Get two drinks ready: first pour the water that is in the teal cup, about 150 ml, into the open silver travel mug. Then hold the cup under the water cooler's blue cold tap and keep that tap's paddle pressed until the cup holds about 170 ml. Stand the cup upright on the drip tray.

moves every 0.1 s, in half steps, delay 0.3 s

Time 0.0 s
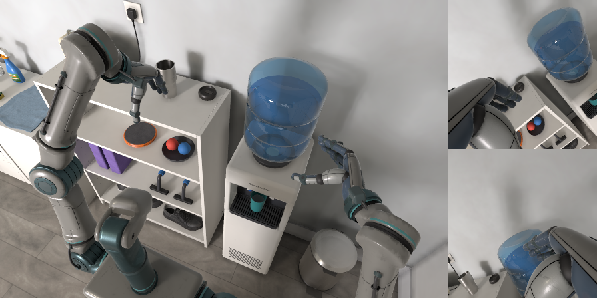C549 R550624354431537562561483577093t515490622i521603619m504605623r487605619l472601598e569693275 L459619394500600500457500410093t515510622i521397619m504395623r487394619l472398598e404645360

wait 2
L504504498498502500500
L510508497496504500500
L518512498494508499500
L524518496492512499500
L533524493490514499500e499502508
L539528492486516499500e499502506
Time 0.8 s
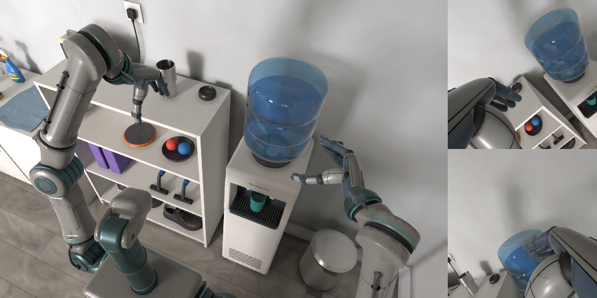C549 R550624354431536562561483577093t515490622i521603619m504605623r487605619l472601598e569693275 L460620394500600498455498411093t515510622i521397619m504395623r487394619l472398598e404645360

L546532487484520496500e499504512
L550534487484524494500e498506518
L554538485482526494500e498506520
L558540484481526492500e498506522
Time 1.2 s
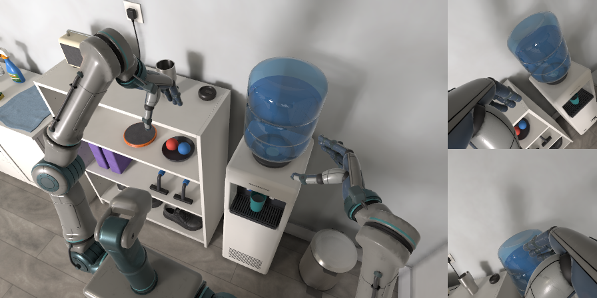C549 R550624354431536562561483577093t515490622i521603619m504605623r487605619l472601598e569693275 L468626392500599489445491417093t515510622i521397619m504395623r487394619l472398598e404645362

L562542480479528490500e498508524
L564544478477528486500e498510524
L568544479478528484500e495512526
L568544479478528480500e495512528
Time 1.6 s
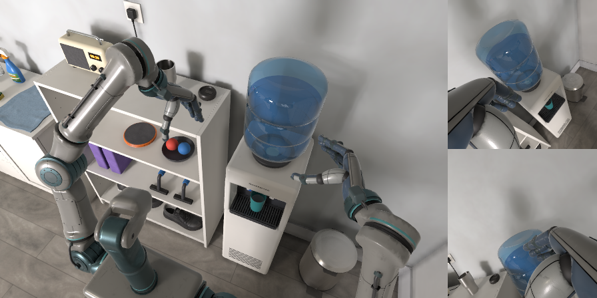C549 R550624354431536562561483577093t515490622i521603619m504605623r487605619l472601598e569693275 L480634388501597476430484431093t515510622i521397619m504395623r487394619l472398598e404647366

L570544479478528476500e495514530
L570542479479524474500e495516530
L572542481479522472500e495516530
L570542485481518468500e493516529
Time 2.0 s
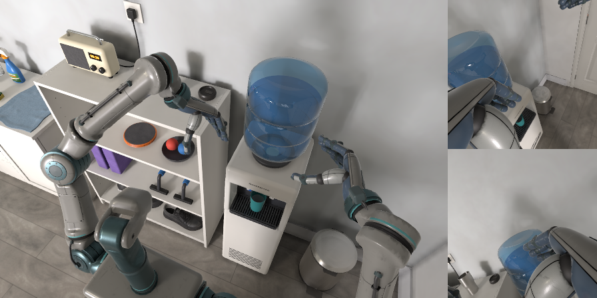C549 R550624354431536562561483577093t515490622i521603619m504605623r487605619l472601598e569693275 L495643382506591460415483450093t515510622i521397619m504395623r487394619l472398598e404649372

L567542489481514466500e491520529
L565542492484510464500e491520529
L562544500486506462500e491520529
L560546504486500462500e491522529
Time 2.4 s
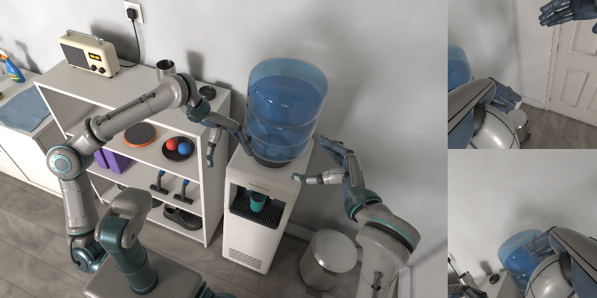C549 R550624354431536562561483577093t515490622i521603619m504605623r487605619l472601598e569693275 L510652377517582445406497466093t515510622i521397619m504395623r487394619l472398598e404652378

L555546510487494465500e491524529
L549550517491488467500e491524529
L542554522495482469500e491524527
L536558526497478474500e491524525
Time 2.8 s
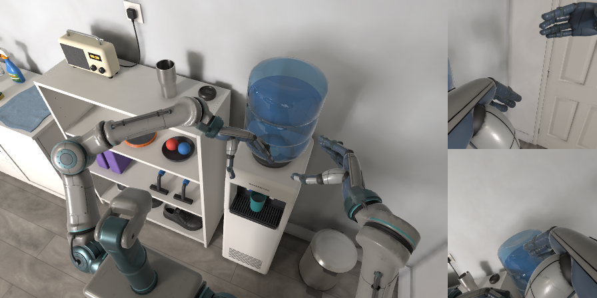C549 R550624354431536562561483577093t515490622i521603619m504605623r487605619l472601598e569693275 L524661377535569436407518469093t515510622i521397619m504395623r487394619l472398598e403657384

L529562529496476478500e494524523
L523566532500472482500e494524523
L516570536501470486500e494524521
L507572535503470490500e494522519
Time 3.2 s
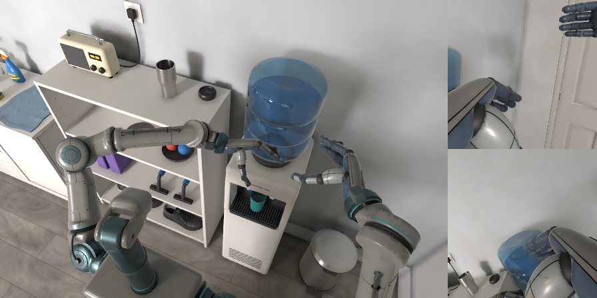C549 R550624354431537562561483577093t515490622i521603619m504605623r487605619l472601598e569693275 L534673382556557440417536456093t515510622i521397619m504395623r487394619l472398598e401662390

L499578534505468494500e494522519
L493578531506466499500e494522518
L487580531506468505500e494520516
L481578528505470509500e495518514
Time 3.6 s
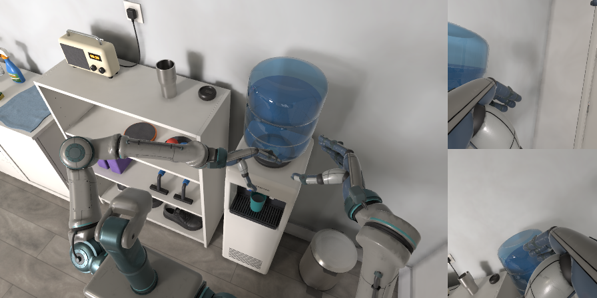C549 R550624354431536562561483577093t515490622i521603619m504605623r487605619l472601598e569693275 L537690391574552458434544439093t515510622i521397619m504395623r487394619l472398598e399668396

L476574524505472511500e495516512
L470574519507474513500e495516512
L468568517507476513500e495516510
L469564513505478515500e497514510
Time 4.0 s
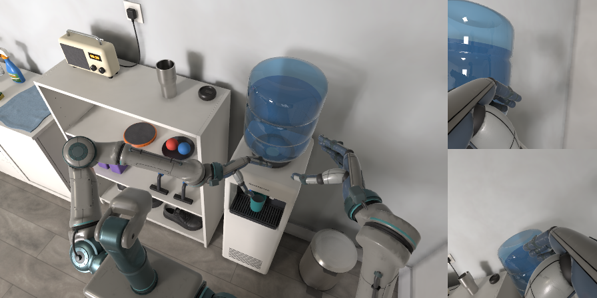C549 R550624354431536562561483577093t515490622i521603619m504605623r487605619l472601598e569693275 L534705397579556475446544428093t515510622i521397619m504395623r487394619l472398598e399672399

L469556509505482515500e497512508
L469550505505484515500e497510506
L471544505503486512500e498508504
L476536504501488510500e498506504
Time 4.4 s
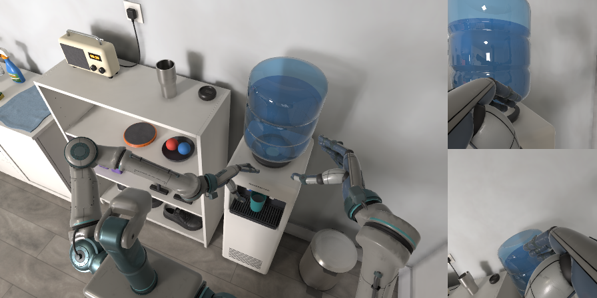C549 R550624354431536562561483577093t515490622i521603619m504605623r487605619l472601598e569693275 L527720401576564491455543422093t515510622i521397619m504395623r487394619l472398598e397676401

L480528502501492510500e500506504
L486522501501494508500e500504502
L490514501502496504500e500502500
L496506500
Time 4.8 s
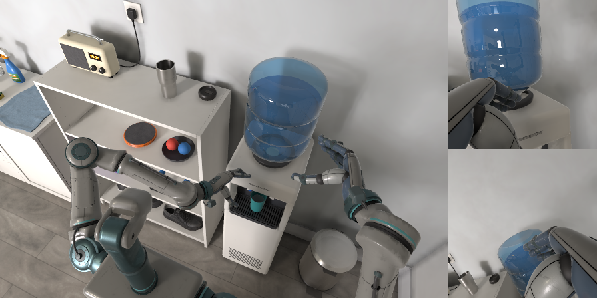C549 R550624354431536562561483577093t515490622i521603619m504605623r487605619l472601598e569693275 L520729402571571500459541418093t515510622i521397619m504395623r487394619l472398598e397678402

hold
hold
L500510500498496498500
L502520500496490496500
L502534500495484493500
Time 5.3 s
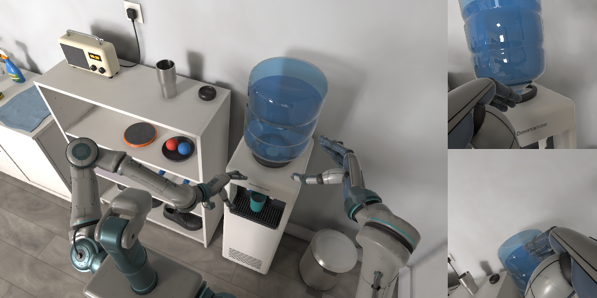C549 R550624354431536562561483577093t515490622i521603619m504605623r487605619l472601598e569693275 L519731402569573502460540418093t515510622i521397619m504395623r487394619l472398598e397678403

L502544500493480491500
L504556502491474489500
L506566505491470487500e573528517
L508572505491470485500
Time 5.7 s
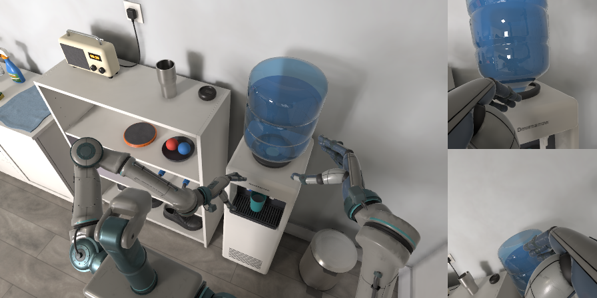C549 R550624354431536562561483577093t515490622i521603619m504605623r487605619l472601598e569693275 L519735402570571505467539414093t515510622i521397619m504395623r487394619l472398598e400679404

L507576507489468485500
L507578511489468487500
L507578511489468487500
L509578513489468485500
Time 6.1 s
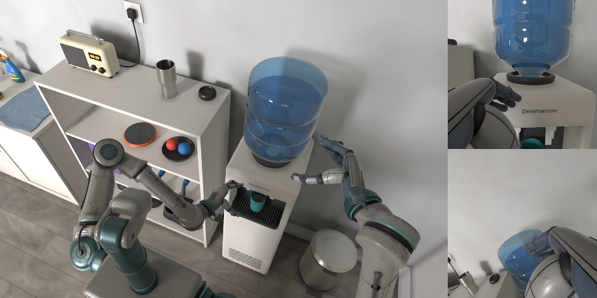C549 R550624354431537562561483577093t515490622i521603619m504605623r487605619l472601598e569693275 L520749403575564515489535407093t515510622i521397619m504395623r487394619l472398598e415685407

L511582515489468487500
L512582519489470487500e555570493
L514582522489470487500e545578492
L516580524489468487500
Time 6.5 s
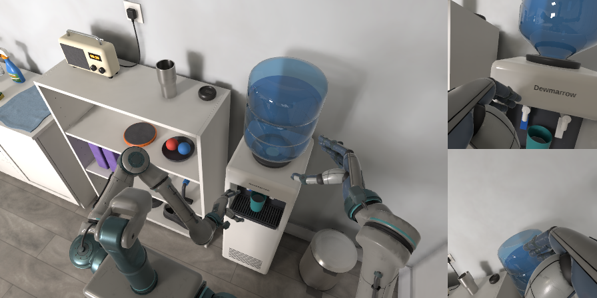C549 R550624354431537562561483577093t515490622i521603619m504605623r487605619l472601598e569693275 L522765406576558529515527405093t515510622i521397619m504395623r487394619l472398598e432695407

L517578526489468487500
L521572530489468487500
L523566532489470487500
L525552531491474489500
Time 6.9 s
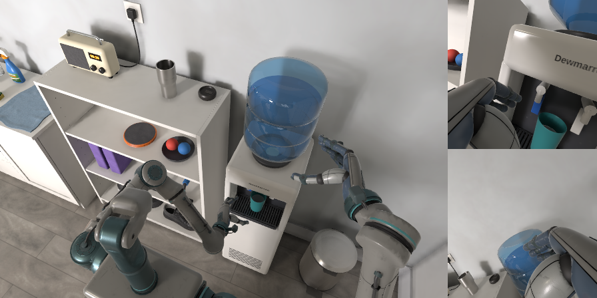C549 R550624354431537562561483577093t515490622i521603619m504605623r487605619l472601598e569693275 L525783411574553542539517409093t515510622i521397619m504395623r487394619l472398598e443711405

L525540529491476489500
L522524524493482491500
L518512520496490496500
L511504513498494498500
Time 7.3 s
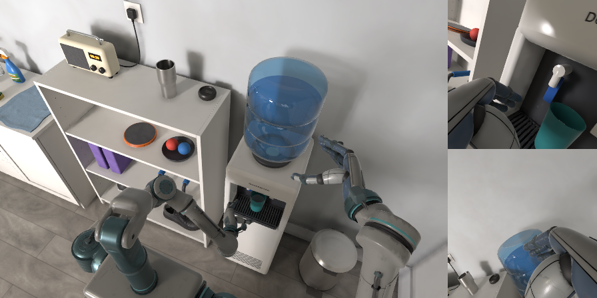C549 R550624354431537562561483577093t515490622i521603619m504605623r487605619l472601598e569693275 L530797418568550554559506419093t515510622i521397619m504395623r487394619l472398598e450727399

hold
hold
hold
L511506513t500496500i500504501m500504500r500505500l500503502
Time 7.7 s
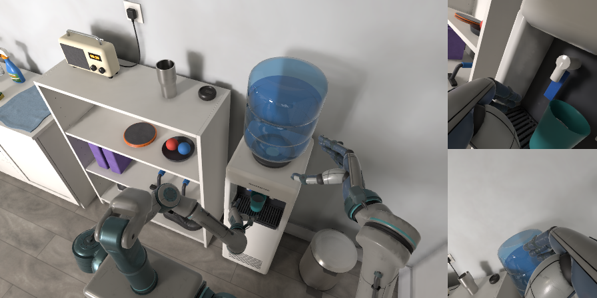C549 R550624354431537562561483577093t515490622i521603619m504605623r487605619l472601598e569693275 L533800423565549559567500426093t515510622i521397619m504395623r487394619l472398598e452732396

L523512526t500491501m500502500
L536516540t500496500m500504500r500503500
L546518547t500491501i500503501m500503500
L542516542498502500500t500502499i500500501m500502500
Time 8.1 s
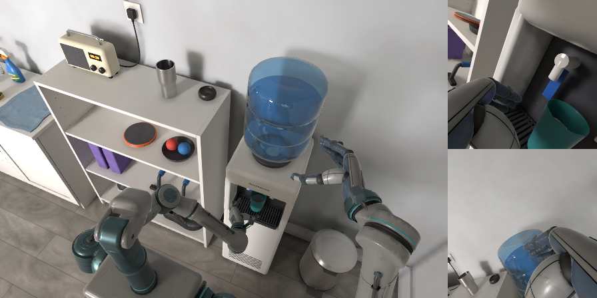C549 R550624354431536562561483577093t515490622i521603619m504605623r487605619l472601598e569693275 L535801425565548559567501426093t515508622i521399620m504397623r488397620l472400599e452733396

L535510534t500495500m500502500
L528504525t500504499m500499500
L522502518500500500500m500499500
L513502509m500499500
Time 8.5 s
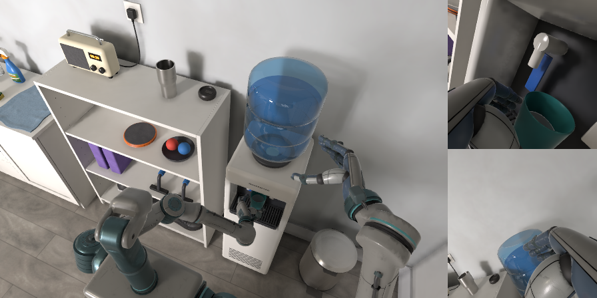C549 R550624354431537562561483577093t515490622i521603619m504605623r487605619l472601598e569693275 L544805434565549558567500426087t515502622i521401621m504400623r488399620l472401600e456739389

Lt500502500
hold
hold
Lt500493500i500505501m500506500r500505500l500504502
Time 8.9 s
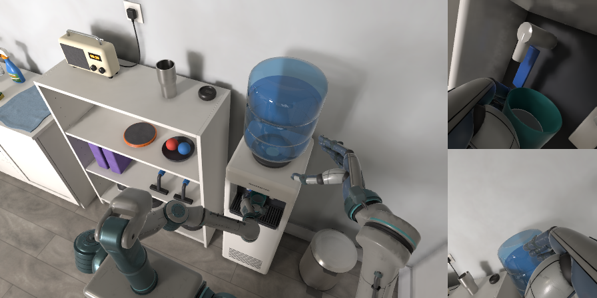C549 R550624354431536562561483577093t515490622i521603619m504605623r487605619l472601598e569693275 L548805437565549558567500425090t515505622i521401620m504399623r488399620l472401600e460742384

Lt500488500i500511502m500512500r500511500l500509504
Lt500488500m500512500r500511500l501509504
Lt500489500i500511501m500512500r500511500l501510503
Lt500491500i500511501m500512500r500511500l500510503
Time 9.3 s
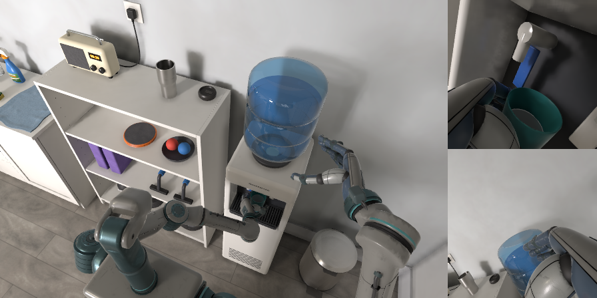C549 R550624354431536562561483577093t515490622i521603619m504605623r487605619l472601598e569693275 L548805437565549558567500425084t515501622i521404621m504403623r488402620l472404601e459742384

Lt500495500i500505501m500510500r500511500l500509502
L500500500i500507501m500499500r500506500l500504501
Lt501484499i500511500m500499499
Lt501475497i499515499m500501499r500503499
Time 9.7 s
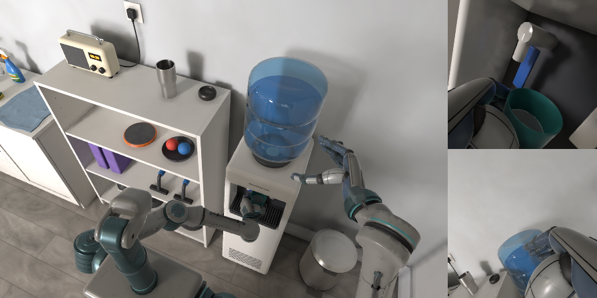C549 R550624354431536562561483577093t515490622i521603619m504605623r487605619l472601598e569693275 L548805437565549558567500425062t515492622i521415623m504417623r488417620l472417606e459742384

L500494500m500504499
L500488500t501473495i500518499m500509499l500504501
L500484500
L500486500t502474495m500507499
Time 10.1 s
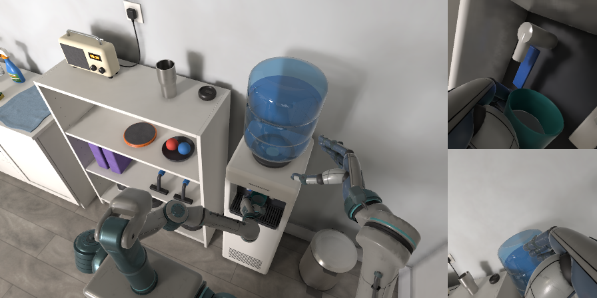C549 R550624354431536562561483577093t515490622i521603619m504605623r487605619l472601598e569693275 L548805437565549558567500425060t515492623i521416623m504417623r487420619l472419606e459742384

L500490500
hold
hold
hold
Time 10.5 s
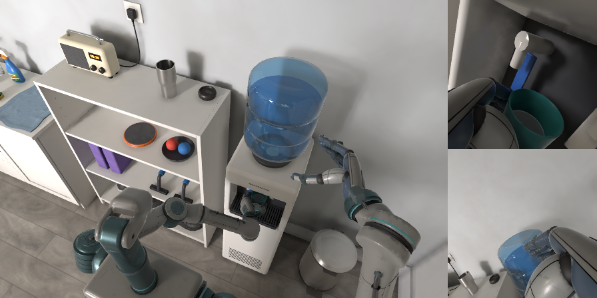C549 R550624354431536562561483577093t515490622i521603619m504605623r487605619l472601598e569693275 L548802437565549558567500425059t515492623i521417623m504418623r487420619l472423607e459741386

L493498485
L487498469498500498500e488496515
L479498452e484492520
L474498437498500498500
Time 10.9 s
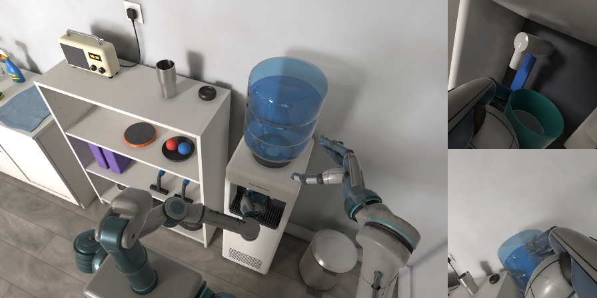C549 R550624354431536562561483577093t515490622i521603619m504605623r487605619l472601598e569693275 L548802437565549558567500425059t515492623i521417623m504418623r487420619l472423607e459740386

L469496425t502472494i499521498m500509499l500502500
L466494420498498496500
L465484428498500498500
L464468442500504500500
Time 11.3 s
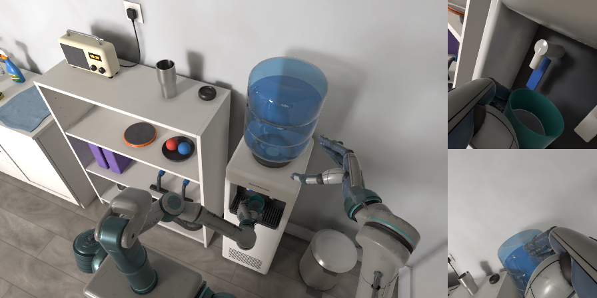C549 R550624354431536562561483577093t515490622i521603619m504605623r487605619l472601598e569693275 L542802423566549557566498425059t515491623i521417623m504418623r487420619l472424607e456737391

L460444462500510500500
L456424475500514500500
L453408487500514500500e451424545
L454402495500512500500
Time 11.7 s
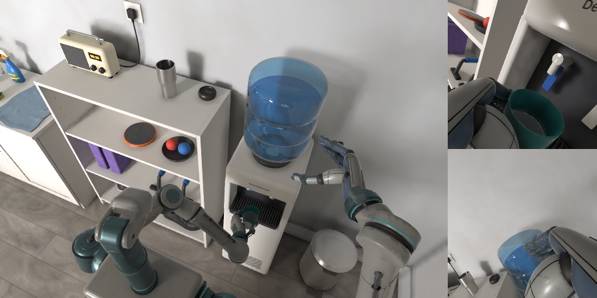C549 R550624354431536562561483577093t515490622i521603619m504605623r487605619l472601598e569693275 L535797411568548555565497424059t515492623i520418623m504419623r487420619l472425607e455731394

L453400505500512498500
L453400509502512498500
L452400515502510500500
L452402519500510500500
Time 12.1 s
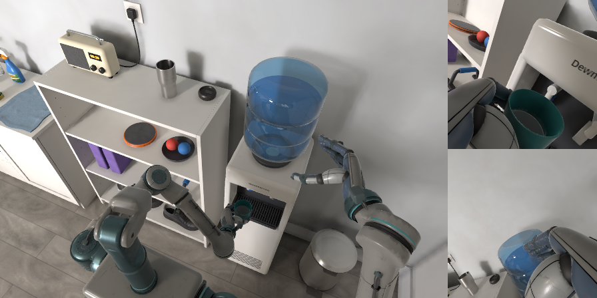C549 R550624354431536563561483577093t515490622i521603619m504605623r487605619l472601598e569693275 L525778408573548548557496418059t515492623i520418623m504419623r487420619l472425607e445715403

L450402521500508500500e400452516
L449402523502506500500
L449408527502506500500
L447408529
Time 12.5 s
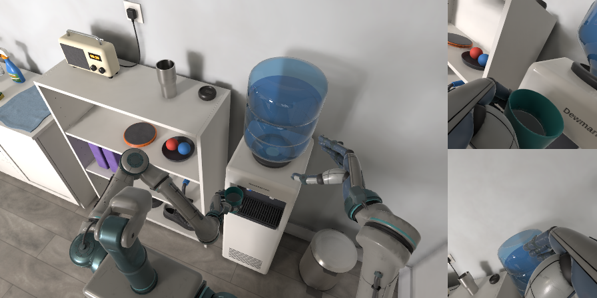C549 R550624354431536562561483577093t515490622i521603619m504605623r487605619l472601598e569693275 L514757412577548542550496413059t515492623i520418623m504419623r487420619l472425607e429699409

L443412528500502498500
L443414530
L440414536
L440416538500498500500
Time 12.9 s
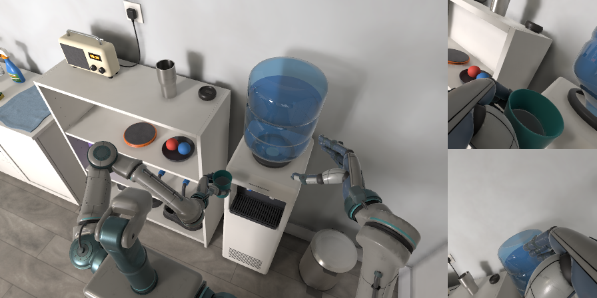C549 R550624354431536562561483577093t515490622i521603619m504605623r487605619l472601598e569693275 L503737417578548540547497412059t515492623i520418623m504419623r487420619l472425607e406691410

L438422538500496500500e417508469
L438424540502494500500e427510468
L433426544500492500500e433512467
L433428546500492500500
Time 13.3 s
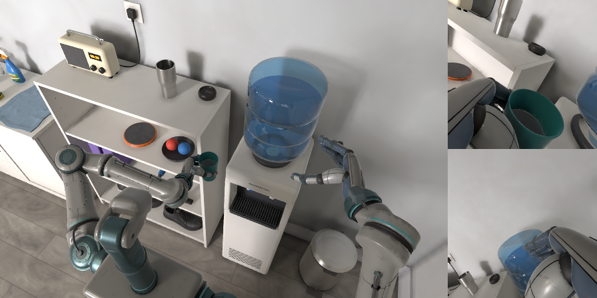C549 R550624354431536562561483577093t515490622i521603619m504605623r487605619l472601598e569693275 L490719425578548540547496412059t515492623i520418623m504419623r487420619l472425607e384689404

L431432547500490500500
L431436549500488500500
L431438551502486500500
L430442555502486500500
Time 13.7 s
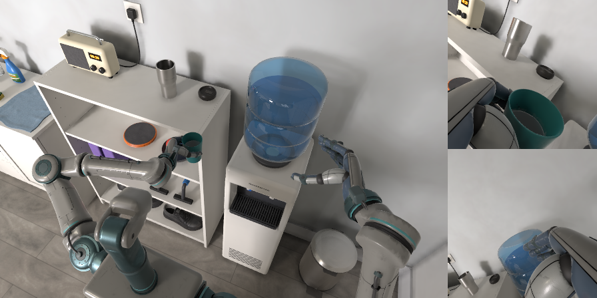C549 R550624354431536562561483577093t515490622i521603619m504605623r487605619l472601598e569693275 L474701436575548545553496415059t515492623i520418623m504419623r487420619l472425607e366693396

L428446557500484500500
L428450559500482500500
L429454563500482500500
L429456565500482500500
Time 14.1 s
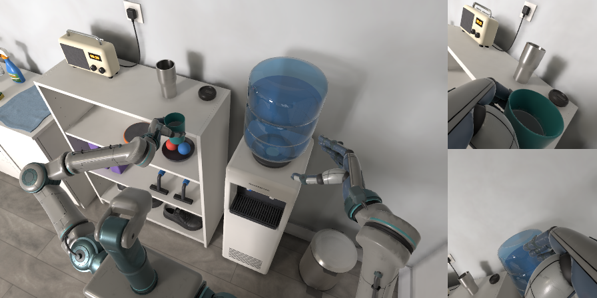C549 R550624354431536562561483577093t515490622i521603619m504605623r487605619l472601598e569693275 L460690447571548552560497420059t515492623i520418623m504419623r487420619l472425607e361694392

L429458567500482500500
L429462567500482500500
L430466571500482500500
L432466574502482498500e509498509
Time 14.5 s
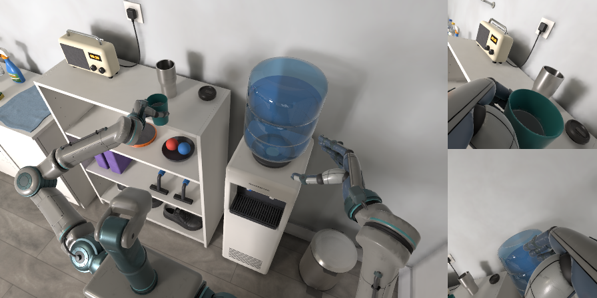C549 R550624354431536562561483577093t515490622i521603619m504605623r487605619l472601598e569693275 L442679463563548561571496430059t515492623i520418623m504419623r487420619l472425607e358695389

L438468574502482498500
L440472574500484500500
L447474567500486500500
L458478554502488500500
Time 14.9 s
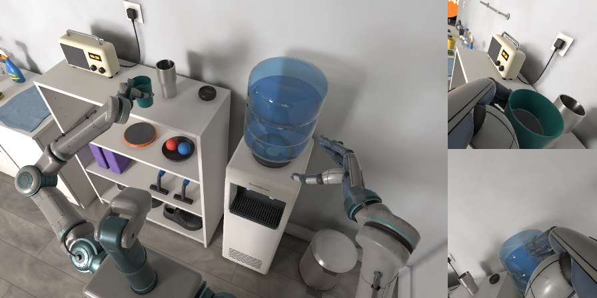C549 R550624354431536562561483577093t515490622i521603619m504605623r487605619l472601598e569693275 L429673477556548568579496438059t515492623i520418623m504419623r487420619l472425607e358694389

L472486539502492500500
L481490528502494500500
L490494515
hold
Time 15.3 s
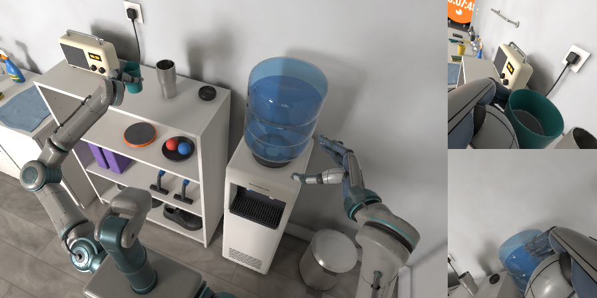C549 R550624354431536562561483577093t515490622i521603619m504605623r487605619l472601598e569693275 L418668491549548573584496446059t515492623i520418623m504419623r487420619l472425607e362692392

hold
hold
hold
L503498512499500506500
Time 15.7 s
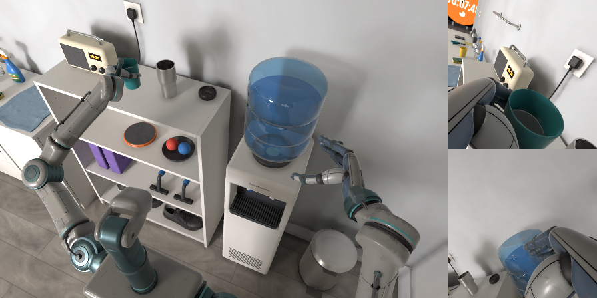C549 R550624354431536562561483577093t515490622i521603619m504605623r487605619l472601598e569693275 L417667494547548574585497447059t515492623i520418623m504419623r487420619l472425607e363691393

L507496529501500512500
L515496548500500520500
L520494562501500526500
L523494571503500532500
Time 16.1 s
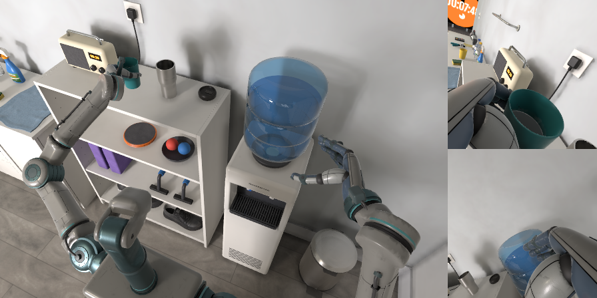C549 R550624354431537562561483577093t515490622i521603619m504605623r487605619l472601598e569693275 L417667496546549574585499448059t515492623i520418623m504419623r487420619l472425607e364690393

L523492575503500534500
L523490569503500534500
L522492559503500534500e578492526
L522492542503500534500
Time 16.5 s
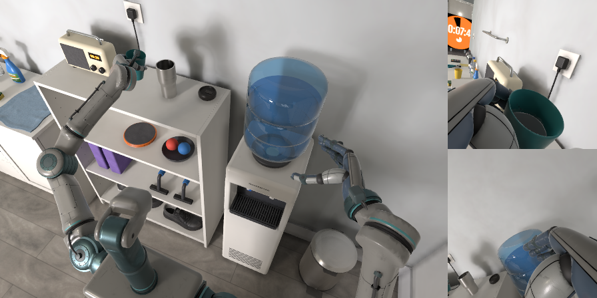C549 R550624354431537563561483577093t515490622i521603619m504605623r487605619l472601598e569693275 L421667510535557574583517447059t515492623i520418623m504419623r487420619l472425607e375685398

L521494530503500532500
L517492516503500530500
L516494504501498528500
L514492499501498526500
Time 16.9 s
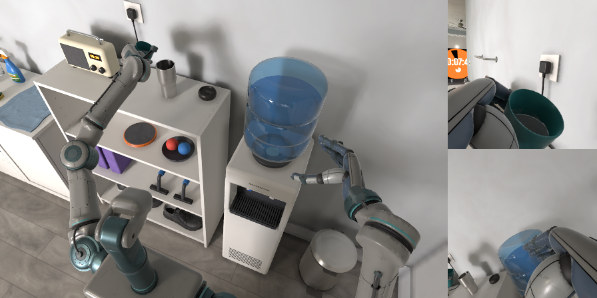C549 R550624355431537562561483577093t515490622i521603619m504605623r487605619l472601598e569693275 L425665521520564574576538447059t515492623i520418623m504419623r487420619l472425607e391682404

L512492499502500522500
L508496499502500520500
L506496499500500520500
L502496498500500520500
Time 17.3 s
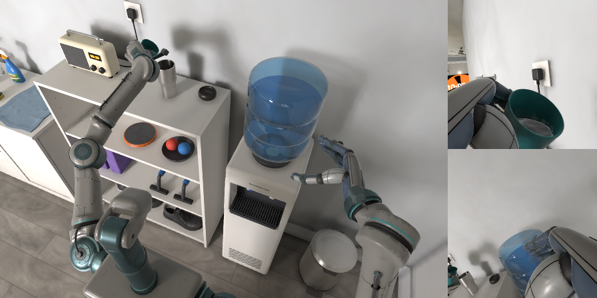C549 R550624354431536562561483577093t515490622i521603619m504605623r487605619l472601598e569693275 L428664523507565575567553448059t515492623i520418623m504419623r487420619l472425607e398681404

L502494498500500520500
L502496498500500520500
L502494498502500518500
L504496498502500518500
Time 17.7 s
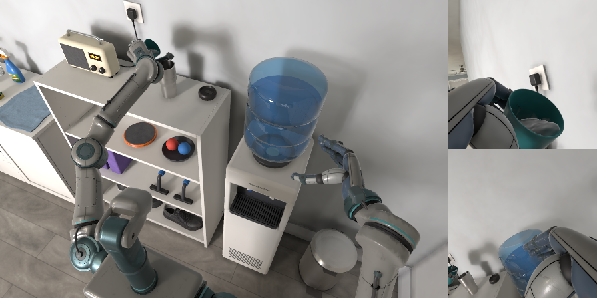C549 R550624354431536562561483577093t515490622i521603619m504605623r487605619l472601598e569693275 L428664523495565575557564448059t515492623i520418623m504419623r487420619l472425607e400680404

L502496500500500518500
L504496500500500518500
L504496498500500520500
L504496498500500520500
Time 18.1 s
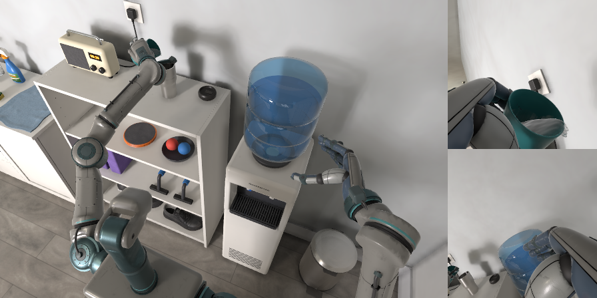C549 R550624354431537562561483577093t515490622i521603619m504605623r487605619l472601598e569693275 L429663523487564576548571449059t515492623i520418623m504419623r487420619l472425607e400680404

L504496498500500518500
L506496499500500518500
L506496499500500520500
L506498499500500520500
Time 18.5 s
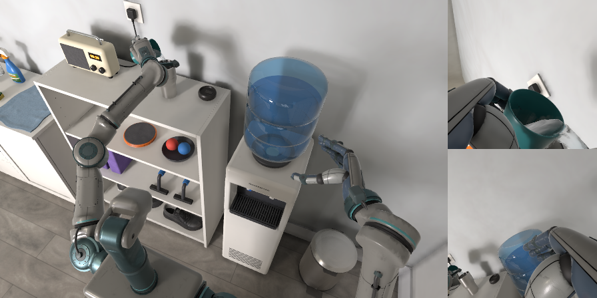C549 R550624354431536562561483577093t515490622i521603619m504605623r487605619l472601598e569693275 L429662523478561576538577449059t515492623i520418623m504419623r487420619l472425607e401679404

L506496499502502518500
L506496499502500518500
L506496499500500518500
L510496499500500520500
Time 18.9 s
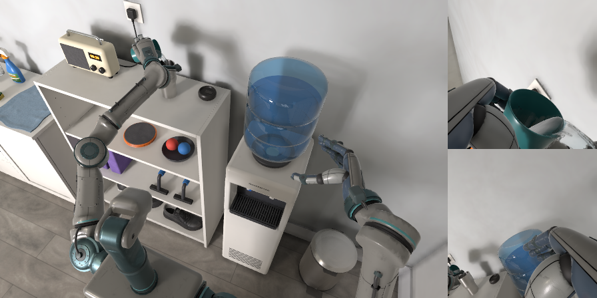C549 R550624354431536562561483577093t515490622i521603619m504605623r487605619l472601598e569693275 L430661523470557576526582449059t515492623i520418623m504419623r487420619l472425607e402679404

L508498501500500520500
L508498501500500518500
L506496499500500518500
L508496499500500520500
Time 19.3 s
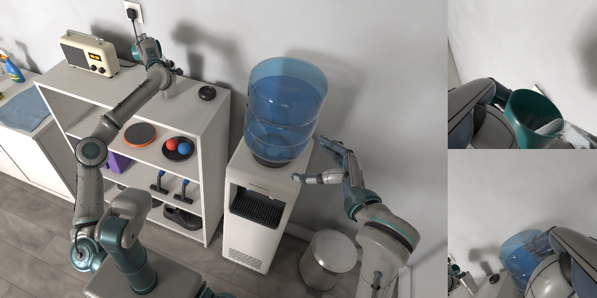C549 R550624354431536562561483577093t515490622i521603619m504605623r487605619l472601598e569693275 L431660523462552577514585449059t515492623i520418623m504419623r487420619l472425607e403678403

L510496499500500522500e502506504
L512496499502500522500e502504504
L512498501502500522500
L512496499501500526500
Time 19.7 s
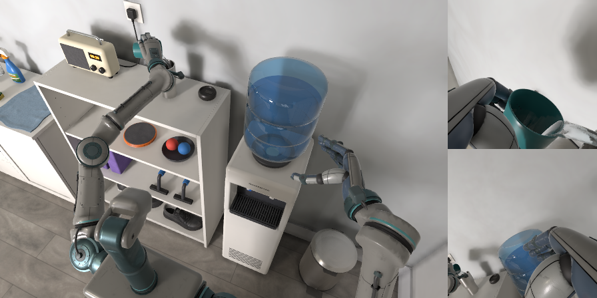C549 R550624354431536562561483577093t515490622i521603619m504605623r487605619l472601598e569693275 L433660522455545577501586449059t515492623i520418623m504419623r487420619l472425607e403678403

L512496499499500526500
L510496499500500520500
L508498501501500514500
L504498500
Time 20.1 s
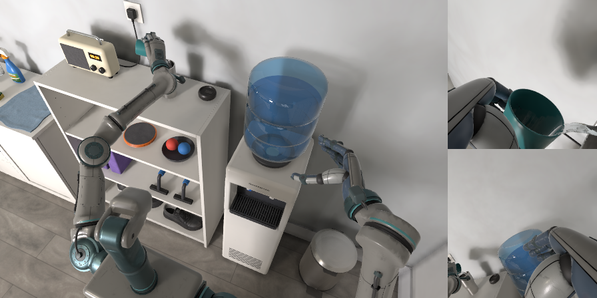C549 R550624354431536562561483577093t515490622i521603619m504605623r487605619l472601598e569693275 L435658522446535577483585450059t515492623i520418623m504419623r487420619l472425607e404678404

hold
hold
hold
hold
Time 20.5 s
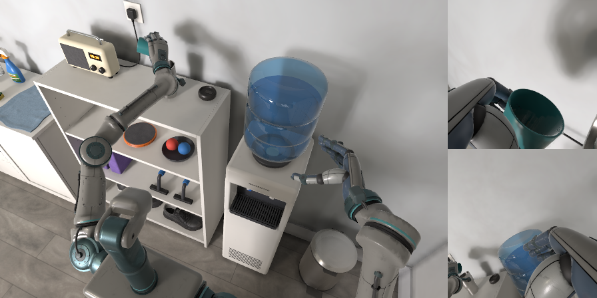C549 R550624354431536562561483577093t515490622i521603619m504605623r487605619l472601598e569693275 L437658523444531577478584450059t515492623i520418623m504419623r487420619l472425607e405678404

hold
hold
hold
hold
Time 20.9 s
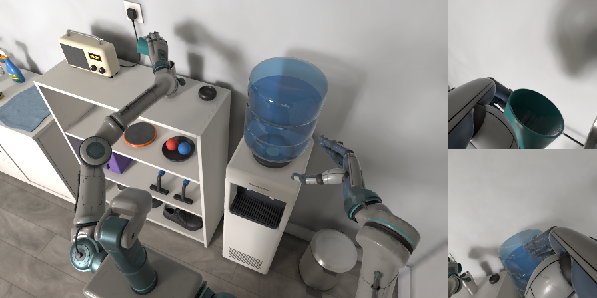C549 R550624354431536562561483577093t515490622i521603619m504605623r487605619l472601598e569693275 L436658522444531577478584450059t515492623i520418623m504419623r487420619l472425607e405678404

hold
hold
hold
hold
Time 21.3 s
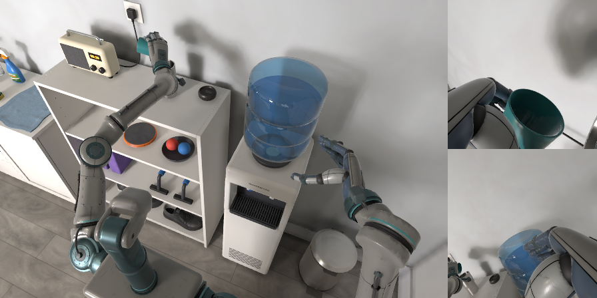C549 R550624354431536562561483577093t515490622i521603619m504605623r487605619l472601598e569693275 L436658522444531577478584450059t515492623i520418623m504419623r487420619l472425607e405678404

hold
hold
hold
L496500500501502494500
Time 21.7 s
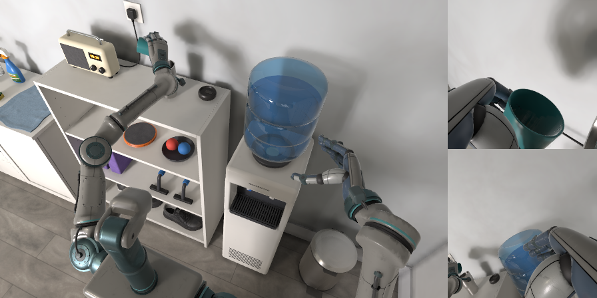C549 R550624354431536562561483577093t515490622i521603619m504605623r487605619l472601598e569693275 L436658522444531577478584450059t515492623i520418623m504419623r487420619l472425607e405678404

L494500499499502488500
L490498499500500480500
L486498501499500474500
L486500501499502470500
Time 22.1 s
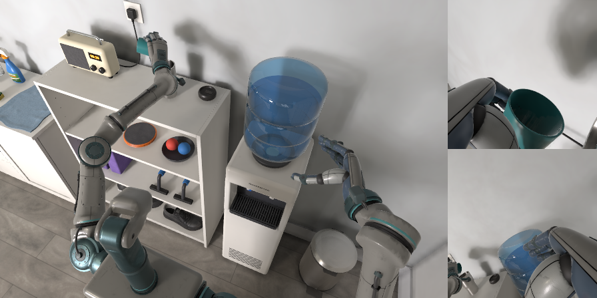C549 R550624354431536562561483577093t515490622i521603619m504605623r487605619l472601598e569693275 L436658522446532578480585451059t515492623i520418623m504419623r487420619l472425607e404678403

L484500500499502468500
L486498499499500472500
L490498495498502476500
L503502474500506482500
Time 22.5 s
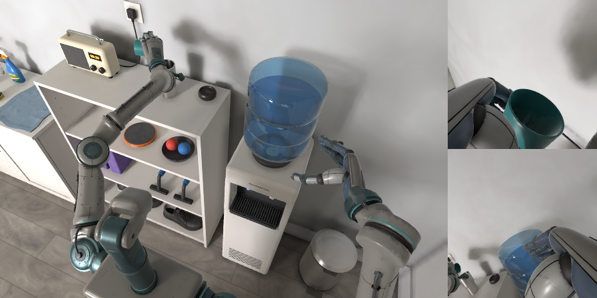C549 R550624354431536562561483577093t515490622i521603619m504605623r487605619l472601598e569693275 L434658523454543578497587450059t515492623i520418623m504419623r487420619l472425607e403678403

L513508447500510484500
L522510424498514482500e428492479
L527512408496516476500
L532514401497518474500
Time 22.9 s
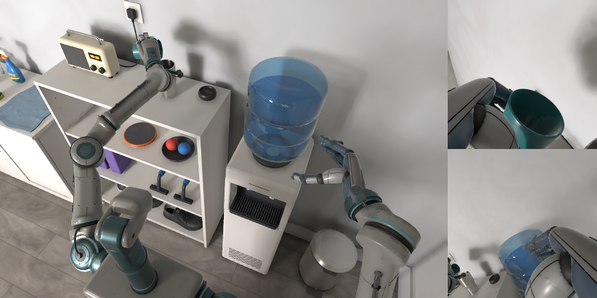C549 R550624354431536562561483577093t515490622i521603619m504605623r487605619l472601598e569693275 L433659519464551579510586449059t515492623i520418623m504419623r487420619l472425607e400677403

L539518397495522473500
L540520400493522473500
L542522402491522471500
L544526406489522471500
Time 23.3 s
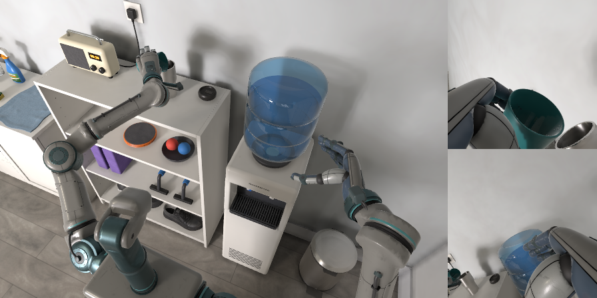C549 R550624354431536562561483577093t515490622i521603619m504605623r487605619l472601598e569693275 L440662499484556581518582446059t515492623i520418623m504419623r487420619l472425607e384676397

L546530406487524471500e465522490
L547534408487522473500e472522495
L549536412485522472500
L551542415485520472500
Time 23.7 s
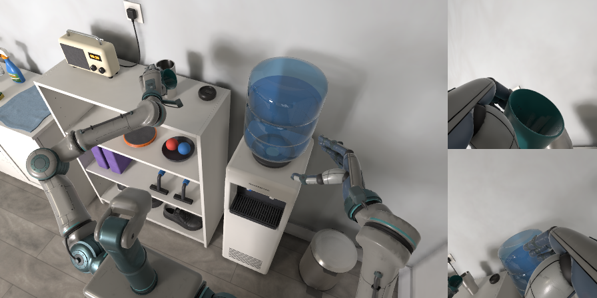C549 R550624354431536562561483577093t515490622i521603619m504605623r487605619l472601598e569693275 L450667478511562578526574438059t515492623i520418623m504419623r487420619l472425607e373678393

L553548417483518472500
L554552421483518472500
L554556427483516474500
L553562431482514476500
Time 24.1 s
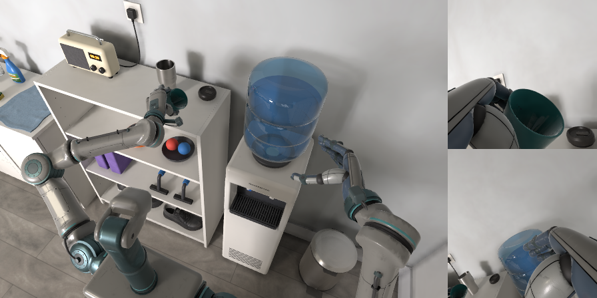C549 R550624354431536562561483577093t515490622i521603619m504605623r487605619l472601598e569693275 L461676459535564568530561427059t515492623i520418623m504419623r487420619l472425607e368682392

L553568433482512476500
L553572437482508476500
L552576441482506478500e532506525
L552580447482504480500e539508530
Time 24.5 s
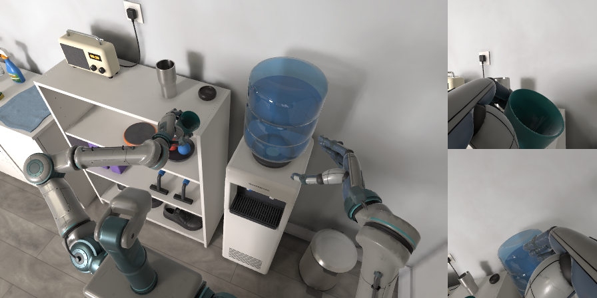C549 R550624354431537562561483577093t515490622i521603619m504605623r487605619l472601598e569693275 L475690441557563553532543416059t515492623i520418623m504419623r487420619l472425607e369684394

L551584451484502480500
L551588455484498480500
L548590459484496480500
L548592463486496482500
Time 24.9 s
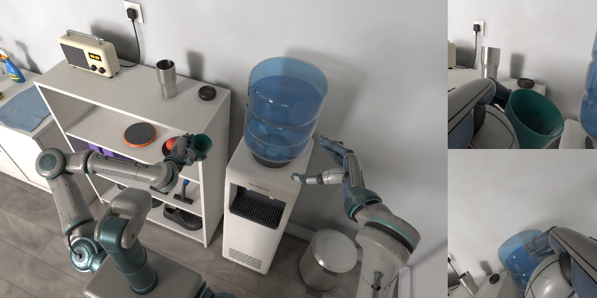C549 R550624354431537562561483577093t515490622i521603619m504605623r487605619l472601598e569693275 L485705429567559545535528411059t515492623i520418623m504419623r487420619l472425607e375685398

L548594467488494483500e587516531
L545596470489490485500e595522530
L545598472489488485500e600528524
L545600474489488485500e605534515
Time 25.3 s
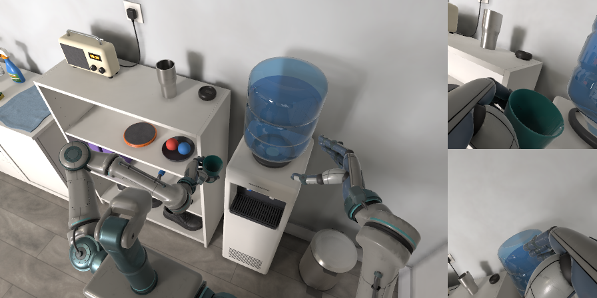C549 R550624354431537562561483577093t515490622i521603619m504605623r487605619l472601598e569693275 L496724420574554541540513410059t515492623i520418623m504419623r487420619l472425607e389685404

L542600478491486487500e604542508
L540602482495484493500e606550501
L540604486498484498500
L539602490498484500500
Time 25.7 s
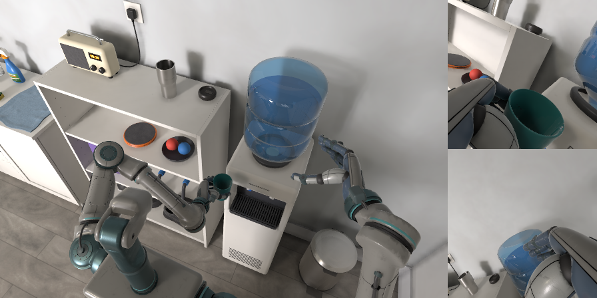C549 R550624354431537562561483577093t515490622i521603619m504605623r487605619l472601598e569693275 L505745415576548544549502413059t515492623i520418623m504419623r487420619l472425607e411691409

L539604492498482500500
L539604496500480500500
L536604500500480500500
L538602506500480502500
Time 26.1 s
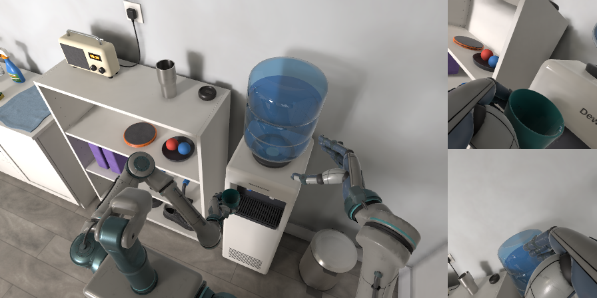C549 R550624354431537562561483577093t515490622i521603619m504605623r487605619l472601598e569693275 L514768412571547552560499420059t515492623i520418623m504419623r487420619l472425607e433702408

L537598514498478502500e544594460
L534582522498482500500
L531562531498486500500
L529534547
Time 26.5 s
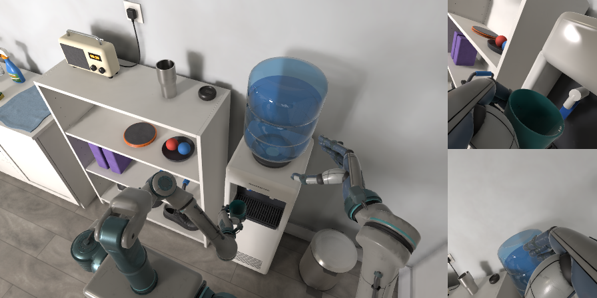C549 R550624354431537562561483577093t515490622i521603619m504605623r487605619l472601598e569693275 L523793414560547564573499432059t515492623i520418623m504419623r487420619l472425607e452725398

L528516559
L524506561
L521502554
L517500546
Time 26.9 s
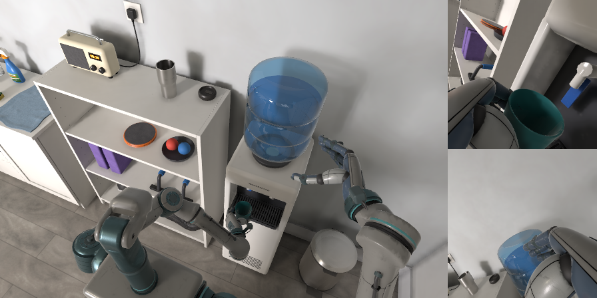C549 R550624354431537562561483577093t515490622i521603619m504605623r487605619l472601598e569693275 L529802421556547568578499437059t515492623i520418623m504419623r487420619l472425607e455734393

L513500533500500500500
L506498519
L501498506
hold
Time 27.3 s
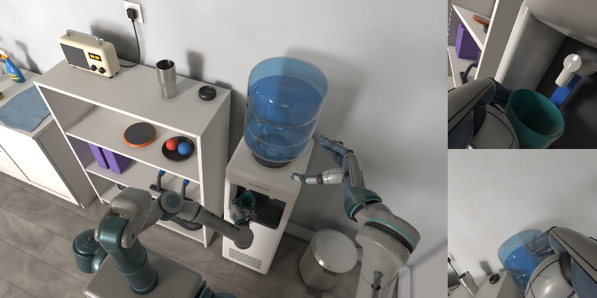C549 R550624354431537562561483577093t515490622i521603619m504605623r487605619l472601598e569693275 L533803431556547568578499437059t515492623i520418623m504419623r487420619l472425607e455738392

hold
L507500513
L512502523498500500500
L514504525
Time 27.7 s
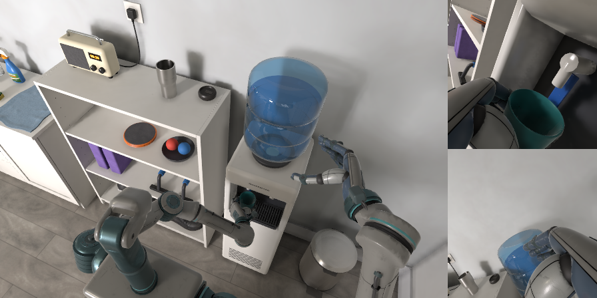C549 R550624354431536562561483577093t515490622i521603619m504605623r487605619l472601598e569693275 L534803433556547568578499437059t515492623i520418623m504419623r487420619l472425607e455738391

L512502525
L510500523
L508498521
L505500513
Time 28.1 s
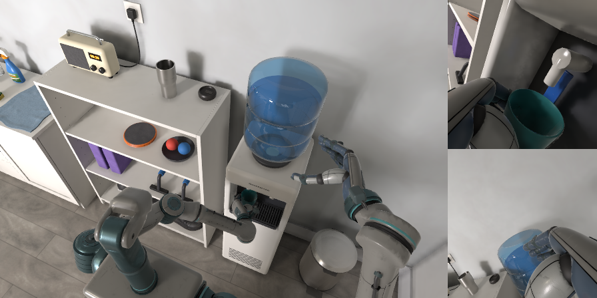C549 R550624354431536562561483577093t515490622i521603619m504605623r487605619l472601598e569693275 L537803438556548568578498437059t515492623i520418623m504419623r487420619l472425607e456740389

hold
hold
L500498502
hold
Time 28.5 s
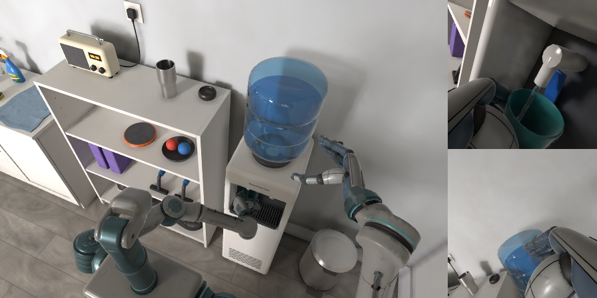C549 R550624354431536562561483577093t515490622i521603619m504605623r487605619l472601598e569693275 L538803441556548568578498437059t515492623i520418623m504419623r487420619l472425607e457741388

hold
hold
hold
hold
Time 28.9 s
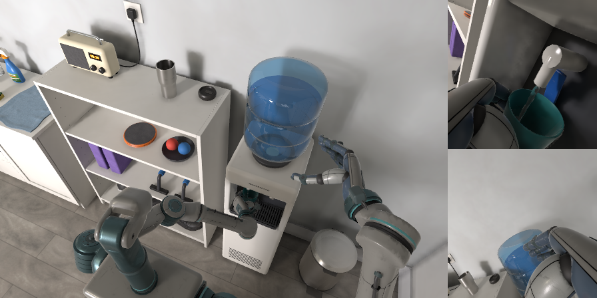C549 R550624354431536562561483577093t515490622i521603619m504605623r487605619l472601598e569693275 L538803441556548568578498437059t515492623i520418623m504419623r487420619l472425607e457741388

hold
hold
Lt503471493m500509498l500501500
hold
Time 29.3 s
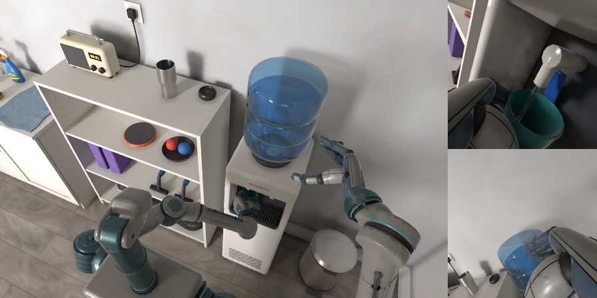C549 R550624354431536562561483577093t515490622i521603619m504605623r487605619l472601598e569693275 L538803441556548568578498437059t515492623i520418623m504419623r487420619l472425607e457741388

hold
hold
hold
hold
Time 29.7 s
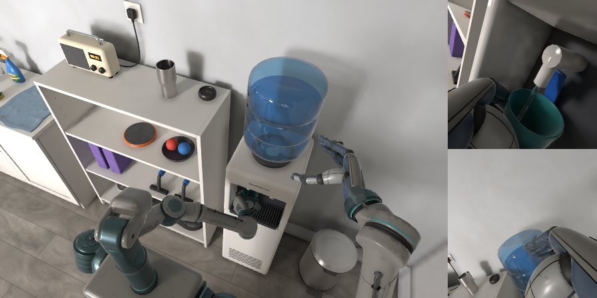C549 R550624354431536562561483577093t515490622i521603619m504605623r487605619l472601598e569693275 L538803441556548568578498437058t515492623i520418623m504419623r487420619l472426607e457741388

hold
hold
hold
hold
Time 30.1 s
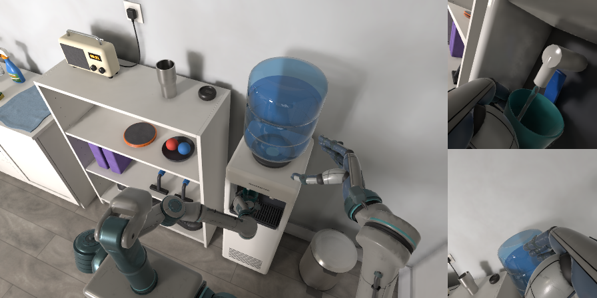C549 R550624354431536562561483577093t515490622i521603619m504605623r487605619l472601598e569693275 L538803441556548568578498437058t515492623i520418623m504419623r487420619l472426607e457741388

hold
hold
hold
hold
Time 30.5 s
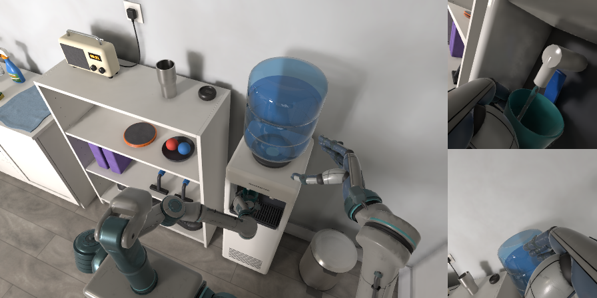C549 R550624354431536562561483577093t515490622i521603619m504605623r487605619l472601598e569693275 L538803441556548568578498437058t515492623i520418623m504419623r487420619l472426607e457741388

hold
hold
hold
hold
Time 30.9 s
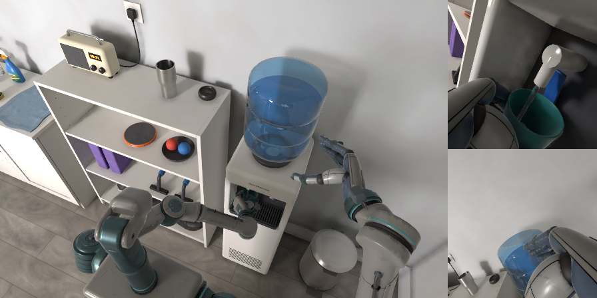C549 R550624354431536562561483577093t515490622i521603619m504605623r487605619l472601598e569693275 L538803441556548568578498437058t515492623i520418623m504419623r487420619l472426607e457741388

hold
hold
hold
hold
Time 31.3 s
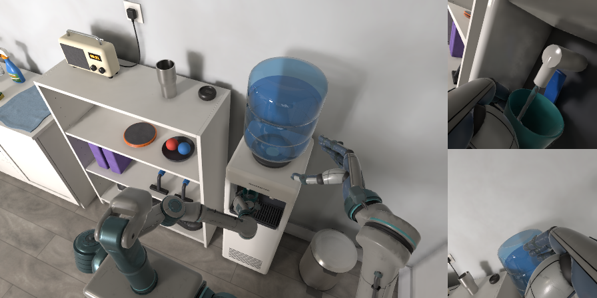C549 R550624354431536562561483577093t515490622i521603619m504605623r487605619l472601598e569693275 L538803441556548568578498437058t515492623i520418623m504419623r487420619l472426607e457741388

hold
hold
hold
hold
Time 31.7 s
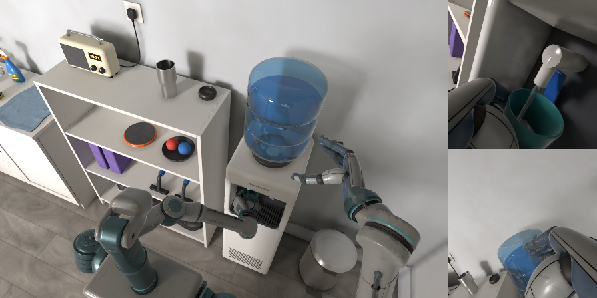C549 R550624354431536562561483577093t515490622i521603619m504605623r487605619l472601598e569693275 L538803441556548568578498437058t515492623i520418623m504419623r487420619l472426607e457741388

hold
hold
hold
hold
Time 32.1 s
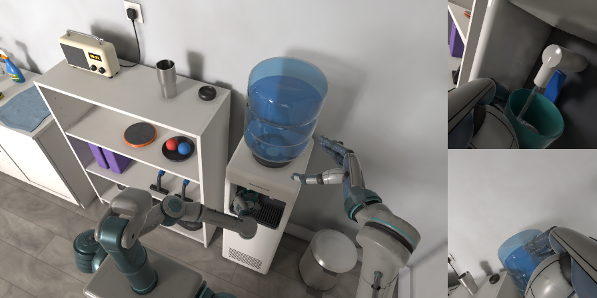C549 R550624354431536562561483577093t515490622i521603619m504605623r487605619l472601598e569693275 L538803441556548568578498437058t515492623i520418623m504419623r487420619l472426607e457741388

hold
hold
hold
hold
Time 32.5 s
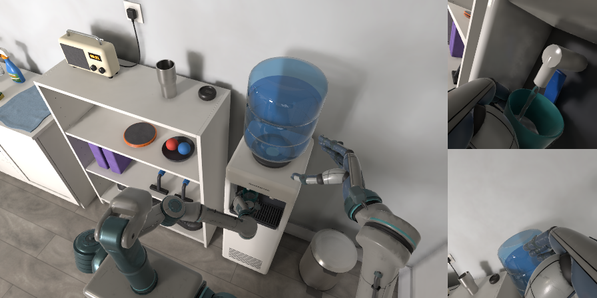C549 R550624354431536562561483577093t515490622i521603619m504605623r487605619l472601598e569693275 L538803441556548568578498437058t515492623i520418623m504419623r487420619l472426607e457741388

hold
hold
hold
hold
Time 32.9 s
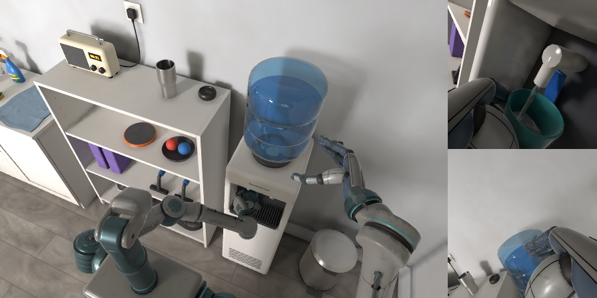C549 R550624354431536562561483577093t515490622i521603619m504605623r487605619l472601598e569693275 L538803441556548568578498437058t515492623i520418623m504419623r487420619l472426607e457741388

hold
hold
hold
hold
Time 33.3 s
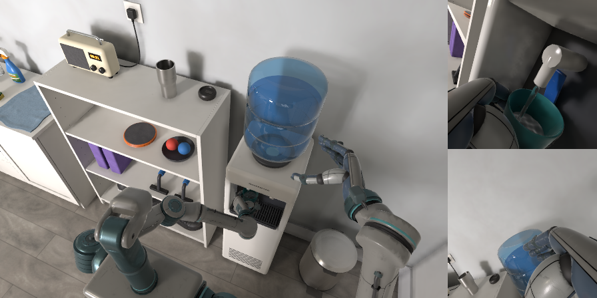C549 R550624354431536562561483577093t515490622i521603619m504605623r487605619l472601598e569693275 L538803441556548568578498437058t515492623i520418623m504419623r487420619l472426607e457741388

hold
hold
L498498500
L493498487498498498500
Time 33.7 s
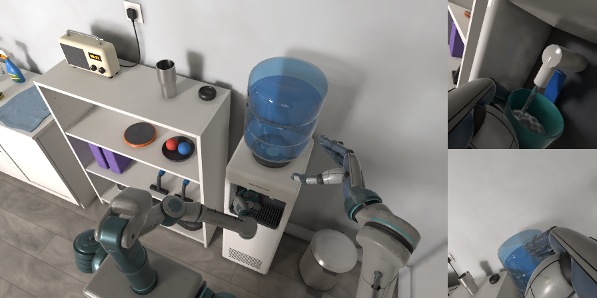C549 R550624354431536562561483577093t515490622i521603619m504605623r487605619l472601598e569693275 L538803441556548568578498437058t515492623i520418623m504419623r487420619l472426607e457741388

L490500475
L497504470
L505506472498500500500
L508510481
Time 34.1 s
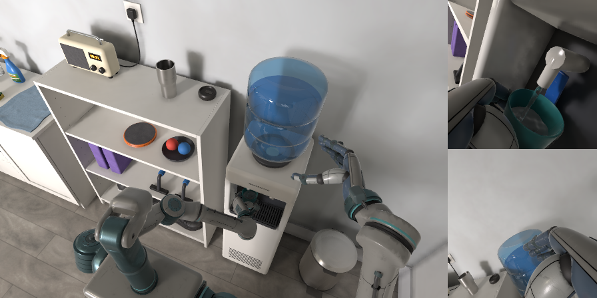C549 R550624354431536562561483577093t515490622i521603619m504605623r487605619l472601598e569693275 L537803439556548568578497438058t515491623i520418623m504419623r487420619l472426607e456740389

L505512492
hold
L500502498
hold
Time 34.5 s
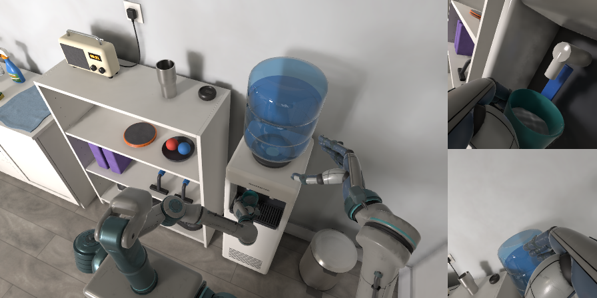C549 R550624354431536562561483577093t515490622i521603619m504605623r487605619l472601598e569693275 L538805434556548568578497438058t516491623i520418623m504419623r487420619l472426607e457741388

hold
L500500500
hold
hold
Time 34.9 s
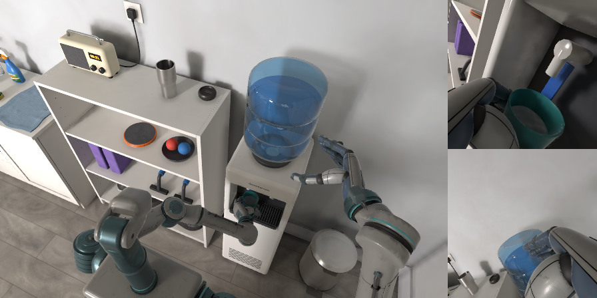C549 R550624354431536562561483577093t515490622i521603619m504605623r487605619l472601598e569693275 L538805434556548568578497438058t516491623i521418623m504419623r487420619l472426607e457741387

hold
Lt501475495i500518499m500508499
Lt500490499i500507500m500503500r500501500
Lt500501500i500499500m500499500r500499500l500499500
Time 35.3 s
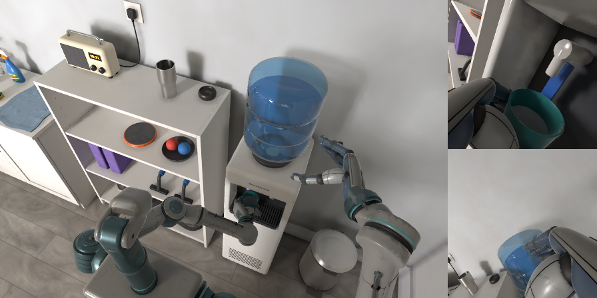C549 R550624354431536562561483577093t515490622i521603619m504605623r487605619l472601598e569693275 L538805434556548568578497438058t516491623i521418623m504419623r487420619l472426607e457741387

Lt500503500i500498500m500497500r500497500l500497500
Lt500504500i500496500m500495500r500495500l501496500
Lt500511498i500490499m500487500r500485500l501485496
Lt500513498i500485497m500485500r500483500l500480494
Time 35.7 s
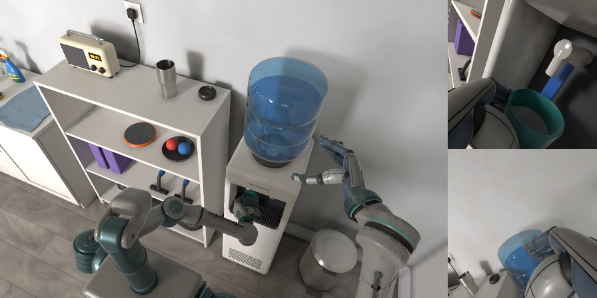C549 R550624354431536562561483577093t515490622i521603619m504605623r487605619l472601598e569693275 L538805434556548568578497438062t516493623i521416623m504417623r487419619l472426607e457741387

Lt500507499i500490498r500488500l499485495
Lr500495500l499492497
Lt499498500m500499500l499496498
hold
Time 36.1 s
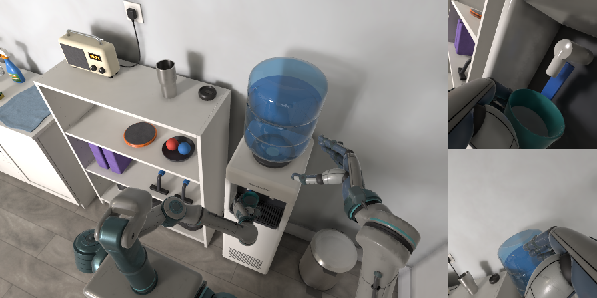C549 R550624354431536562561483577093t515490622i521603619m504605623r487605619l472601598e569693275 L538805434556548568578497438087t516505622i521403621m504403623r487403619l473408603e457741387

L493500491
L484498478
L472494463
L463492452
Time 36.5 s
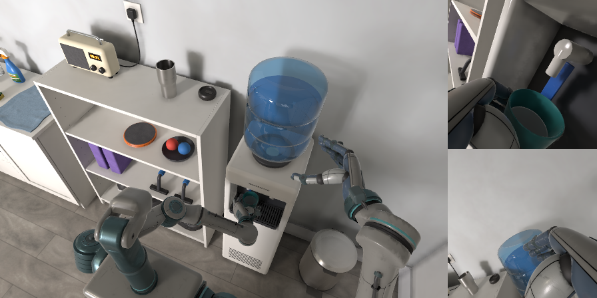C549 R550624354431536562561483577093t515490622i521603619m504605623r487605619l472601598e569693275 L537805434556548567578497438088t515504622i521401621m504401623r487401619l472402601e457741387

L456486439
L451480429
L451476425
L455472425
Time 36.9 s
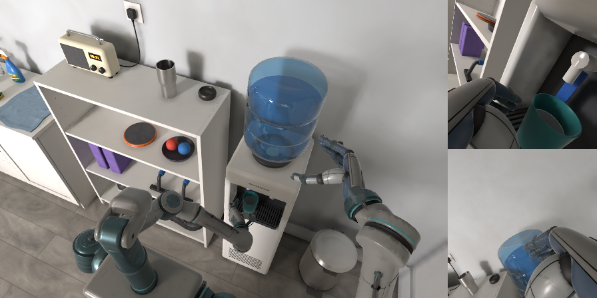C549 R550624354431536562561483577093t515490622i521603619m504605623r487605619l472601598e569693275 L531804426556548567578496437088t515504622i521401621m504401623r487401619l472402600e455737392

L460474434
L465478444e508474499
L474484457
L483490470
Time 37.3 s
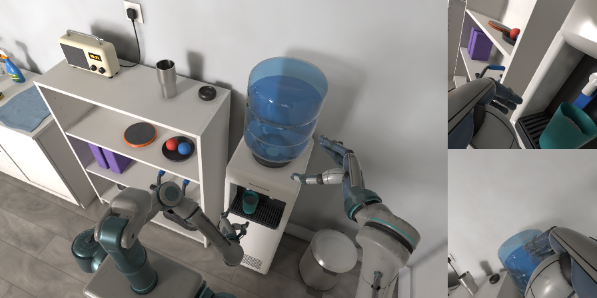C549 R550624354431536562561483577093t515490622i521603619m504605623r487605619l472601598e569693275 L521798410557548567578496437088t515504622i521401621m504401623r487401619l472402600e454728395

L492494483
hold
hold
hold
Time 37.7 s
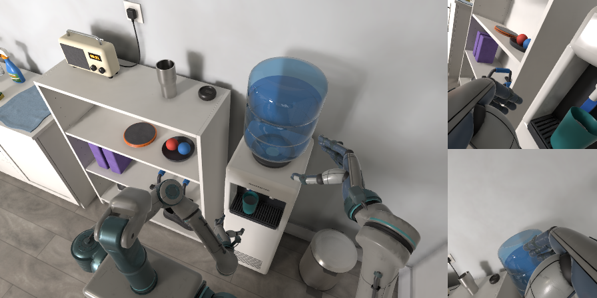C549 R550624354431536562561483577093t515490622i521603619m504605623r487605619l472601598e569693275 L515795402556548567578496438088t515504622i521401621m504401623r487401619l472402600e456723395

hold
hold
L502500498
hold
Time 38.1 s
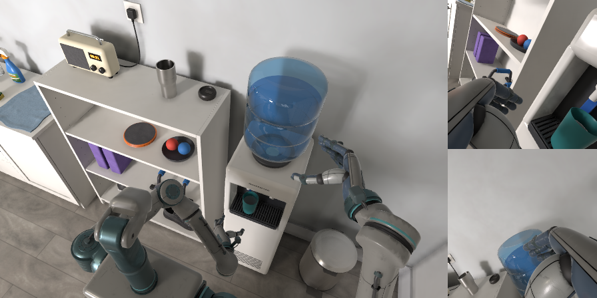C549 R550624354431536562561483577093t515490622i521603619m504605623r487605619l472601598e569693275 L515795401556548568578496438088t515504622i521401621m504401623r487401619l472402600e456723395

hold
hold
hold
hold
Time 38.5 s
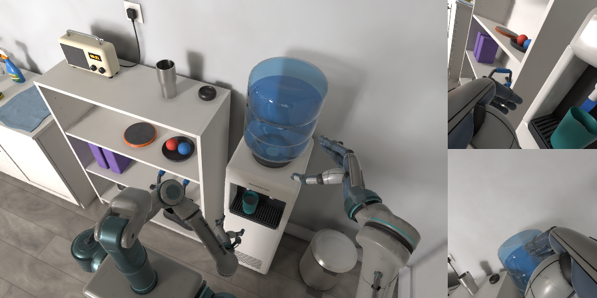C549 R550624354431536562561483577093t515490622i521603619m504605623r487605619l472601598e569693275 L516795401556548567578496438088t515504622i521401621m504401623r487401619l472402600e456723395

hold
hold
hold
hold
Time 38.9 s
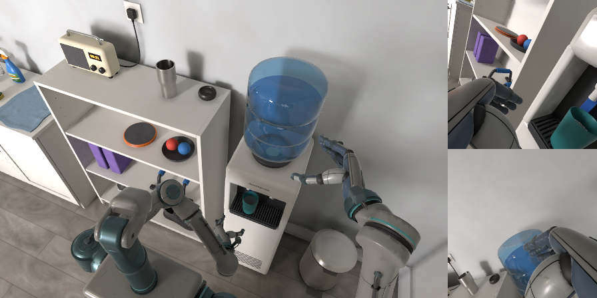C549 R550624354431536562561483577093t515490622i521603619m504605623r487605619l472601598e569693275 L516795401556548568578496438088t515504622i521401621m504401623r487401619l472402600e456723395

hold
hold
hold
hold
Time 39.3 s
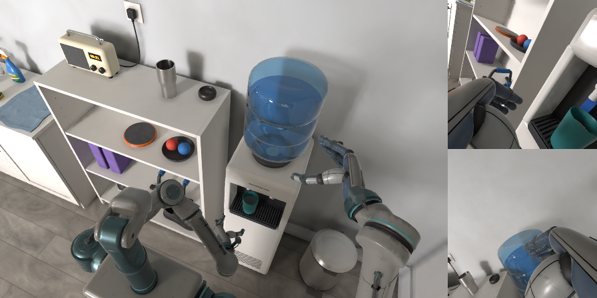C549 R550624354431536562561483577093t515490622i521603619m504605623r487605619l472601598e569693275 L516795401556548568578496438088t515504622i521401621m504401623r487401619l472402600e456723395

hold
hold
hold
hold
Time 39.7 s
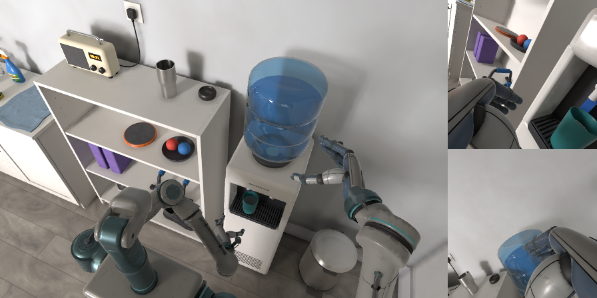C549 R550624354431536562561483577093t515490622i521603619m504605623r487605619l472601598e569693275 L516795401556548568578496438088t515504622i521401621m504401623r487401619l472402600e456723395

done
